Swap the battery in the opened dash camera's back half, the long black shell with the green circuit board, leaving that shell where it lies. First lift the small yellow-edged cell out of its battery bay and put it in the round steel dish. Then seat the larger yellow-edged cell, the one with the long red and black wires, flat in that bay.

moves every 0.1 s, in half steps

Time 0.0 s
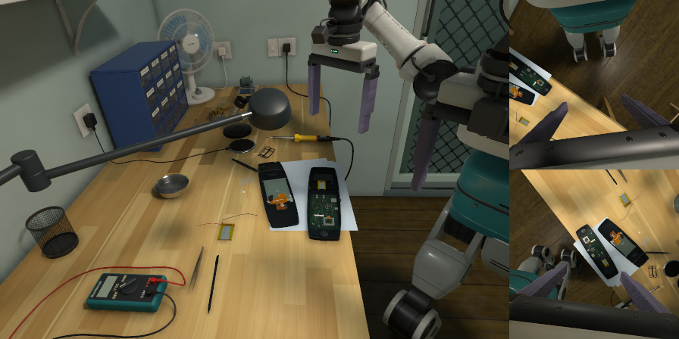C534 R540583421500600500437500578128e567532489 L568579339500600500563500423128e625525292

hold
Le493512495
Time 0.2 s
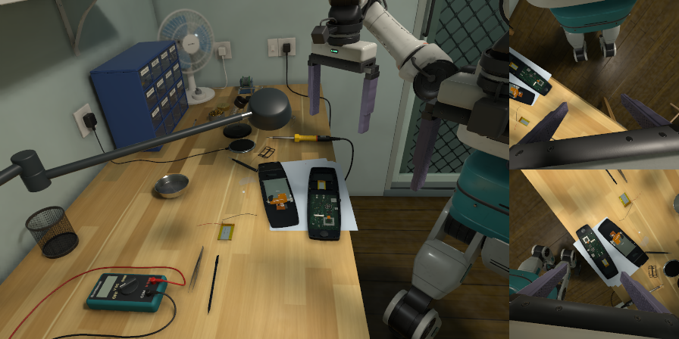C534 R540583421500600500437500578128e567532490 L568579339500600500563500423128e625525292

Le484530490
Le478540490
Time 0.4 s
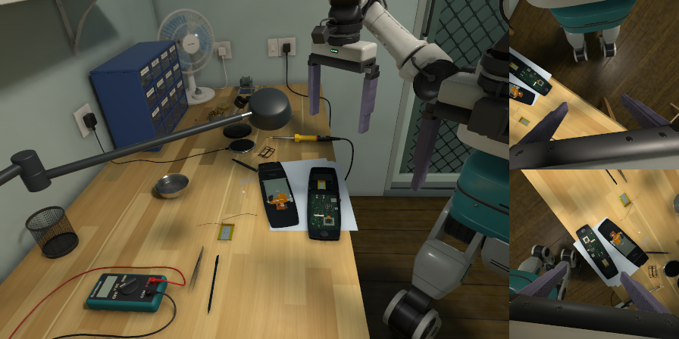C534 R540583421500600500437500578128e567532490 L568579339500600500563500423128e624528291

Le475544493
R499506504500510500460 L497504509504494501460e477548492
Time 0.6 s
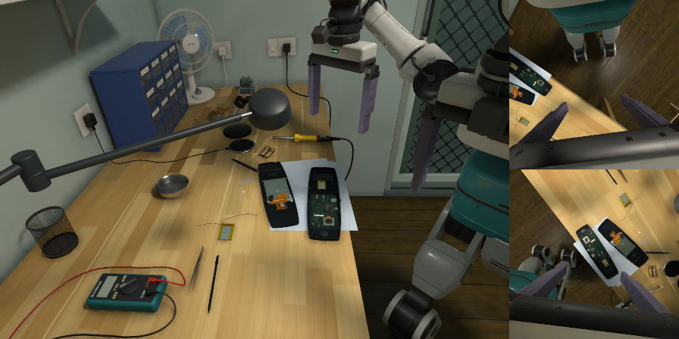C534 R540583421500600500437500578128e567532490 L568579339500600500564501423118e621533290

R498522510500534500460 L487518529516478508460e487548483
R496536516500552500460 L480530550526464511460e497540478
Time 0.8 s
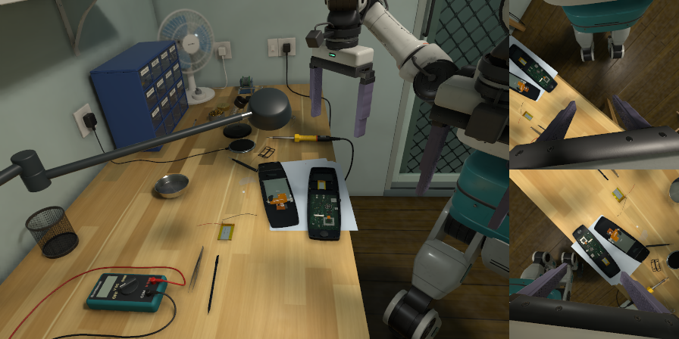C534 R540586422500600500451500587125e568532490 L566582343496600508571508430078e619538289

R498540518500560500500 L474540567530458511460e495538483
R497542520500560500460 L469546578533458510460
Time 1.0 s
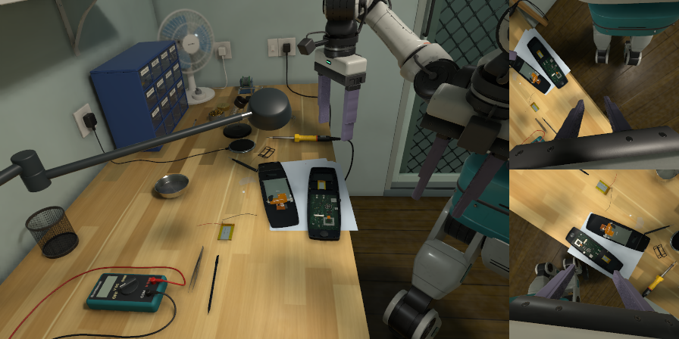C534 R540591424500600500472500596088e571532492 L563587351490598518581519444037e619542287

R495542519500560500460 L468548582533460508460
R496540518500560500460e533480502 L467546579536460507473
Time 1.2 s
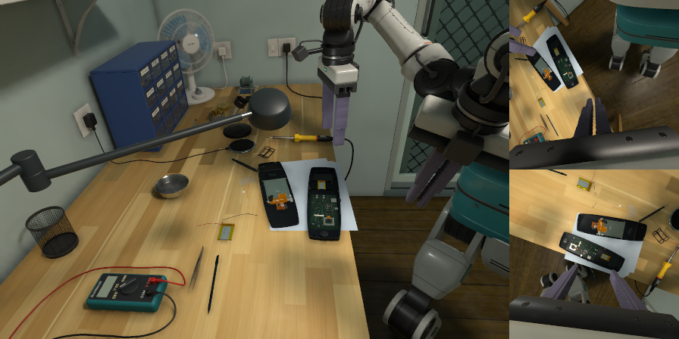C534 R539595426500600500494500600067e574531493 L559592360484595528588527460000e618547286

R496540518500560500460 L469546580537462505500
R498540518502560501474 L469546580539462504500
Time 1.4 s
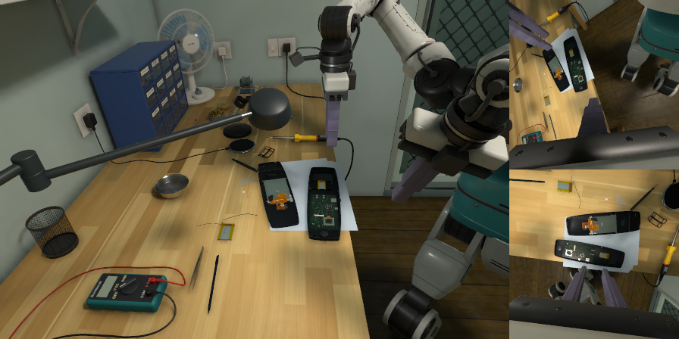C534 R539600428500600500517500598030e577529492 L556597368478590537592532477000e616552286

R495540519502562501500 L468546582540464500500
R495540519500562500500 L469544580541466498500
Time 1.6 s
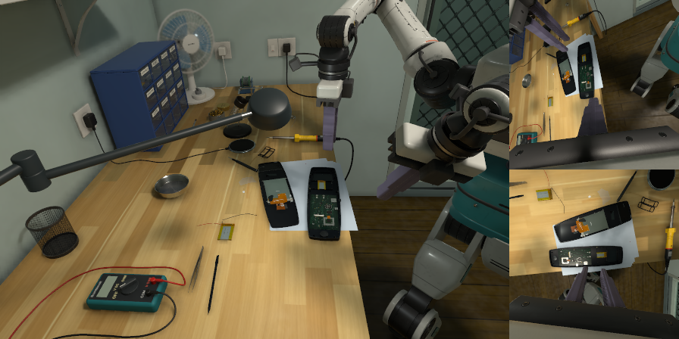C534 R538604430500600500540500592030e580527492 L552602377472584547594534495000e615559286

R495540519499560502500 L469544580541466498500
R498540518499560502500e511496500 L469544580542468496500e490560511
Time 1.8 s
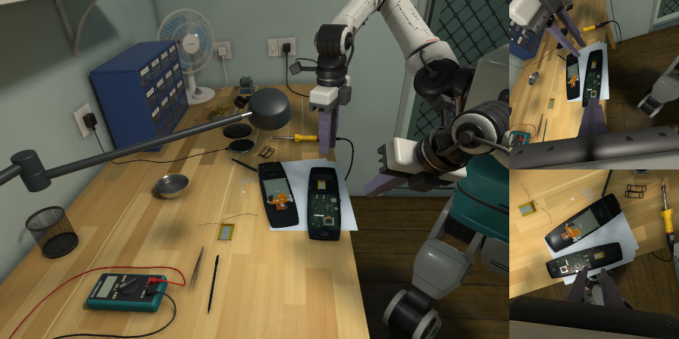C534 R538609433500600500560500580030e582525491 L549606386467576556594532512000e614566287

R496540518500560500500e504502501 L468544578543470492500
R496540518500560500500e501494496 L468544578543472492500
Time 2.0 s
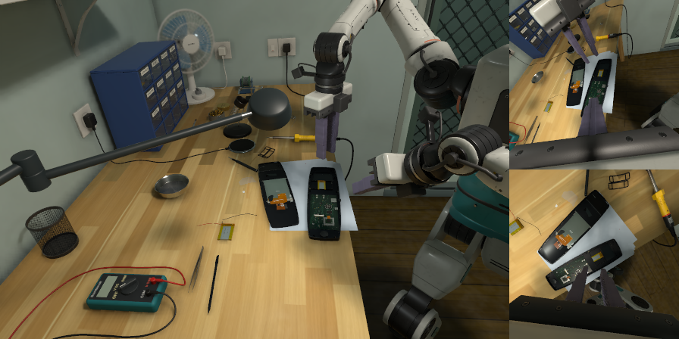C534 R537613434500600500576500564030e582525491 L546611394463568563593526527000e612572289

R496540516500558500500e502486490 L470542576544472490500
R498540512500558500500 L471542573544474490500e504622542
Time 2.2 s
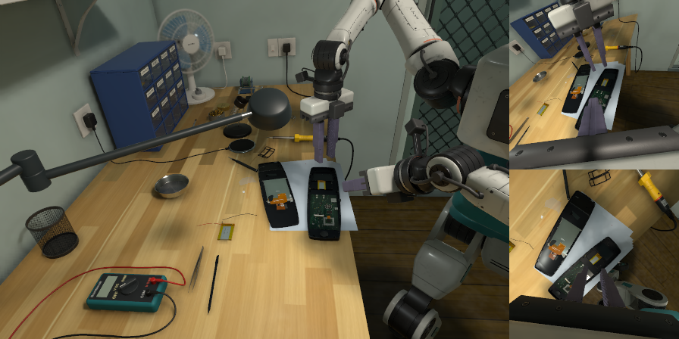C534 R537617436500600500586500551030e582524490 L543614401460561568591519537000e611580292

R498542512500560500500 L468548569545478489500e520662563
R498542510502560501500 L468552565540482489500e530654577
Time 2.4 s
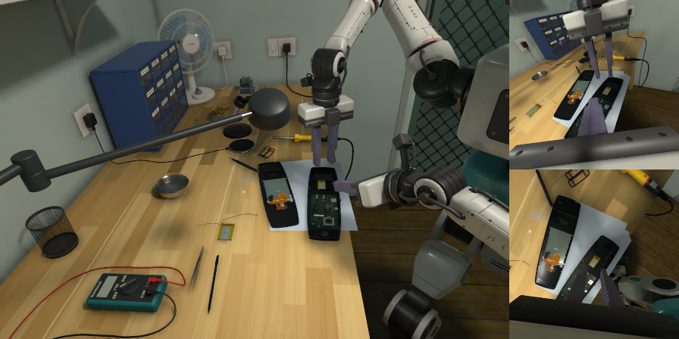C534 R537623437501600500597500525030e581522489 L539621410456549575588505548000e613597298

R499544508502560501500 L469554557524488494500e525608577
R499544504500556500500 L473552545e512562566
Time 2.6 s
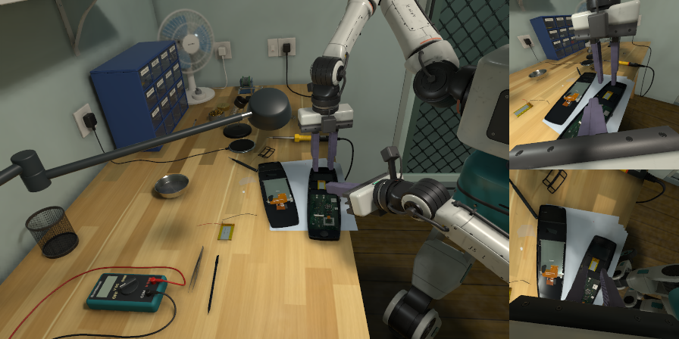C534 R537627438501600500600499502030e579520487 L536626416454544577586500551000e615610307

R499540502497544501500 L480542533e506536549
R500530500499528502500 L488530521
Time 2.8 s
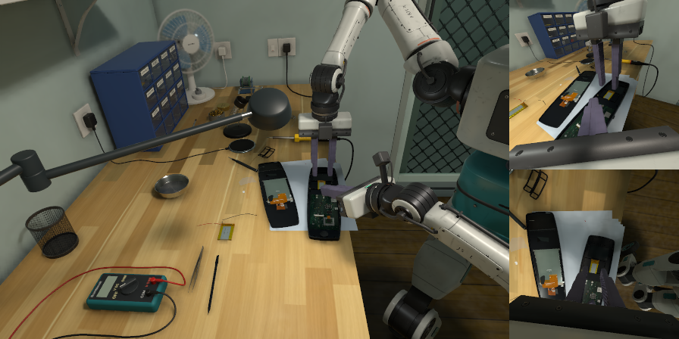C534 R537632438500600500599500488030e576520485 L534630419454544577586500551000e616614313

R500514500 L495512509
R500504500500504500500
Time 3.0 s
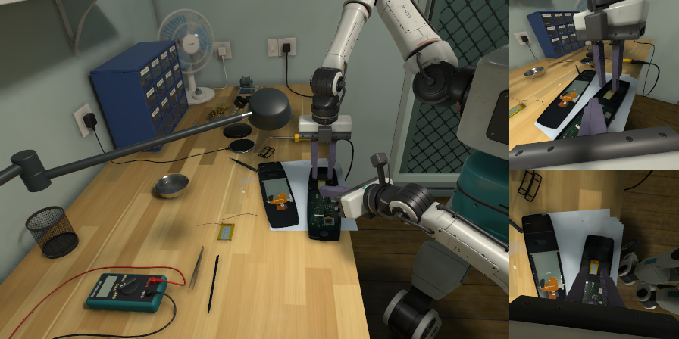C534 R537633438500600500599500485030e575520485 L534631420454544577586500551000e616614314

hold
hold
L500502500
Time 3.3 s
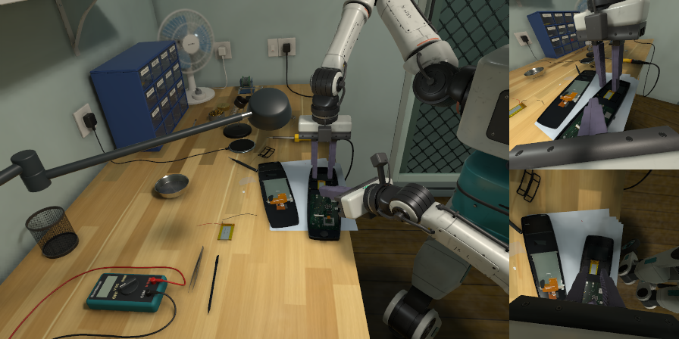C534 R537633438500600500599500484030e575520485 L534631420454544577586500551000e616614314

hold
hold
hold
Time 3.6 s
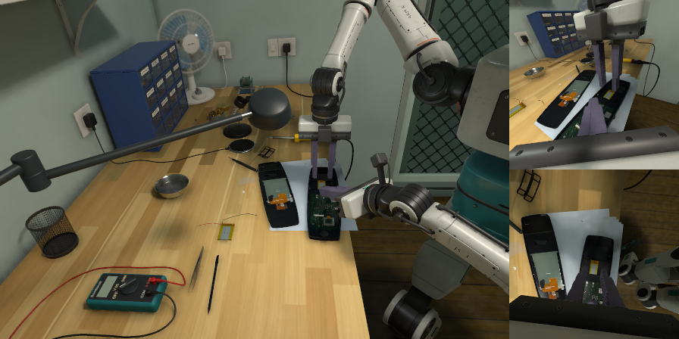C534 R537633438500600500599500484030e575520485 L534631420454544577586500551000e616614314

R499514497 L499508504
R498528495 L495516507
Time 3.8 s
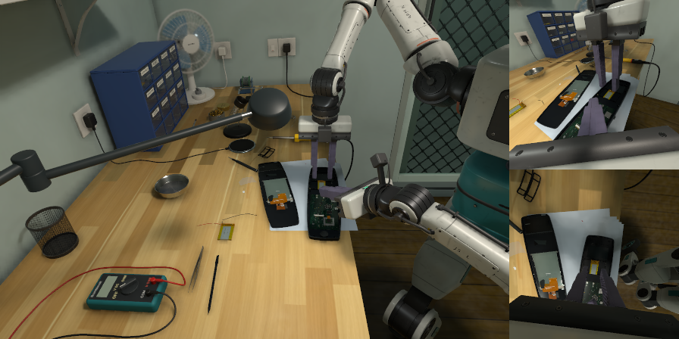C534 R537634438500600500599500484030e573520484 L534632420454544577586500551000e616615314

R499534496 L495520507
R500532500 L496520505502500501500
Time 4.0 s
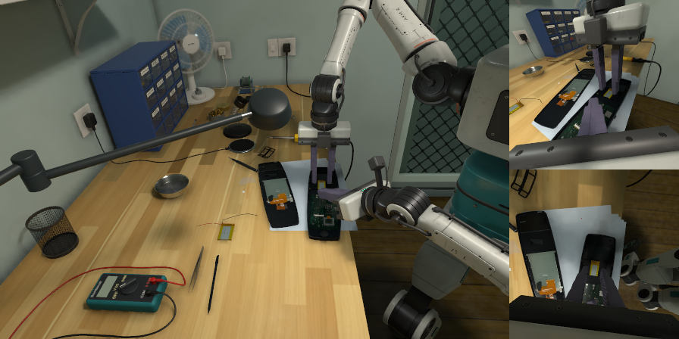C534 R536637437500600500599500484030e570522484 L533634421454544577586500551000e616615316

R500524500 L498520506
R498516499 L499520504
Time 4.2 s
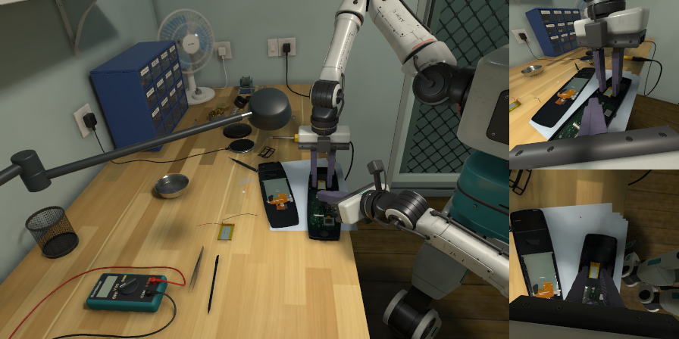C534 R536640438500600500599500484030e568523484 L533637421454544577586500551000e617616316

L499516502
L498512499
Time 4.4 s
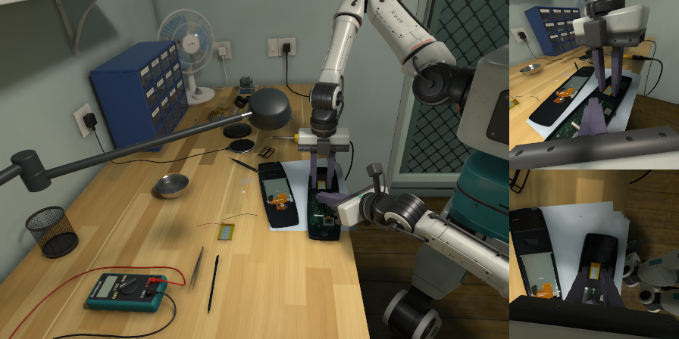C534 R536641437500600500599500484030e567523484 L533638422454543577586500551000e617617317

L501508498
L501508498
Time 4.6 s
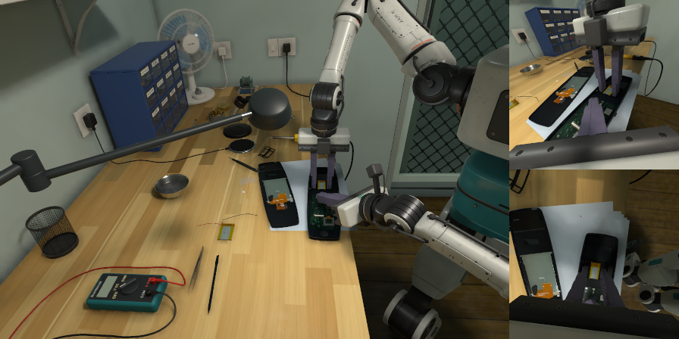C534 R536641437500600500599500484030e567523484 L533638422454543578586500551000e617617317

hold
R500500500500498500497
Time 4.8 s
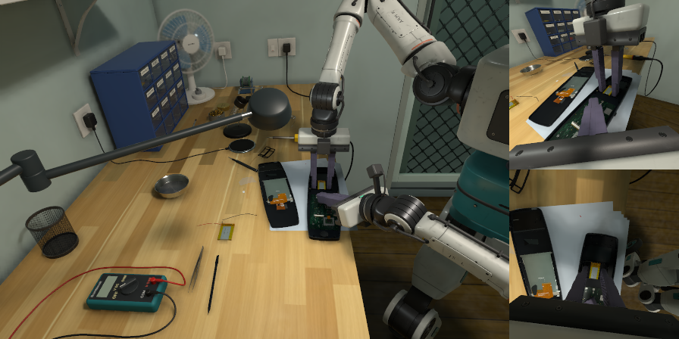C534 R536641437500600500599500484030e567523484 L533638422454543578586500551000e617617317

hold
hold
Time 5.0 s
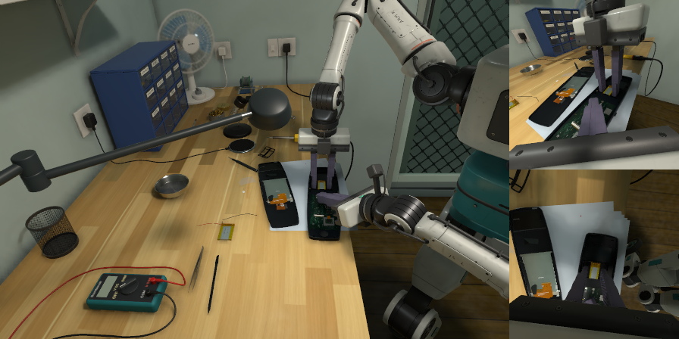C534 R536641437500600500599500485027e567523484 L533638422454543578586500551000e617617317

R500500500500500500497
hold
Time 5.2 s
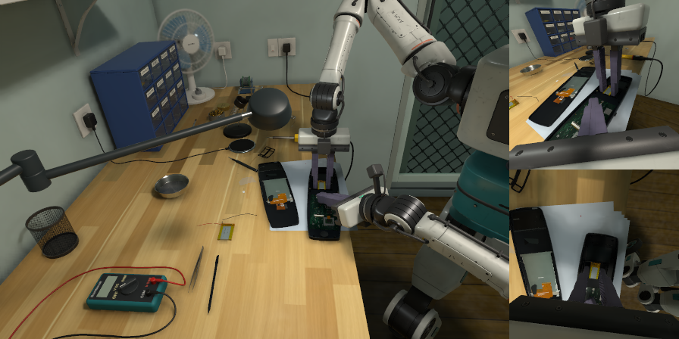C534 R536641437500600500599500485024e567523484 L533638422454543578586500551000e617617317

R500500500500502500497
hold
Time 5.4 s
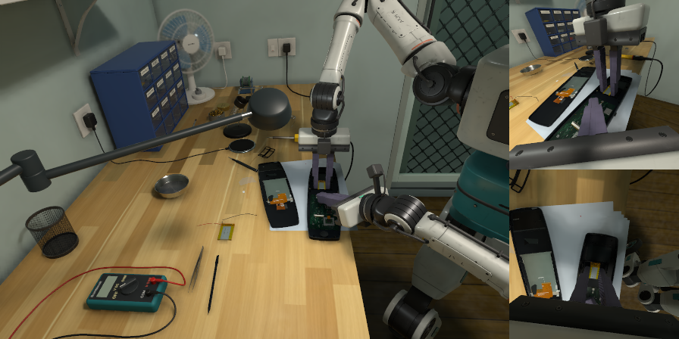C534 R536641437500600500599500485022e567523484 L533638422454543578586500551000e617617317

R500500500500500500497
hold
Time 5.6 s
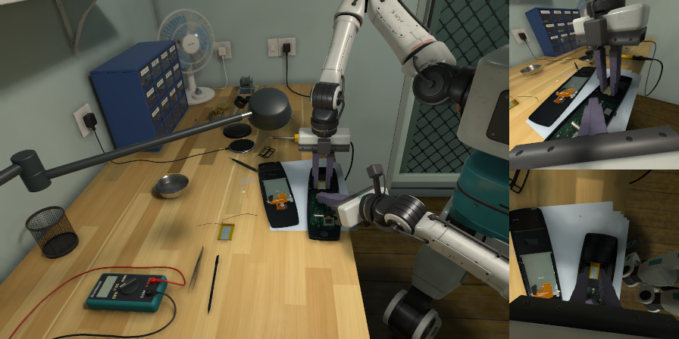C534 R537641437500600500599500484021e567523484 L533638422454543578586500551000e617617317

hold
R500500500500500500497
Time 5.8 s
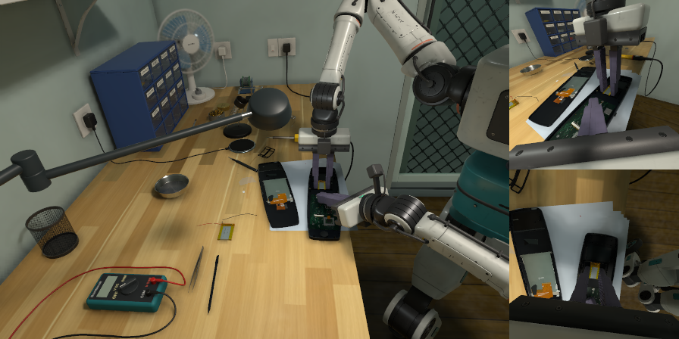C534 R537641437500600500599500484021e567523484 L533638422454543578586500551000e617617317

hold
hold
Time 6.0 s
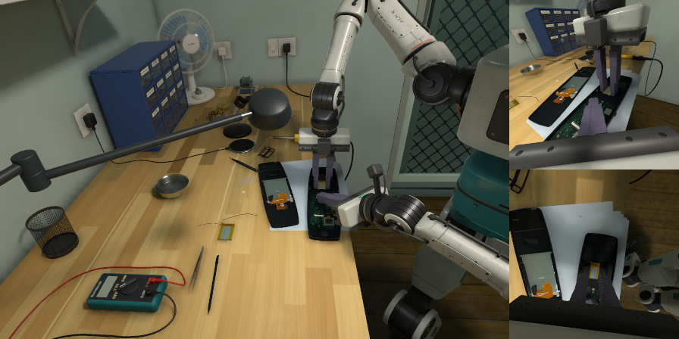C534 R537641437500600500599500484021e567523484 L533638422454543578586500551000e617617317

R500498500500500500490 L499510497
R500498500500500500490 L499512497
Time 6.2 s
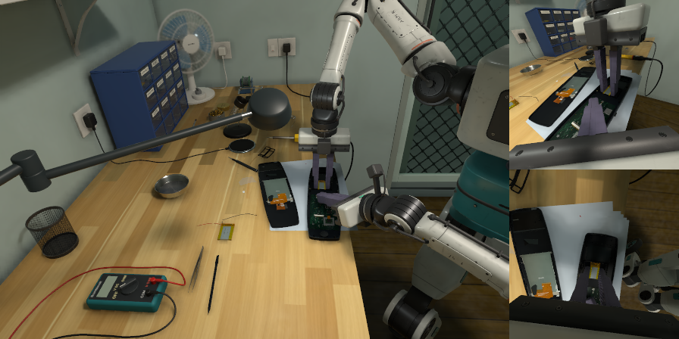C534 R537641437500600500599500484021e567523484 L533638422454543578586500551000e617617317

R498496499500498500490 L501516498
L501520498
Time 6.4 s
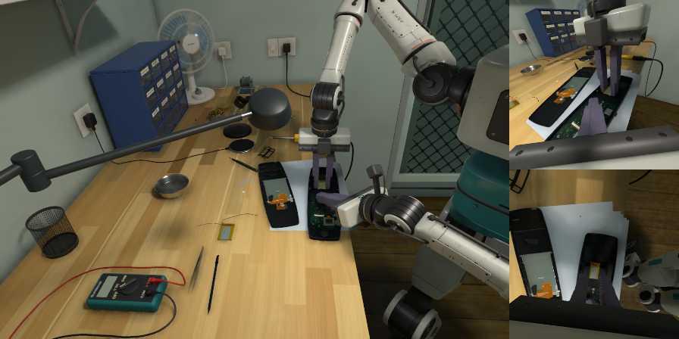C534 R537641437500600500599500485021e567523484 L532638422453542578586500551000e617618317

L501524496
R500494500 L501526496
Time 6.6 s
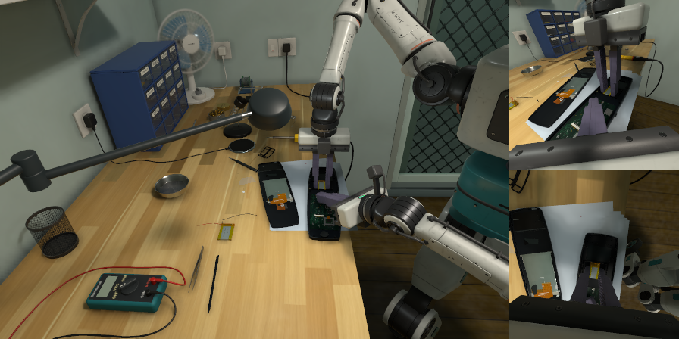C534 R536641437500600500599500485021e567523484 L532638422453541578586501551000e618618317

L502530494
L502532494
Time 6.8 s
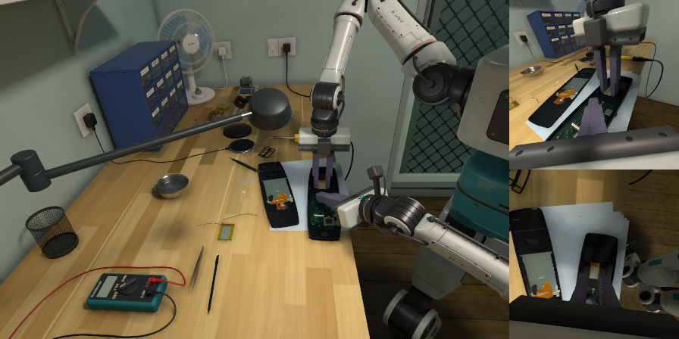C534 R536641437500600500599500485021e567523484 L532638422453540578586501551000e618618317

R500492500 L502538494
L502542494
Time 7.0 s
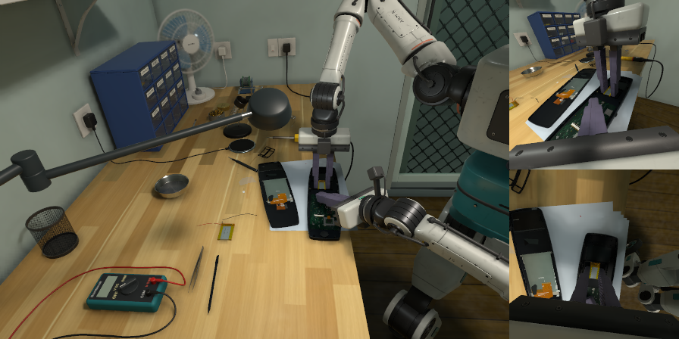C534 R537641437500600500599500485021e567523484 L532638423453540579586501551000e618619318

R498490499 L503546492
L503550491
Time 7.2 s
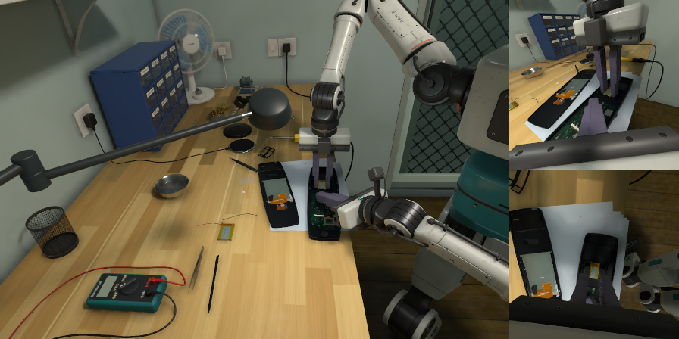C534 R537641437500600500599500485021e567523484 L532638423452539579586501551000e618619318

L503552491
hold
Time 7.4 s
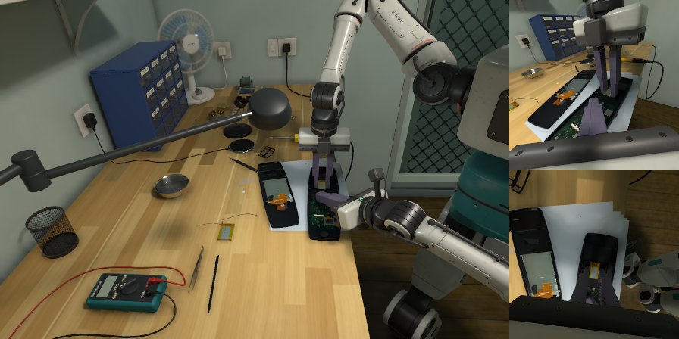C534 R537641437500600500599500485021e567523484 L532638423452538579586501551000e619619318

R500488500
hold
R498490499498500499500
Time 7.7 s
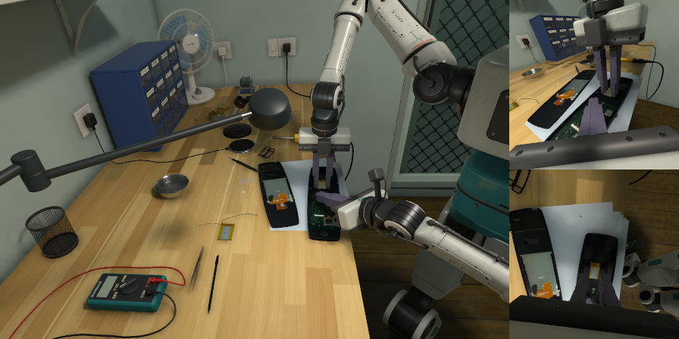C534 R537641437500600500599500485021e567523484 L532638423452538579586501551000e619619318

R498490499
hold
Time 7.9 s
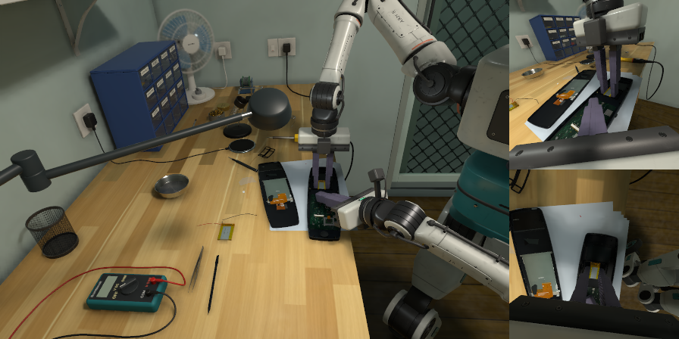C534 R536641437500600500599500485021e567523484 L532638423452538579586501551000e619619318

hold
hold
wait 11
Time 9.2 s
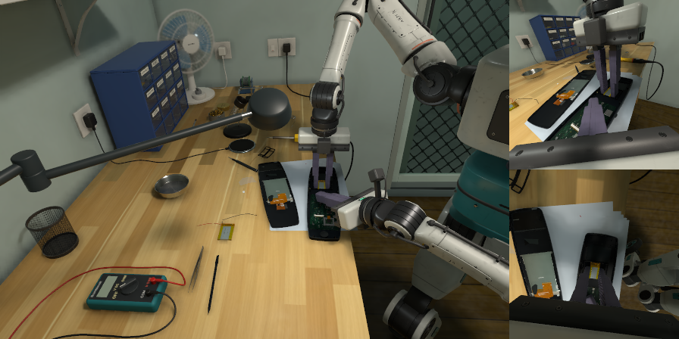C534 R536641437500600500599500485021e567523484 L532638423452538579586501551000e619619318

hold
hold
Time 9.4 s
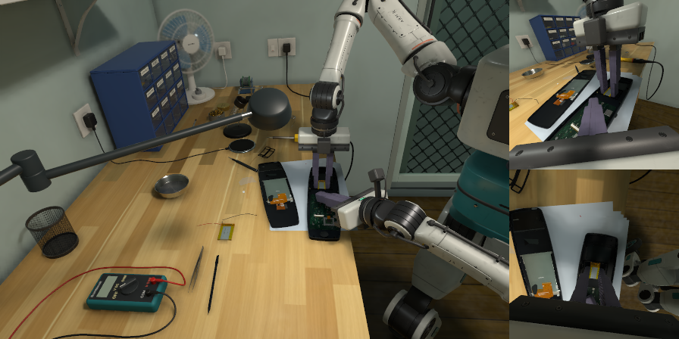C534 R536641437500600499599500485021e568523484 L532638423452538579586501551000e619619318

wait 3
R500490500499500502500
hold
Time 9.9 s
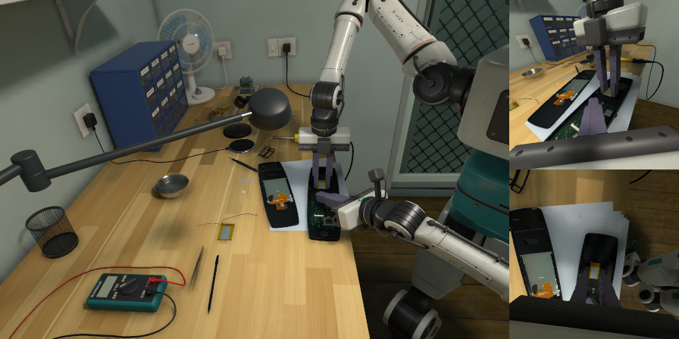C534 R537641437500600499599500484021e568523484 L532638423452537579586501551000e619619318

hold
hold
hold
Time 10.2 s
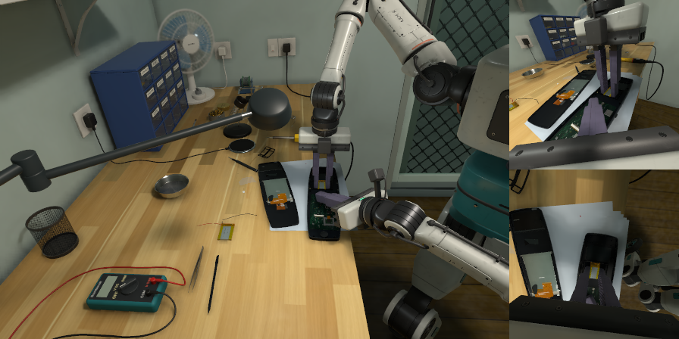C534 R537641437500600499599500484021e568523484 L532638423452538579586501551000e619619318

hold
hold
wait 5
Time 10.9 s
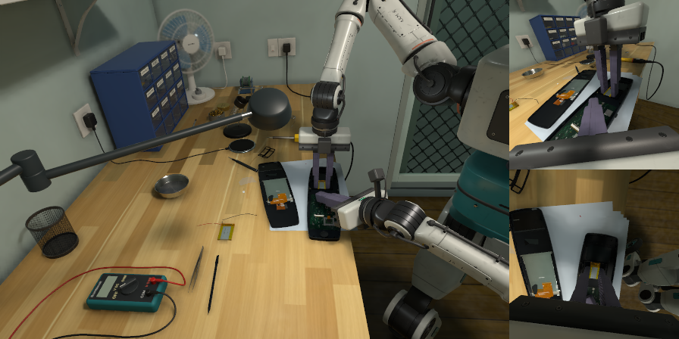C534 R537641437500600499599500484021e568523484 L532638423452538579586501551000e619619318

hold
hold
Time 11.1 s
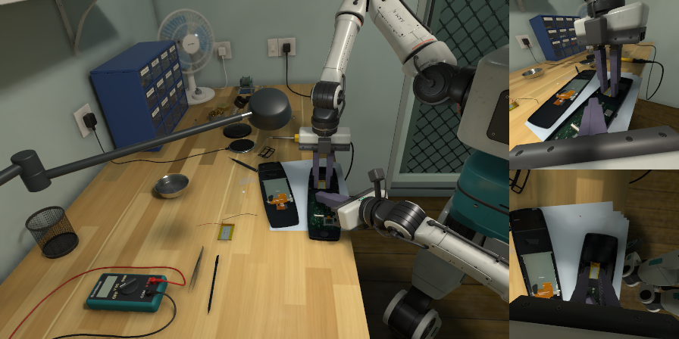C534 R537641437499600499599501484021e568523484 L532638423452538579586501551000e619619318

hold
hold
hold
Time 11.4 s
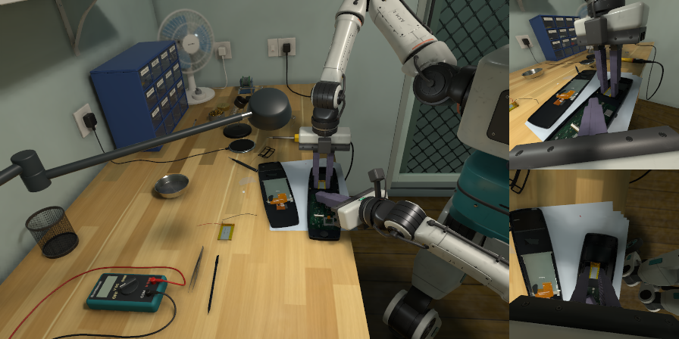C534 R537641437499600499599501484021e568523484 L532638423452537579586501551000e619619318

hold
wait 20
R498490499498500499500
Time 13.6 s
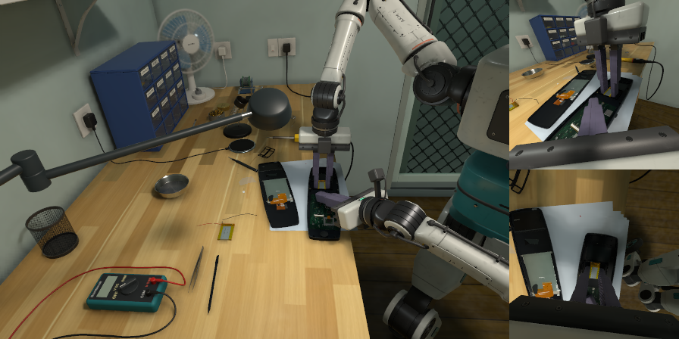C534 R537641437499600499599501484021e568523484 L532638423452538579586501551000e619619318

hold
hold
hold
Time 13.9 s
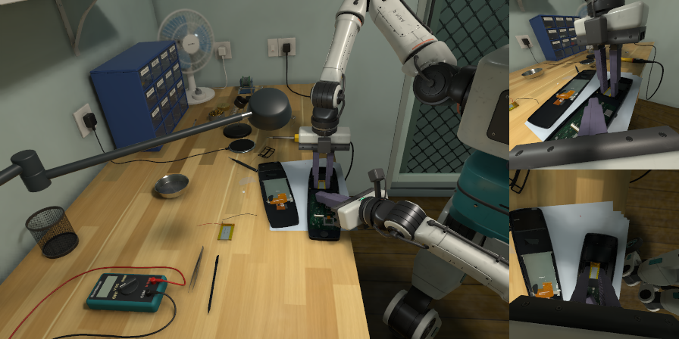C534 R536641437499600498599500484021e568523484 L532638423452538579586501551000e619619318

hold
hold
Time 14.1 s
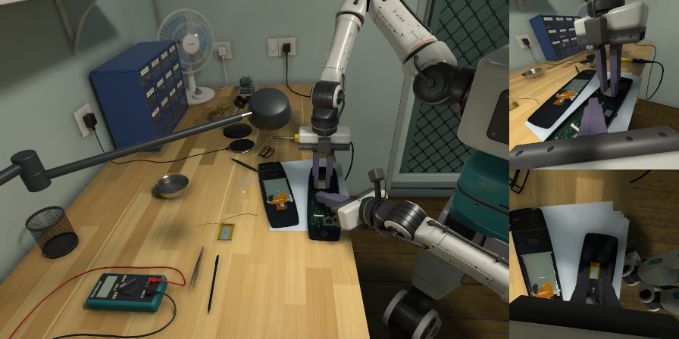C534 R536641437499600498599500484021e568523484 L532638423452538579586501551000e619619318

hold
hold
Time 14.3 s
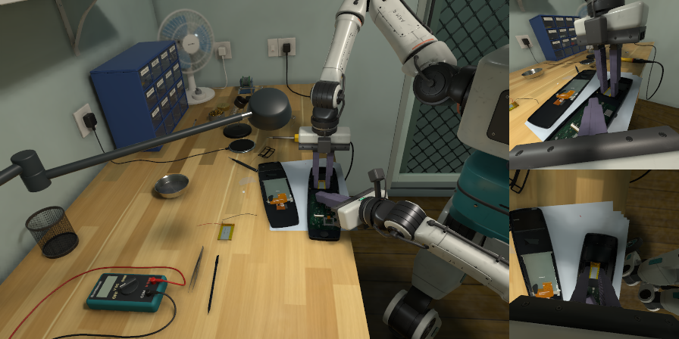C534 R536641437499600498599500484021e568523484 L532638423452538579586501551000e619619318

hold
hold
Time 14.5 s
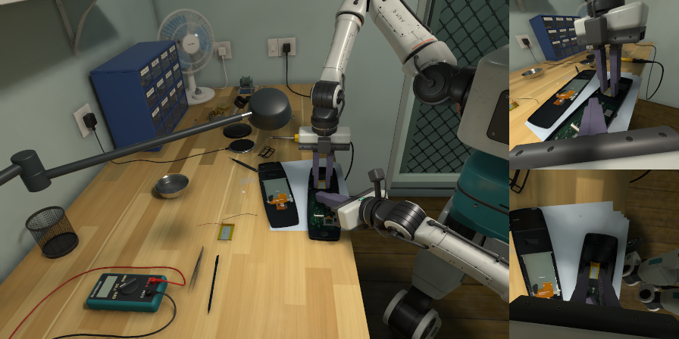C534 R536641437499600498599500484021e568523484 L532638423452538579586501551000e619619318

hold
hold
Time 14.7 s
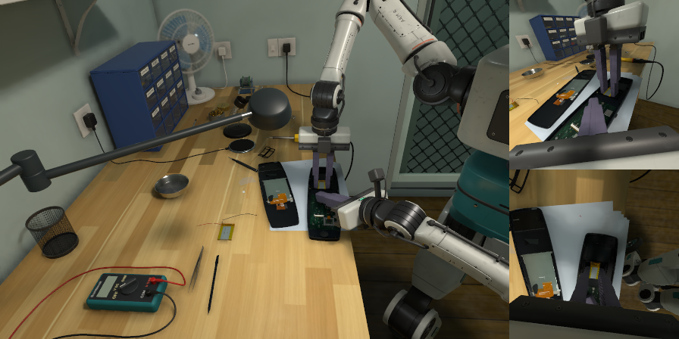C534 R536641437500600498599500484021e568523484 L532638423452538579586501551000e619619318

hold
hold
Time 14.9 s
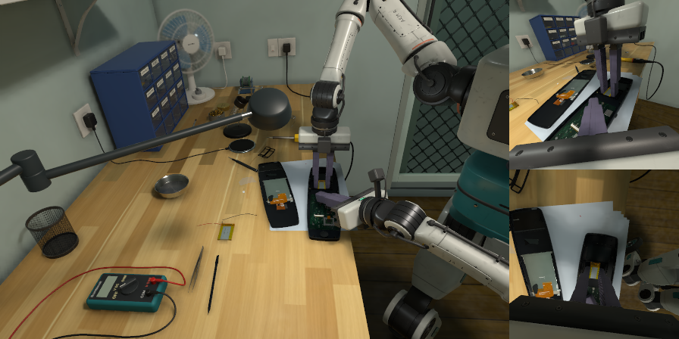C534 R536641437500600498599500484021e568523484 L532638423452538579586501551000e619619318

hold
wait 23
R500492500 L503550491
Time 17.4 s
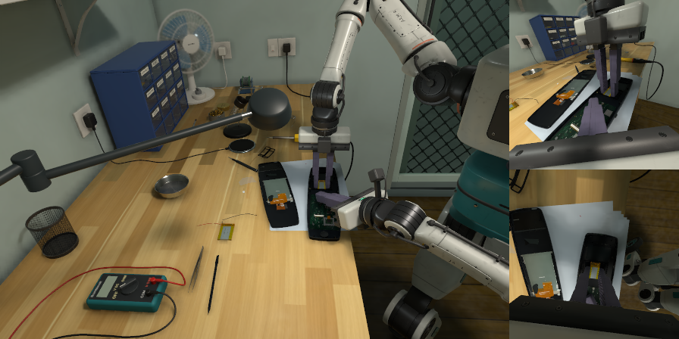C534 R536641437499600498599500484021e569523484 L532638423452538579586501551000e619619318

R500494500 L503546491e494492498
L503544491
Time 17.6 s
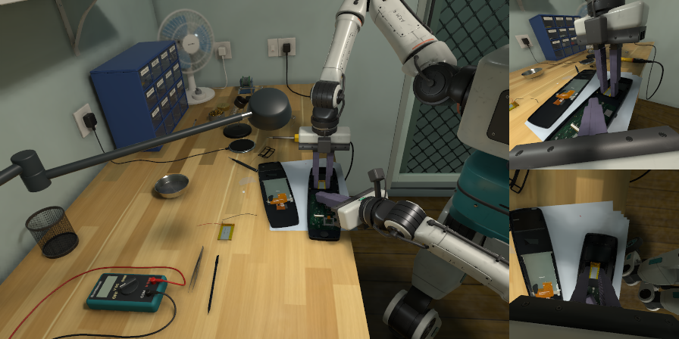C534 R536641437499600498599500484021e568523484 L532638423452538579586501551000e618619317

L503542491
hold
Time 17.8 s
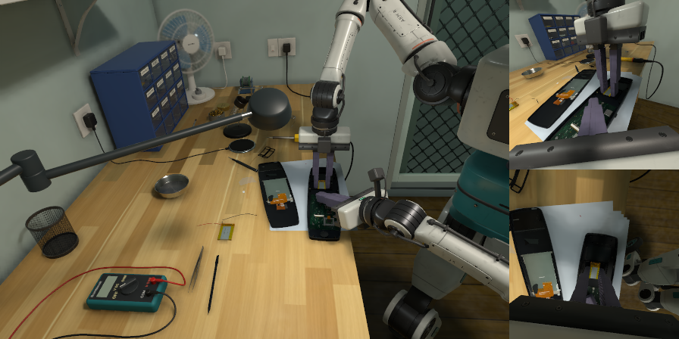C534 R537641437499600498599500484021e568523484 L532638423452538579586501551000e618618317

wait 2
R498494499
hold
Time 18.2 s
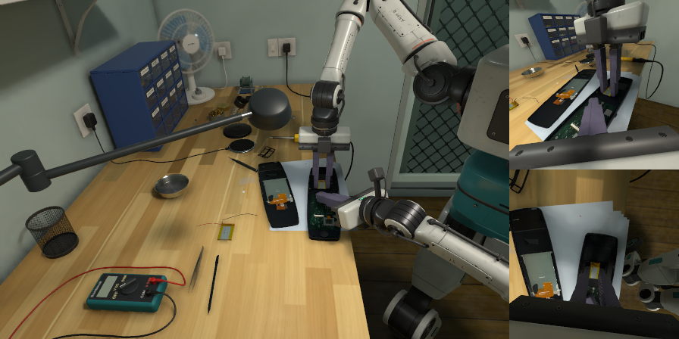C534 R536641437499600498599500484021e568523484 L532638423452539579586501551000e618618317

hold
hold
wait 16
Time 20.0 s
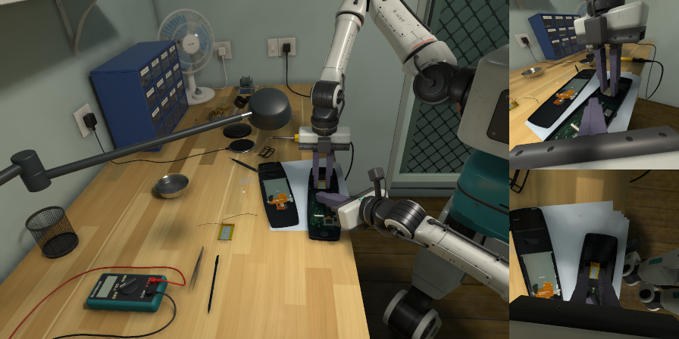C534 R536641437499600498599500484021e568523484 L532638423452539579586501551000e618618317

hold
hold
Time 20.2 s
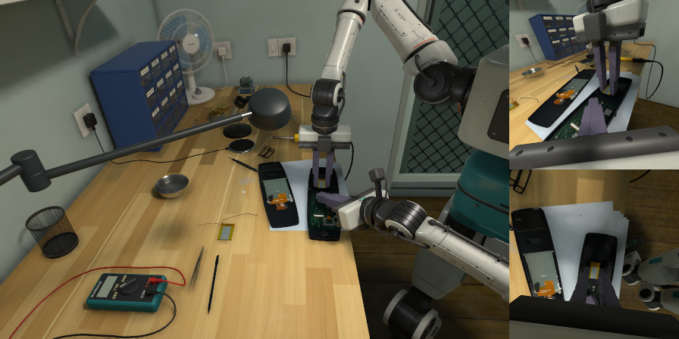C534 R536639437499600498599501484021e569522484 L532638422452538579586501551000e618618317

hold
hold
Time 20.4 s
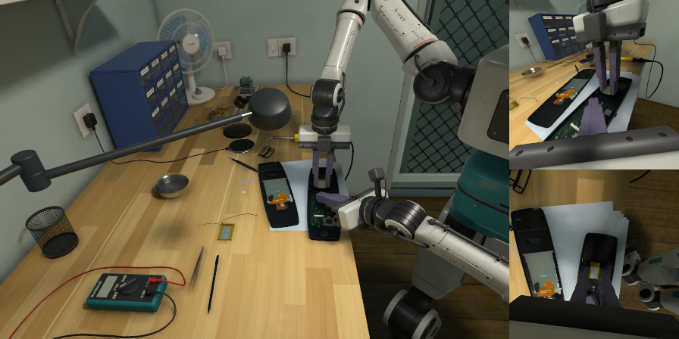C534 R536640437499600498599501484021e569522484 L532638423452539579586501551000e618618317

hold
hold
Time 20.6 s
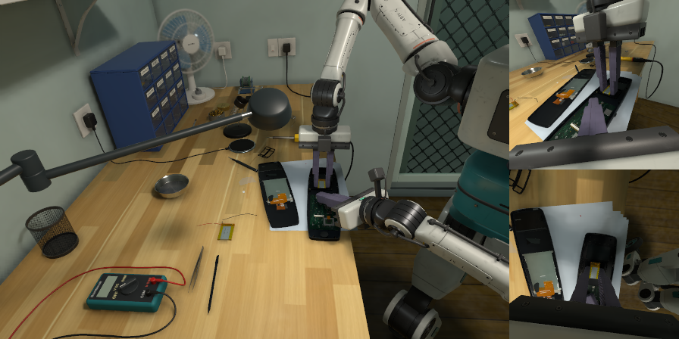C534 R536640437499600498599500484021e569522484 L532638423452539579586501551000e618618317

hold
hold
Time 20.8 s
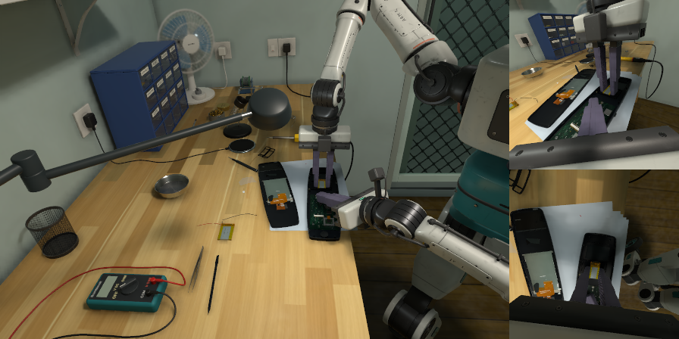C534 R537640437499600498599500484021e569522484 L532638423452539579586501551000e618618317

R497504501
hold
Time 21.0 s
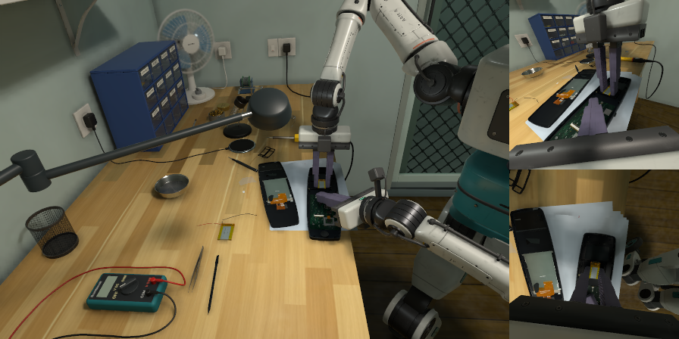C534 R536640437499600498599500484021e569523484 L532638423452539579586501551000e618618317

R497504501498500499500
hold
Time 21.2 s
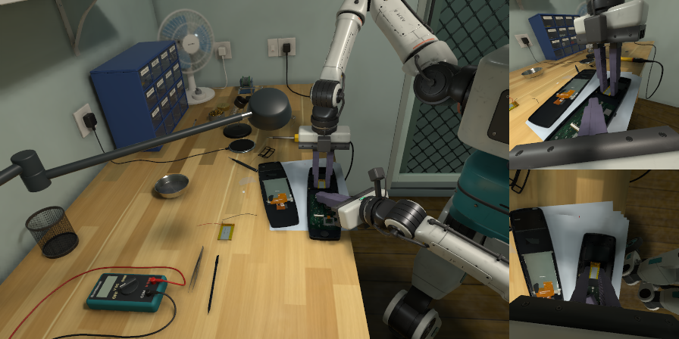C534 R536640437500600497599500484021e569523485 L532638423453539579586501551000e618618317

hold
hold
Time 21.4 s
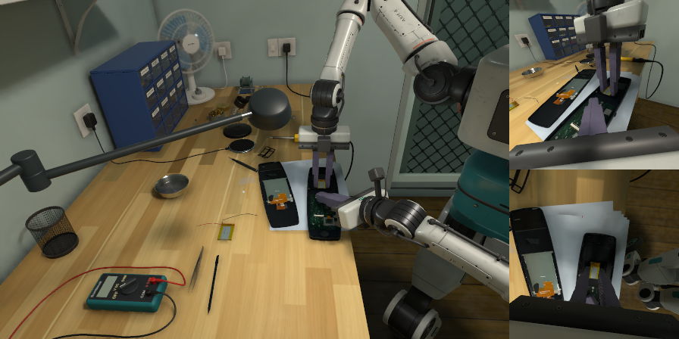C534 R536640437499600497599500484021e569523485 L532638423452539579586501551000e618618317

hold
hold
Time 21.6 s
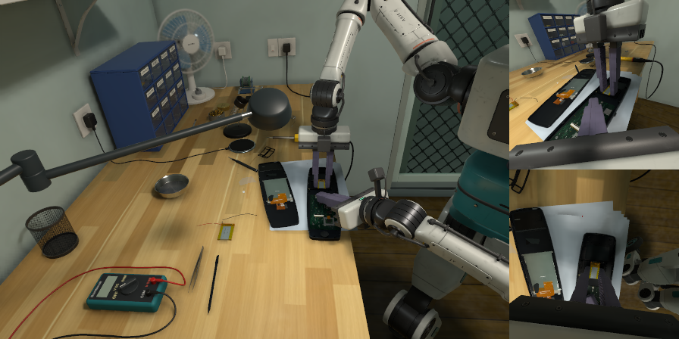C534 R536640437499600497599500484021e569523485 L532638423452539579586501551000e618618317

hold
hold
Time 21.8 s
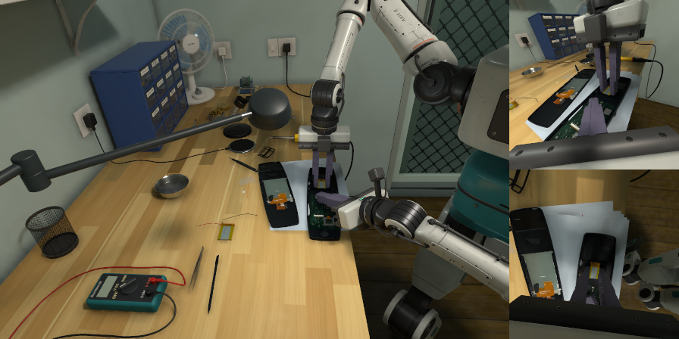C534 R536640437499600497599500484021e569523485 L532638423452539579586501551000e618618317

hold
hold
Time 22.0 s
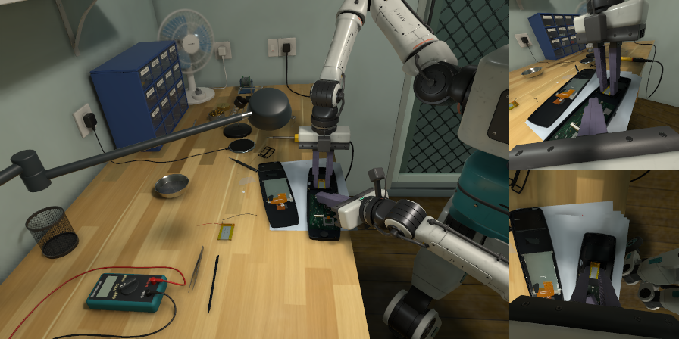C534 R536640437499600497599500484021e569523485 L532638423452539579586501551000e618618317

hold
hold
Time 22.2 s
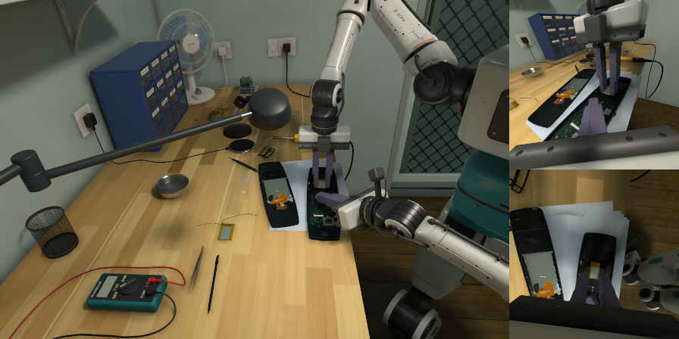C534 R536640437499600497599500484021e569523485 L532638423452539579586501551000e618618317

R497498501 L503520492
R497494501 L503500492
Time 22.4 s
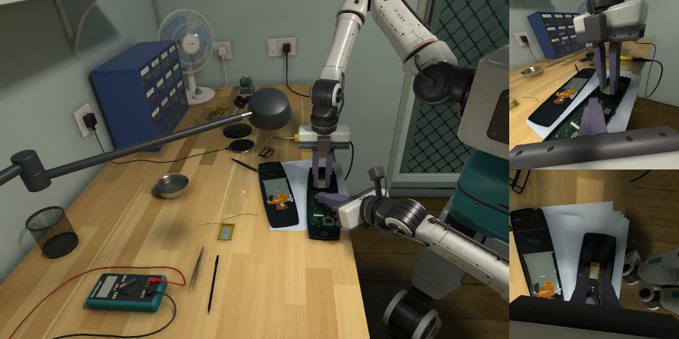C534 R536640437500600497599500484021e569523485 L533638422453541578586500551000e618618317

R500484500 L503486491
R498470499 L506472489
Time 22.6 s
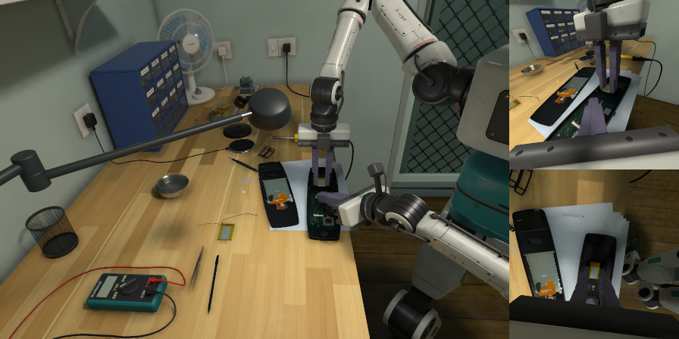C534 R536639437500600497599500484021e571522485 L533637421454543578586500551000e617617316

R487454500501498503500 L511456481
R470446502 L515448471498500499540
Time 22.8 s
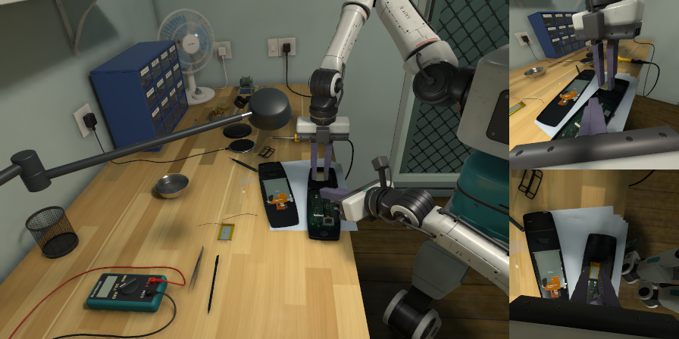C534 R534632437498600498599501485021e574521485 L535631419454544577586500551000e617616314

R437458503502500507500 L522450463498500499540e511498470
R405478504502500511500 L525452460500500500540e521516482
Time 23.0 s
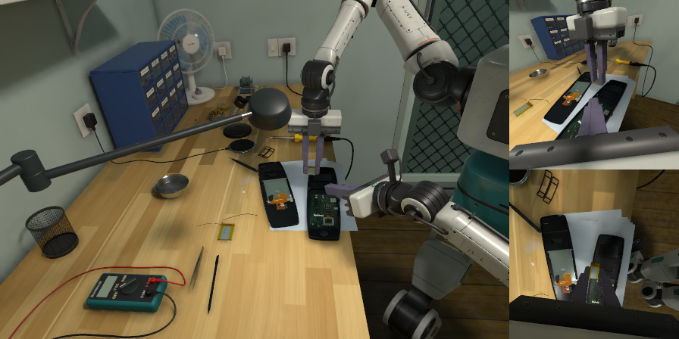C534 R526628438496600498599504485021e574521485 L537625414453544577586501552000e618615311

R390494505502498513500 L526458456501500498540e526522486
R387498506502498513500 L525458454501500498540e526520488
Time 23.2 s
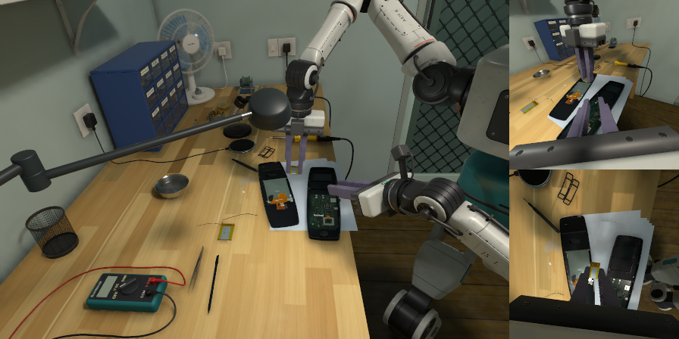C534 R514627438491600499599508486021e569523485 L540621409454544577586500552032e621618309

R387498508503498516500 L527458455500502500529e524516487
R387498508503498516500 L527460455
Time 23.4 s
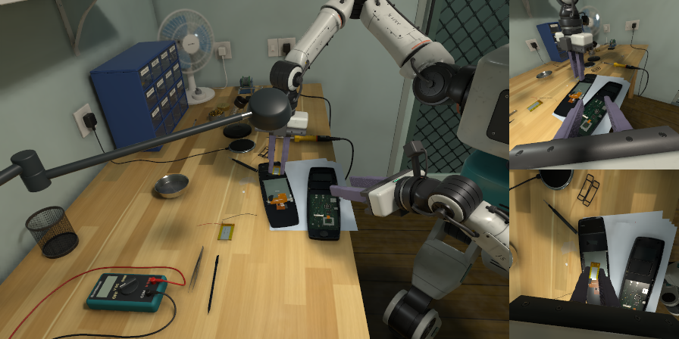C534 R502627439486599500598513487021e563527484 L543616404454544577586500551050e623620308

R387498506503498516500 L526460456
R385498505503498516500 L526460458500500500500
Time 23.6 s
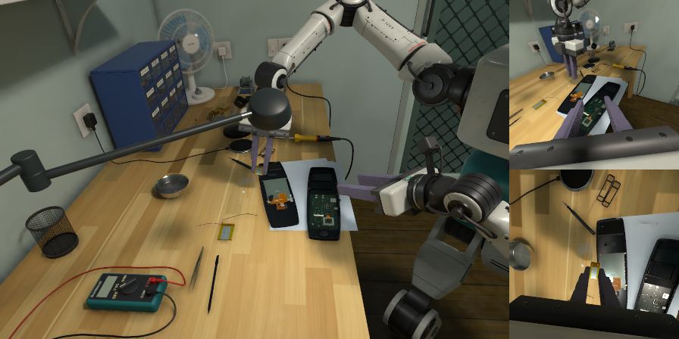C534 R490626440482598500598518487021e558531484 L546611399454544577586500551050e625619304

R385498505503498516500 L521466465
R387498508503500516500e452540480 L516476474
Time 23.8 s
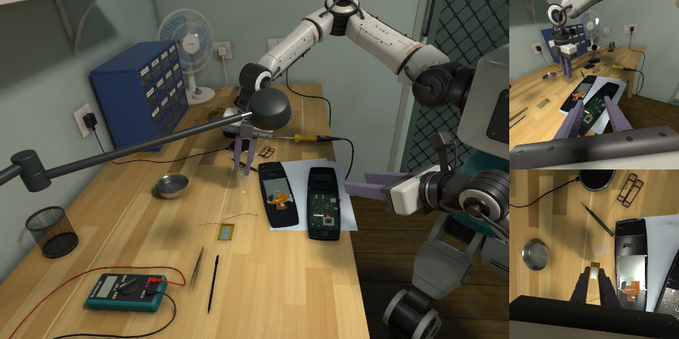C534 R477626440477597501597523488021e552536482 L548608396454544577586500552050e626618301

R385498507503500516500e452536474 L509488488
R385498505503498516500e451528465
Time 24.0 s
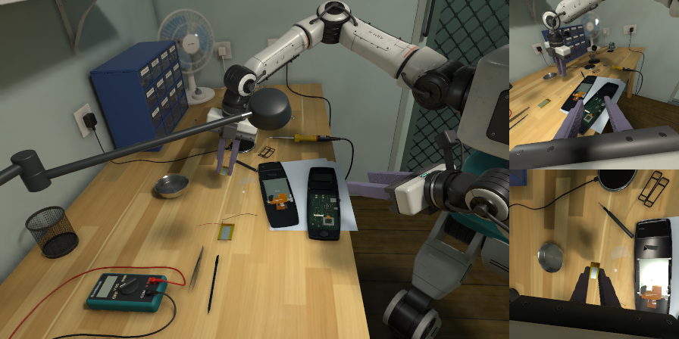C534 R465626441472596502595528488021e546540479 L549607395454544577586500552050e626618300

R385498507503498516500e451514453 L500500500
R385496507503498516500
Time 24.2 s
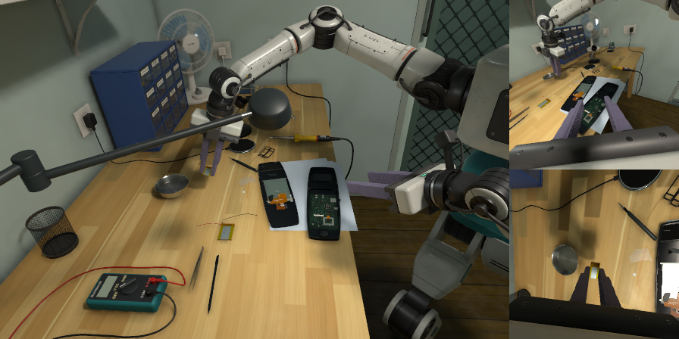C534 R453626442468595503594532489021e541542474 L549607395454544577586500551050e626618300

R385494505503498516500
R388498504503498516500
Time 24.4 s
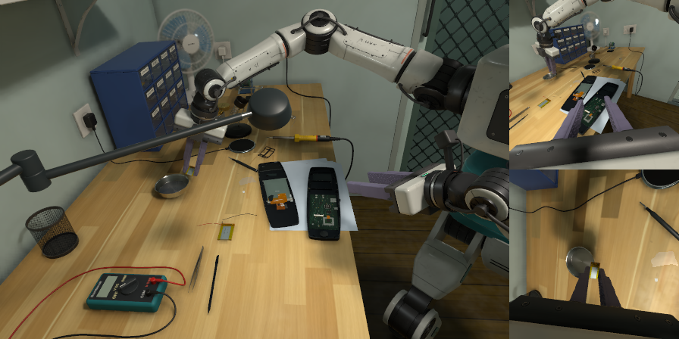C534 R444625443464593503593536489021e535543467 L549607395454544577586500551050e626618300

R399506502503498516500
R419512500502498513500
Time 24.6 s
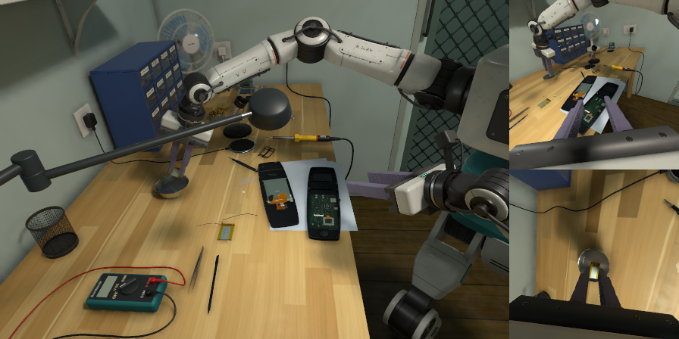C534 R431626443459591504591541490021e530546459 L549607395454544577586500551050e626618300

R449520501501498509500
R475526499
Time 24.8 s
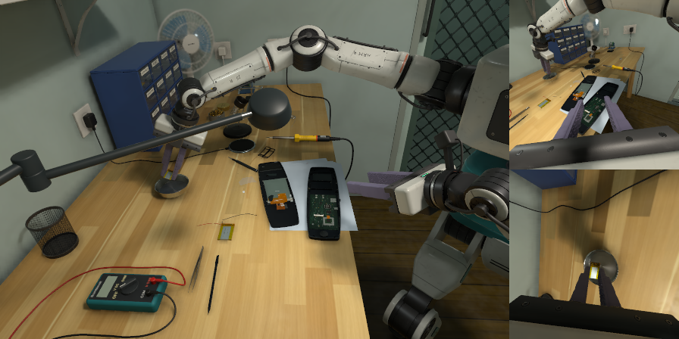C534 R427629443457590504590543491021e528549455 L549607395454544577586500551050e626618300

R491518497
hold
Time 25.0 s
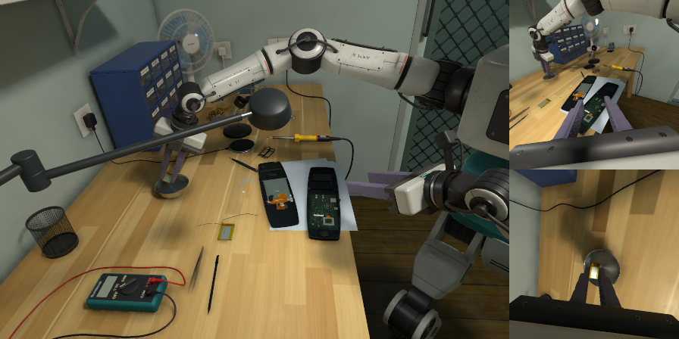C534 R426630443457590504590544491021e527551454 L549607395454544577586500551050e626618300

R500500500
hold
R500504500
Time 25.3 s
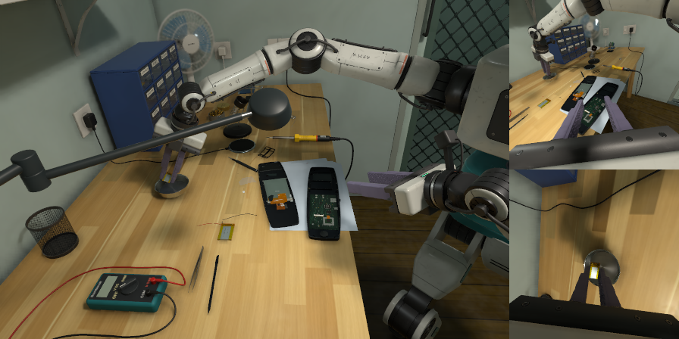C534 R426630443457590504590544491021e527551454 L549607395454544577586500551050e626618300

R505510504
R511518506
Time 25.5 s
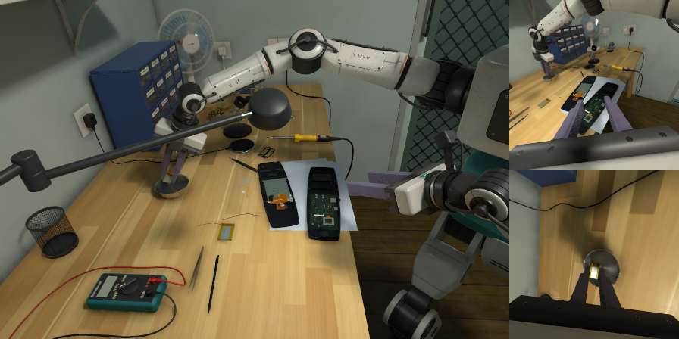C534 R426631443457590504590544491021e527551454 L549607395454544577586500551050e626618300

R509526505
R502528501
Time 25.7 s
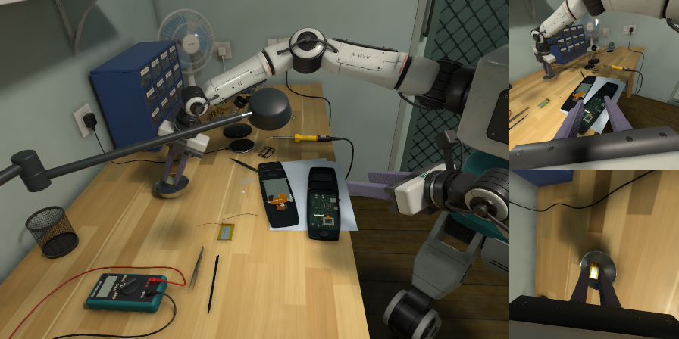C534 R427634444456590504589544491021e527551455 L549607395454544577586500551050e626618300

R500524500
R500516500499500502510
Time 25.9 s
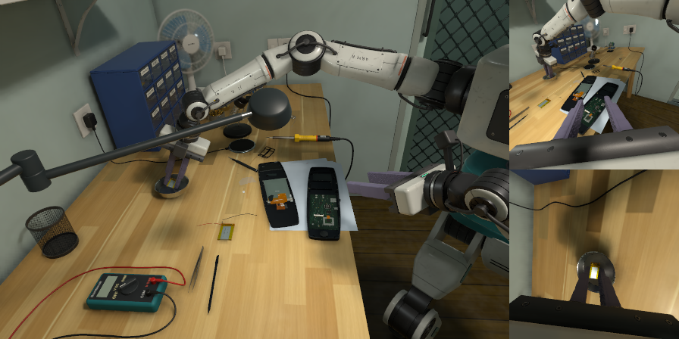C534 R427637444457590504590543491021e527552455 L549607395454544577586500551050e626618300

R500508500499500502507
hold
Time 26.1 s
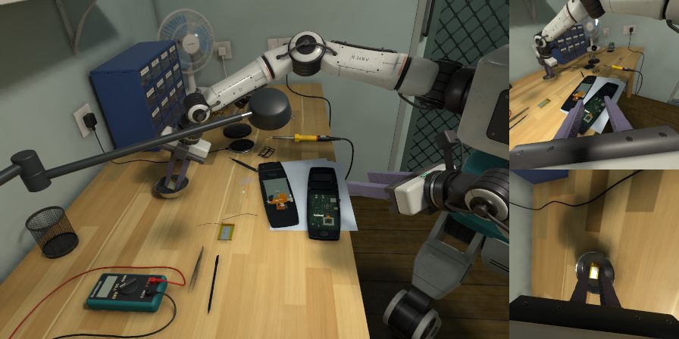C534 R427637444456590504589544491021e527553455 L549607395454544577586500551050e626618300

hold
hold
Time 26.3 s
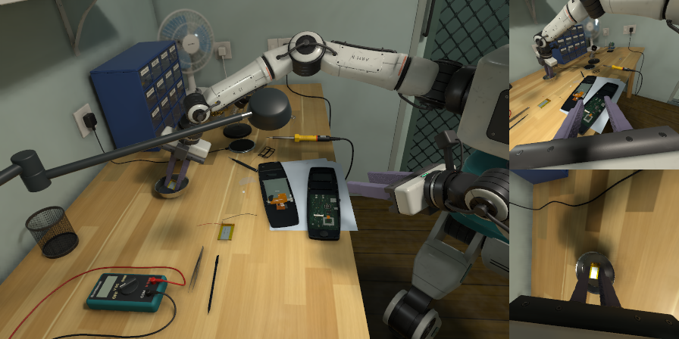C534 R427637444456590504589544491021e527553455 L549607395454544577586500551050e626618300

hold
hold
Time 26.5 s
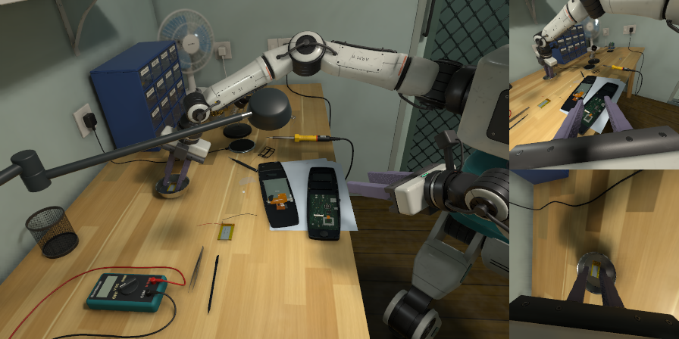C534 R427637444456590504589544491027e527553455 L549607395454544577586500551050e626618300

hold
R503488499
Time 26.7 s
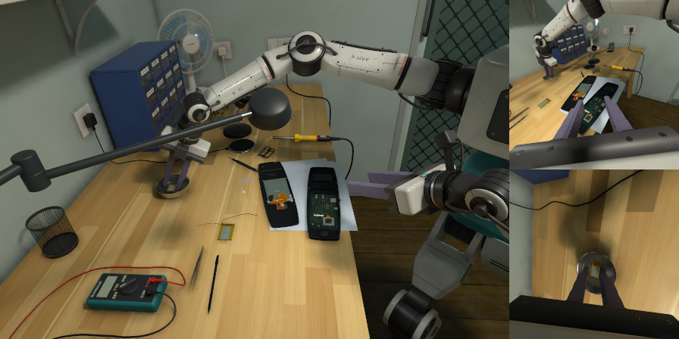C534 R427637444456590504589544491027e527553455 L549607395454544577586500551050e626618300

R503470497501500498500
R510452489499500496500 L500500500
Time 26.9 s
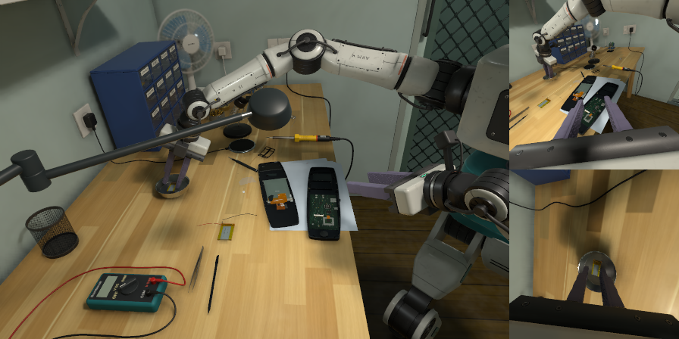C534 R428634444456590504589544491028e527551455 L549607395454544577586500551050e626618300

R522448476500500494519
R544468450500500487500
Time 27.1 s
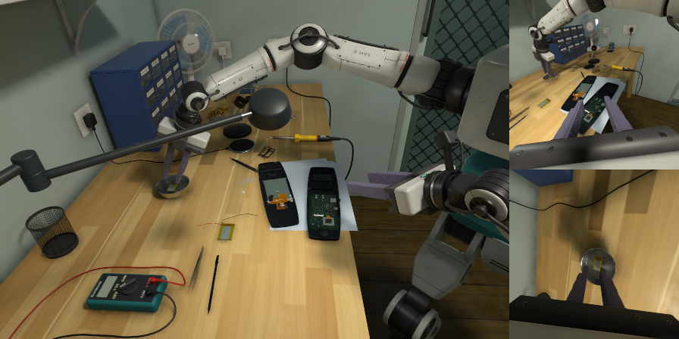C534 R430629441458591504590542491028e528547456 L549607395454544577586500551050e626618300

R563492425498500482500
R572504418499500480500
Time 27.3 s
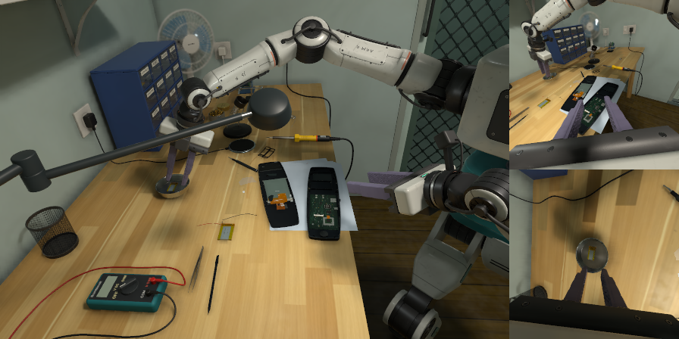C534 R436627433464593503593536491044e529544455 L549607395454544577586500551050e626618300

R575506417499500480500
R576506415499500480500e502482482
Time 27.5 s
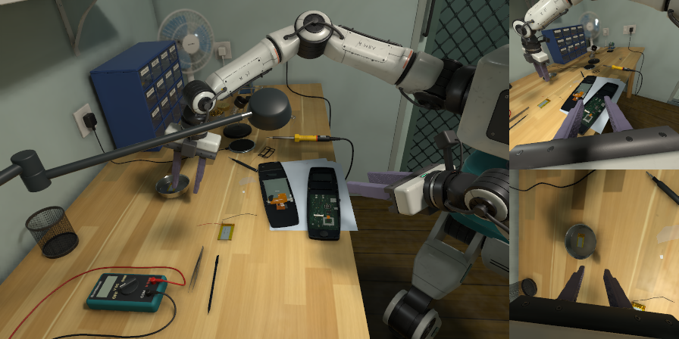C534 R445628424471596503595529491047e529541452 L549607395454544577586500551050e626618300

R576504415499500480500e500484477
R575506417499500480500
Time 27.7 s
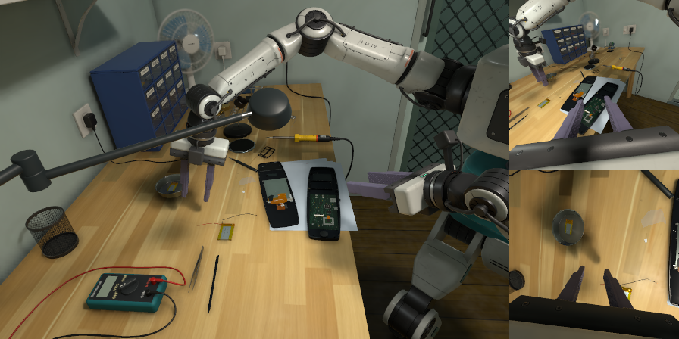C534 R453628415477597503597523490047e529539450 L549607395454544577586500551050e626618300

R572506418497500480500
R566510428497500480500
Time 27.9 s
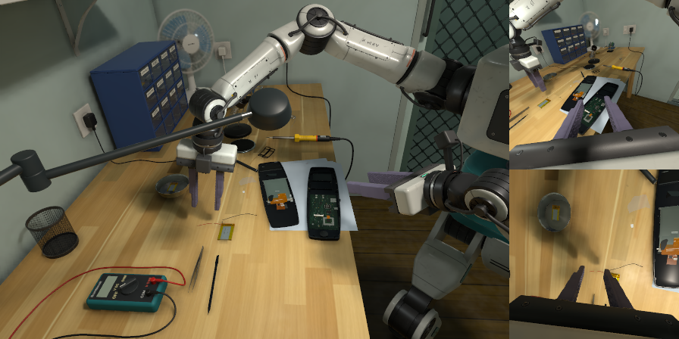C534 R461629406484599502598516490047e529537446 L549607395454544577586500551050e626618300

R555512441496500482500
R537520462499500480500
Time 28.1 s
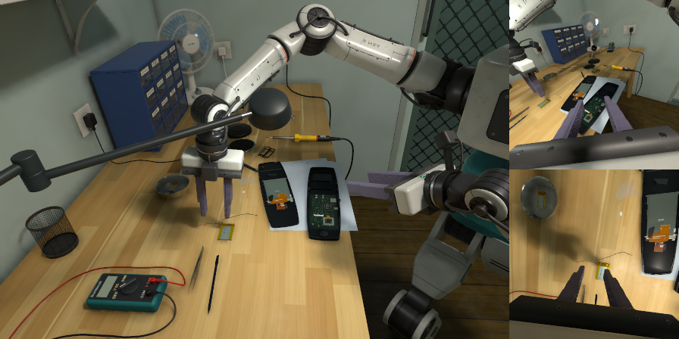C534 R467630400491600501599509490047e528537442 L549607395454544577586500551050e626618300

R519526482498500482500
R507520492498500489500
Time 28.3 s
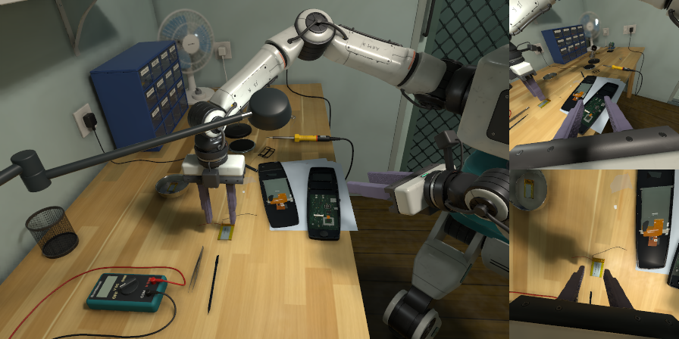C534 R469633397498600501599502490047e527539439 L549607395454544577586500551050e626618300

hold
R500498500
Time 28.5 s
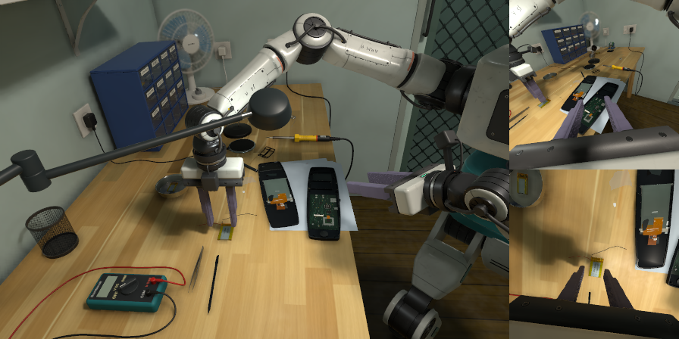C534 R470634397500600500599500490047e526540439 L549607395454544577586500551050e626618300

hold
hold
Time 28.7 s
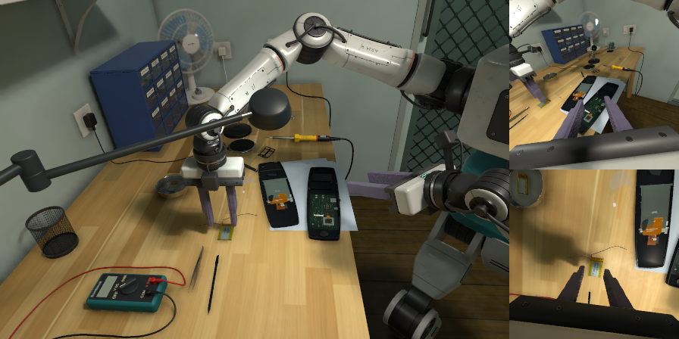C534 R470634397500600500600500490047e526540439 L549607395454544577586500551050e626618300

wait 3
R500498500
hold
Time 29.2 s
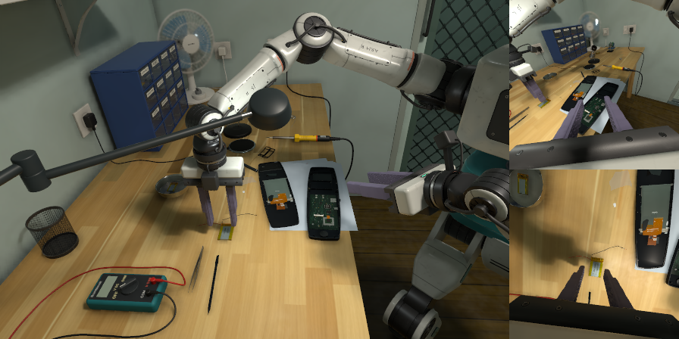C534 R470634397500600500600500490047e526540439 L549607395454544577586500551050e626618300

hold
hold
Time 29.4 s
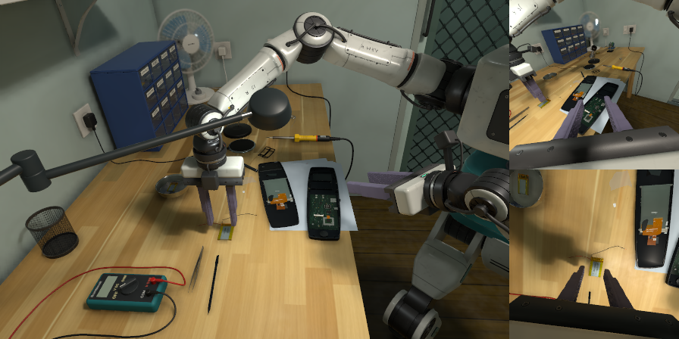C534 R470634397500600500600500490047e526540439 L549607395454544577586500551050e626618300

R504514501500500500497
R506526502
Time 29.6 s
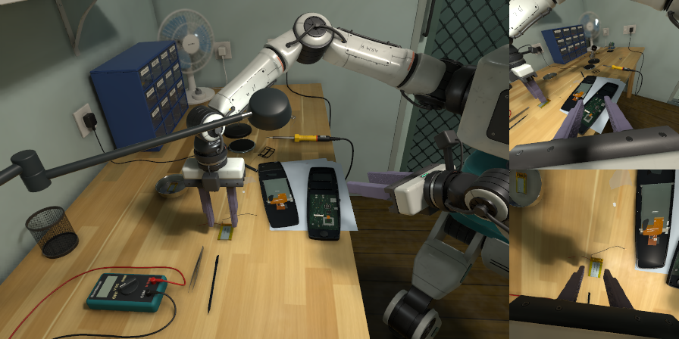C534 R470636397500600500600500490047e526540439 L549607395454544577586500551050e626618300

R505532504
R504530501
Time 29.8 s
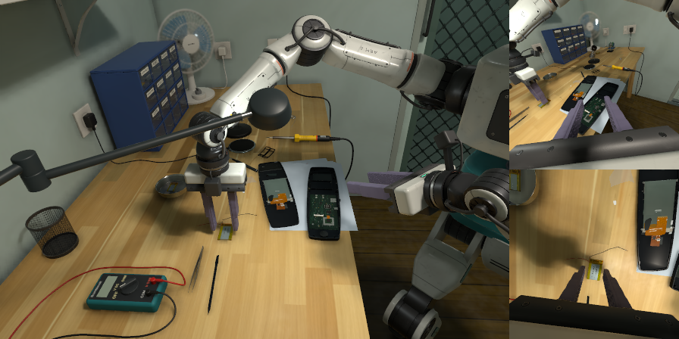C534 R471639397500600500600500490044e526541439 L549607395454544577586500551050e626618300

R502524501
R500514500
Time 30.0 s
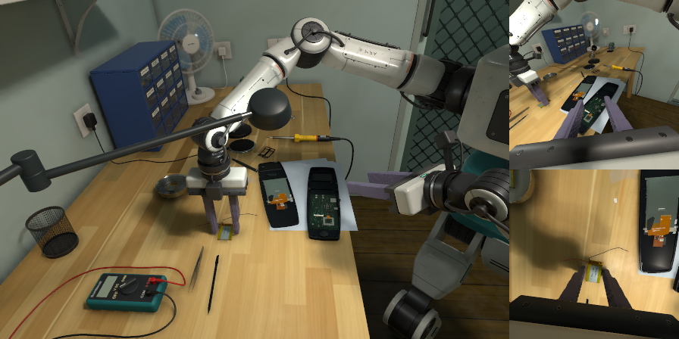C534 R471641397500600500599500490044e526543439 L549607395454544577586500551050e626618300

R500506500
hold
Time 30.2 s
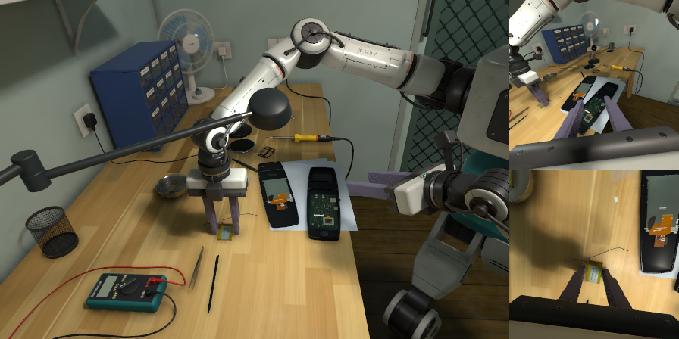C534 R471642397500600500600500490044e525543439 L549607395454544577586500551050e626618300

hold
R500500500500500500495
hold
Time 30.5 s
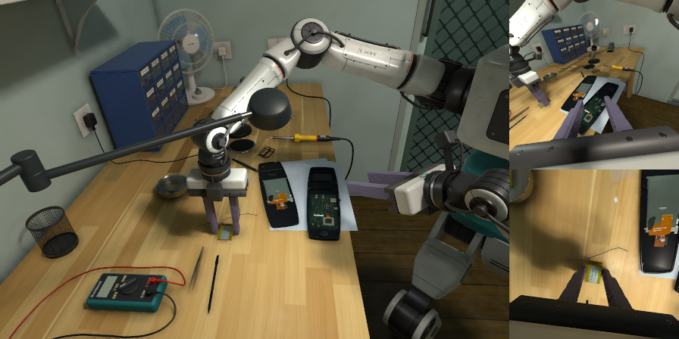C534 R471642397500600500600500490044e525543439 L549607395454544577586500551050e626618300

hold
R500500500500500500495
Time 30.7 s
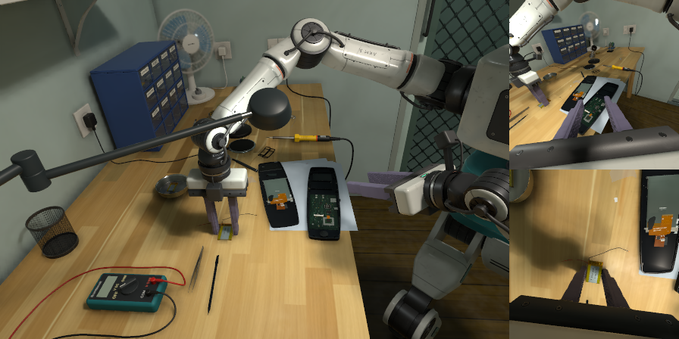C534 R471642397500600500600500490034e525543439 L549607395454544577586500551050e626618300

hold
R500500500500500500495
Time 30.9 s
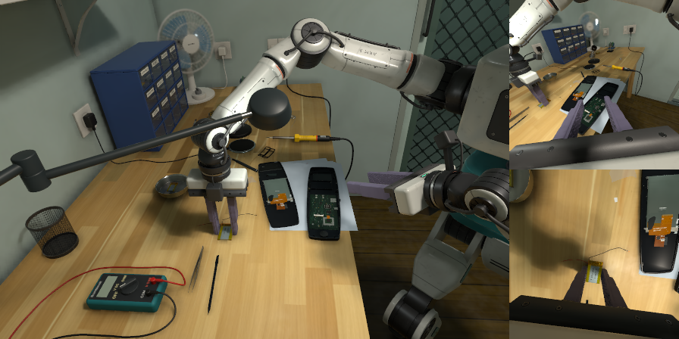C534 R471642397500600500600500490034e525543439 L549607395454544577586500551050e626618300

hold
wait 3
R500484500
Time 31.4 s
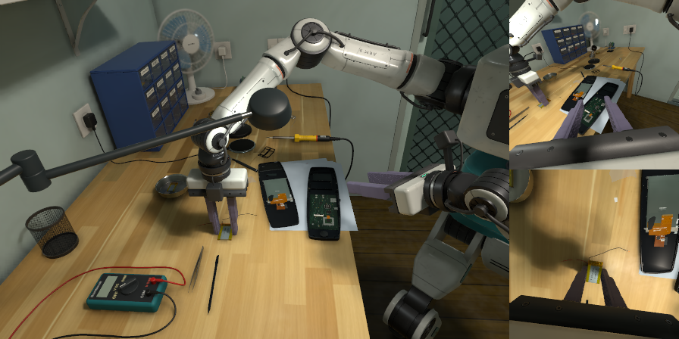C534 R471642397500600500600500490033e525543439 L549607395454544577586500551050e626618300

R501466503500498500500
R514448509500486500500
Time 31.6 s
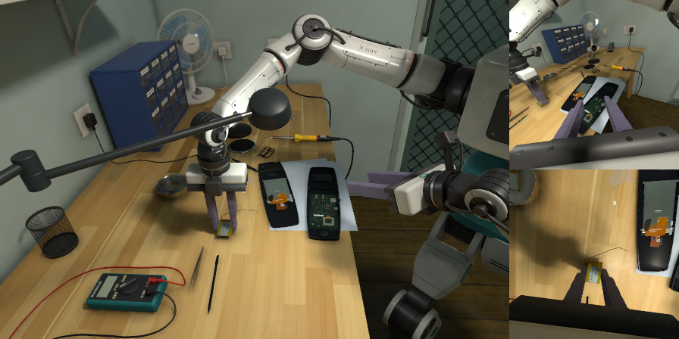C534 R471638398500600500600500491033e526541440 L549607395454544577586500551050e626618300

R529448519501472498500
R552464534501460498500
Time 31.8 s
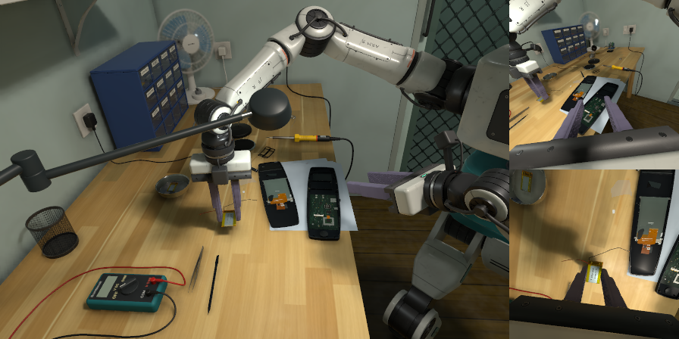C534 R475631400500600500600500505033e528538444 L549607395454544577586500551050e626618300

R574484548501454498500
R583496552501452498500
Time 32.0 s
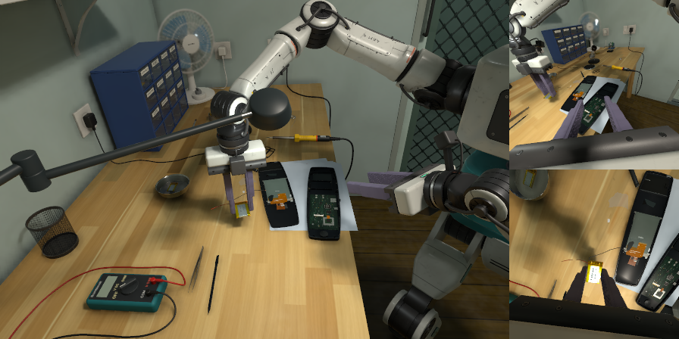C534 R484630406499600500597501523033e532536454 L549607395454544577586500551050e626618300

R585500552501450498500e539518597
R585502554501450498500e541536598
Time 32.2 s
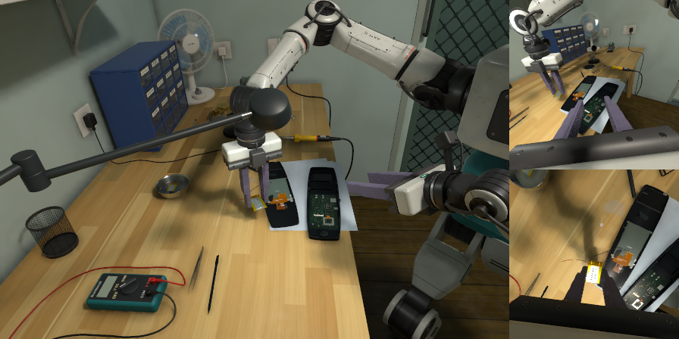C534 R493630411499600500591501541033e537537465 L549607395454544577586500551050e626618300

R581502553501452496500e542550594
R568500542501460496500e536562577
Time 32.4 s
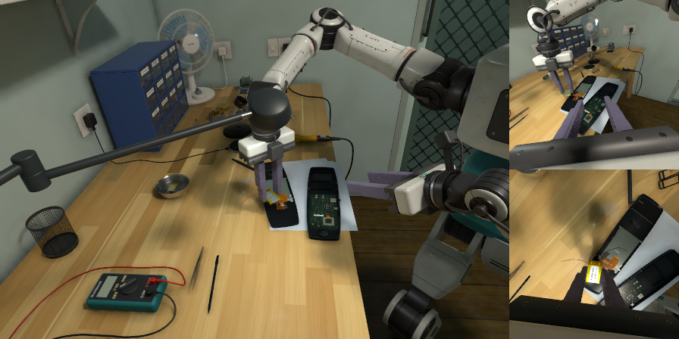C534 R501630417500600499583501556033e542543476 L549607395454544577586500551050e626618300

R552500532503470499500e530560558
R543502528503474499500e525538537
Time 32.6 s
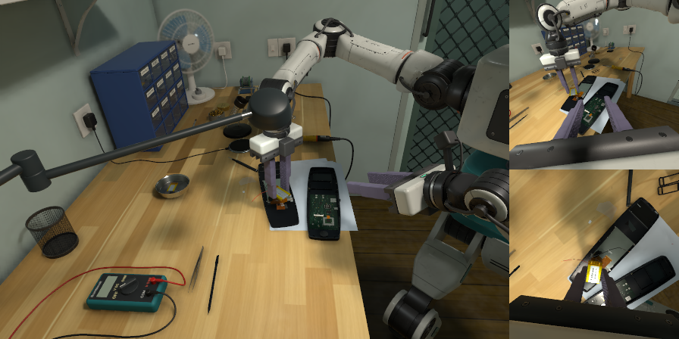C534 R506630419499600499577501564033e545550482 L549607395454544577586500551050e626618300

R545500529503472499500e532486524
R558500538503464499500e552432521
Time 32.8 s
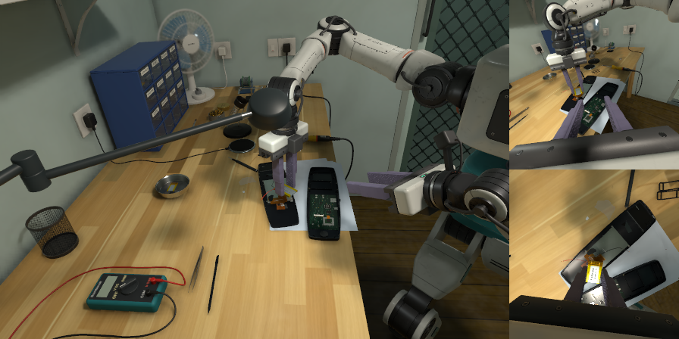C534 R510630422500600500571500570033e548550485 L549607395454544577586500551050e626618300

R572500547501458498500e569414521
R581500553501454498500
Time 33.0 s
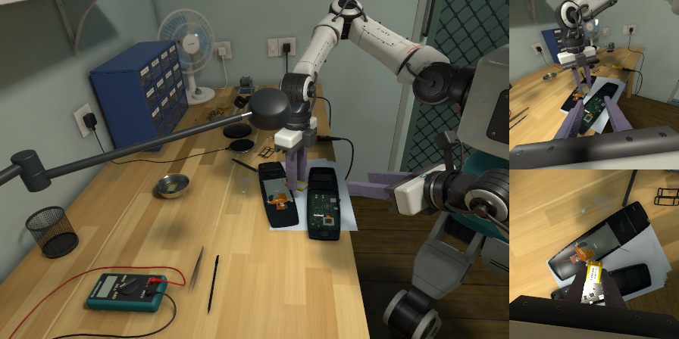C534 R520630428499600500555501583033e556540487 L549607395454544577586500551050e626618300

R583500553501452498500
R576506549501450498500
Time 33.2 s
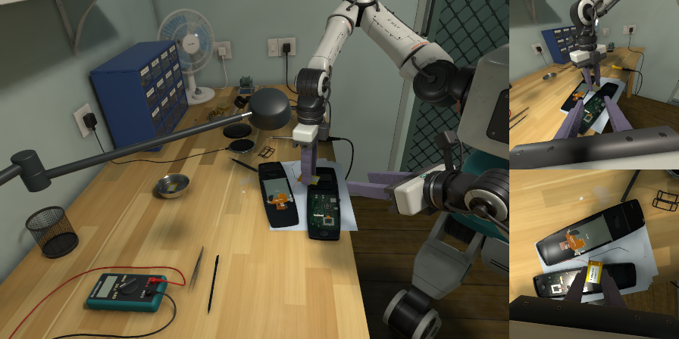C534 R529630434499600500539501592033e565533490 L549607395454544577586500551050e627618300

R564512540501452498500
R541520528501464498500
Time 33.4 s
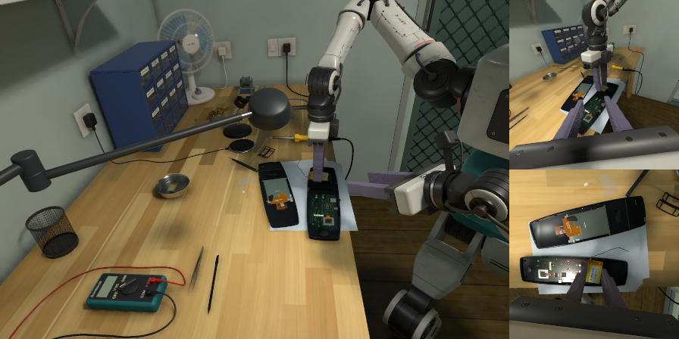C534 R535632438500600499522501597033e573529491 L549607395454544577586500551050e627618300

R521526514501478498500
R507520505501488498500
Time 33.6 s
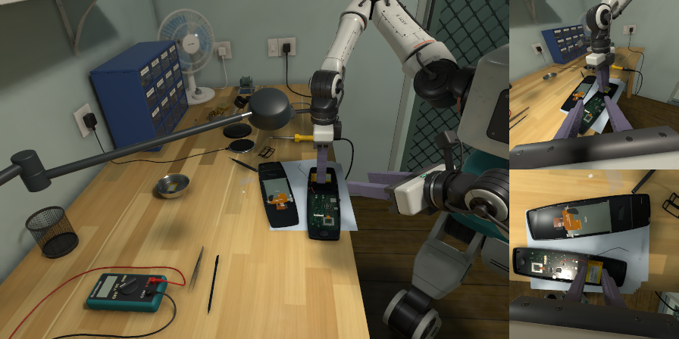C534 R536635439500600500516500599033e574529492 L549607395454544577586500551050e627618300

hold
hold
hold
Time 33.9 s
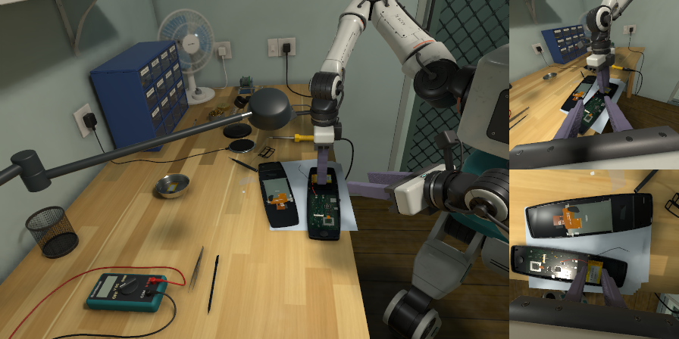C534 R536635439501600500515500599033e574530492 L549607395454544577586500551050e627618300

R500500500
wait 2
R500508500
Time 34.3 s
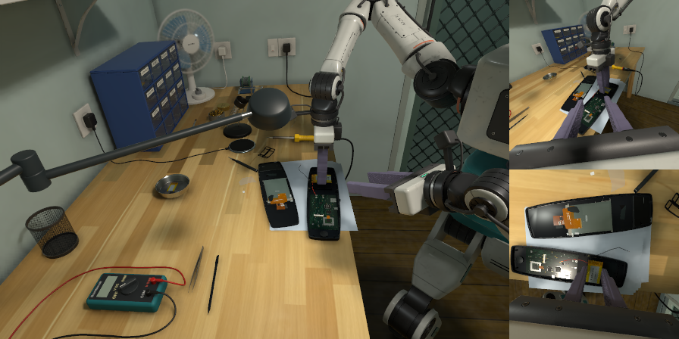C534 R536635439500600500515500599033e574530492 L549607395454544577586500551050e627618300

R500518500
R498520499501502503500
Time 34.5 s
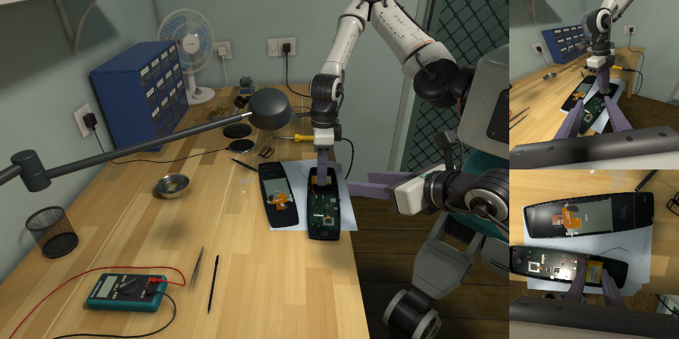C534 R536637439501600500515500599033e572530492 L549607395454544577586500551050e626618300

R498518499
R500514500
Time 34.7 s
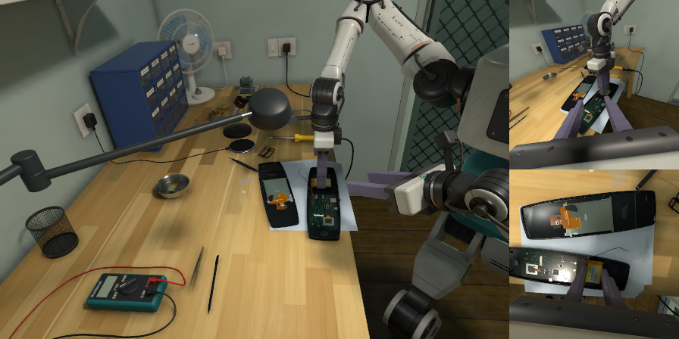C534 R536639439499600500516500599033e571531491 L549607395454544577586500551050e626618300

R500508500500500500510
R500504500500500500507
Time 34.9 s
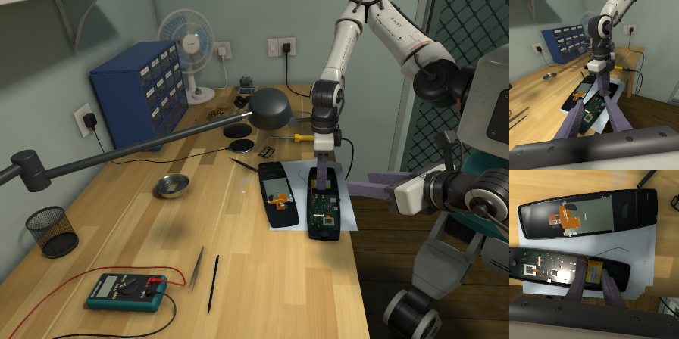C534 R536640439500600500516500599033e570531491 L549607395454544577586500551050e626618300

hold
hold
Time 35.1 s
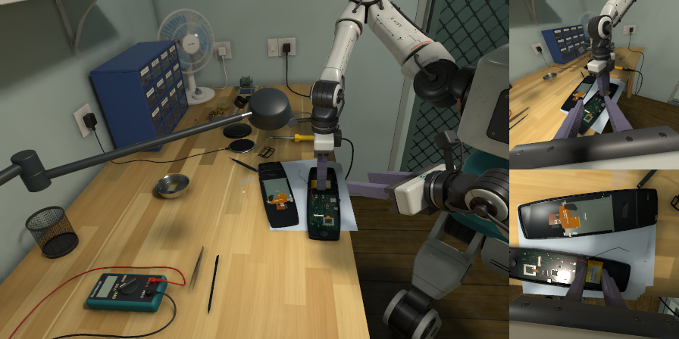C534 R536640439499600500516500599035e570531491 L549607395454544577586500551050e627618300

hold
hold
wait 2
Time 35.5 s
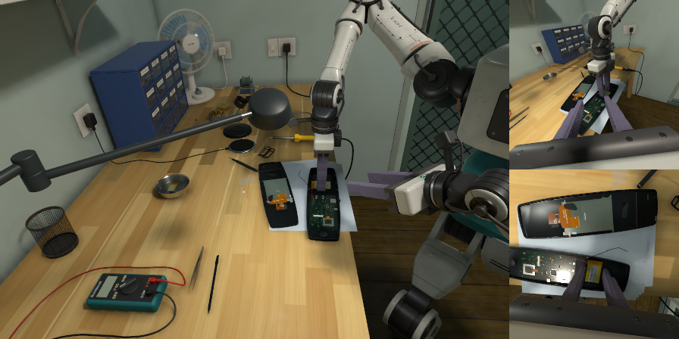C534 R536640439500600500516500599040e570531491 L549607395454544577586500551050e627618300

hold
R500488500
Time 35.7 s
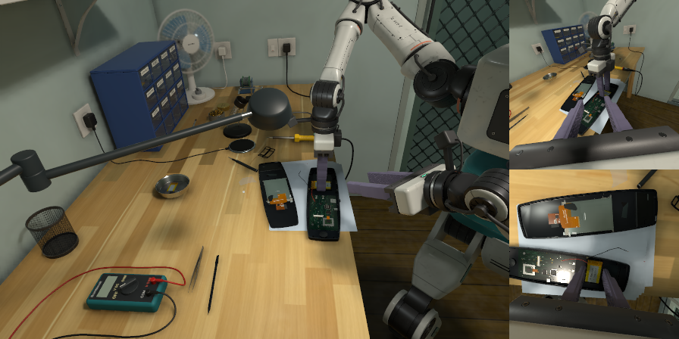C534 R536640439500600500516500599040e570531491 L549607395454544577586500551050e627618300

R500472500500500500530
R500454500
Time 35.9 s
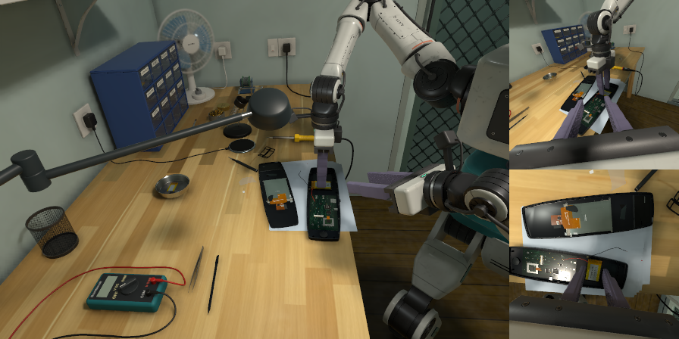C534 R536636439500600500516500599040e572530491 L549607395454544577586500551050e627618300

R500444500
R500440500
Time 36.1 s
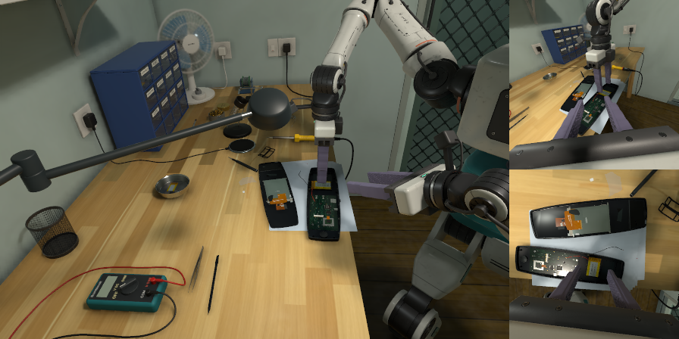C534 R536630439499600500516500599071e576528492 L549607395454544577586500551050e627618300

R500440500
R500444500
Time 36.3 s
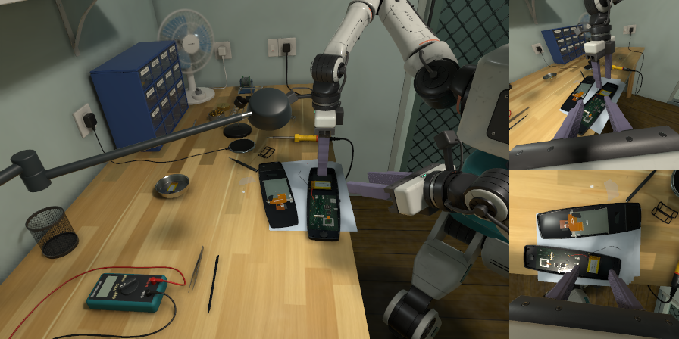C534 R536623439499600500516500599070e580527492 L549607395454544577586500551050e627618300

R500452500
R500470500
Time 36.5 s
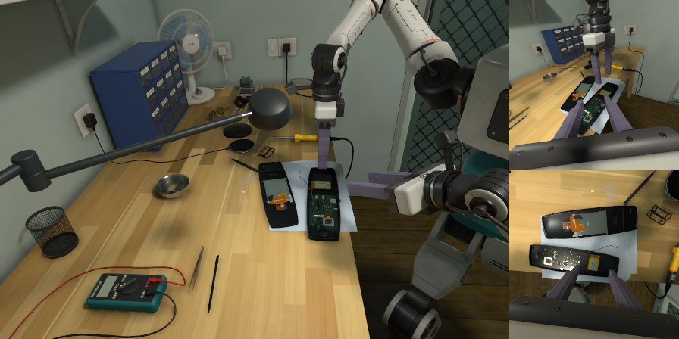C534 R536618439499600500516500599070e583526492 L549607395454544577586500551050e627618300

hold
hold
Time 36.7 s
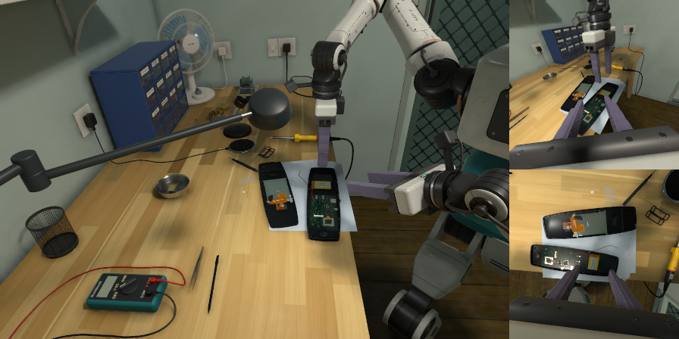C534 R536618439499600500516500599070e583526492 L549607395454544577586500551050e627618300

hold
hold
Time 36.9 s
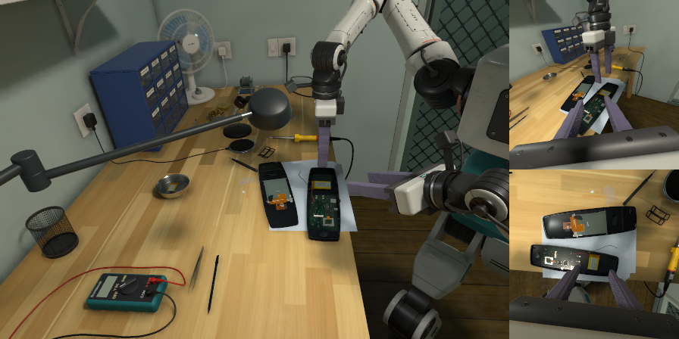C534 R536618439499600500516500599070e583526492 L549607395454544577586500551050e627618300

hold
hold
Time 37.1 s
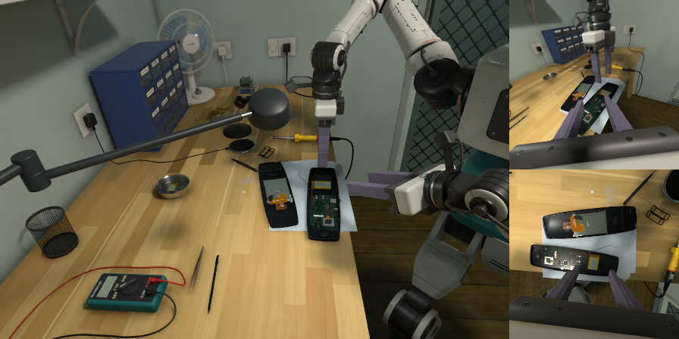C534 R536618439499600500516500599070e583526492 L549607395454544577586500551050e627618300

hold
hold
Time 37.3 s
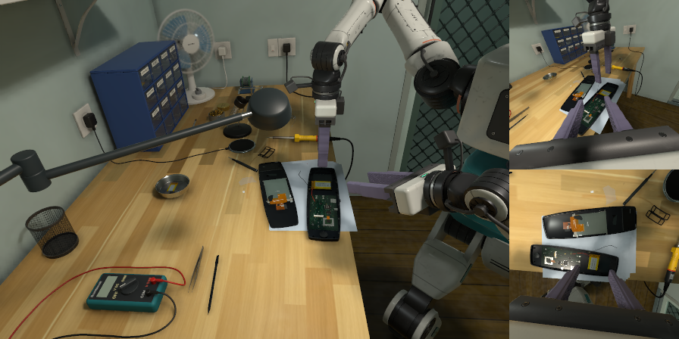C534 R536618439500600500516500599070e583526492 L549607395454544577586500551050e627618300

done
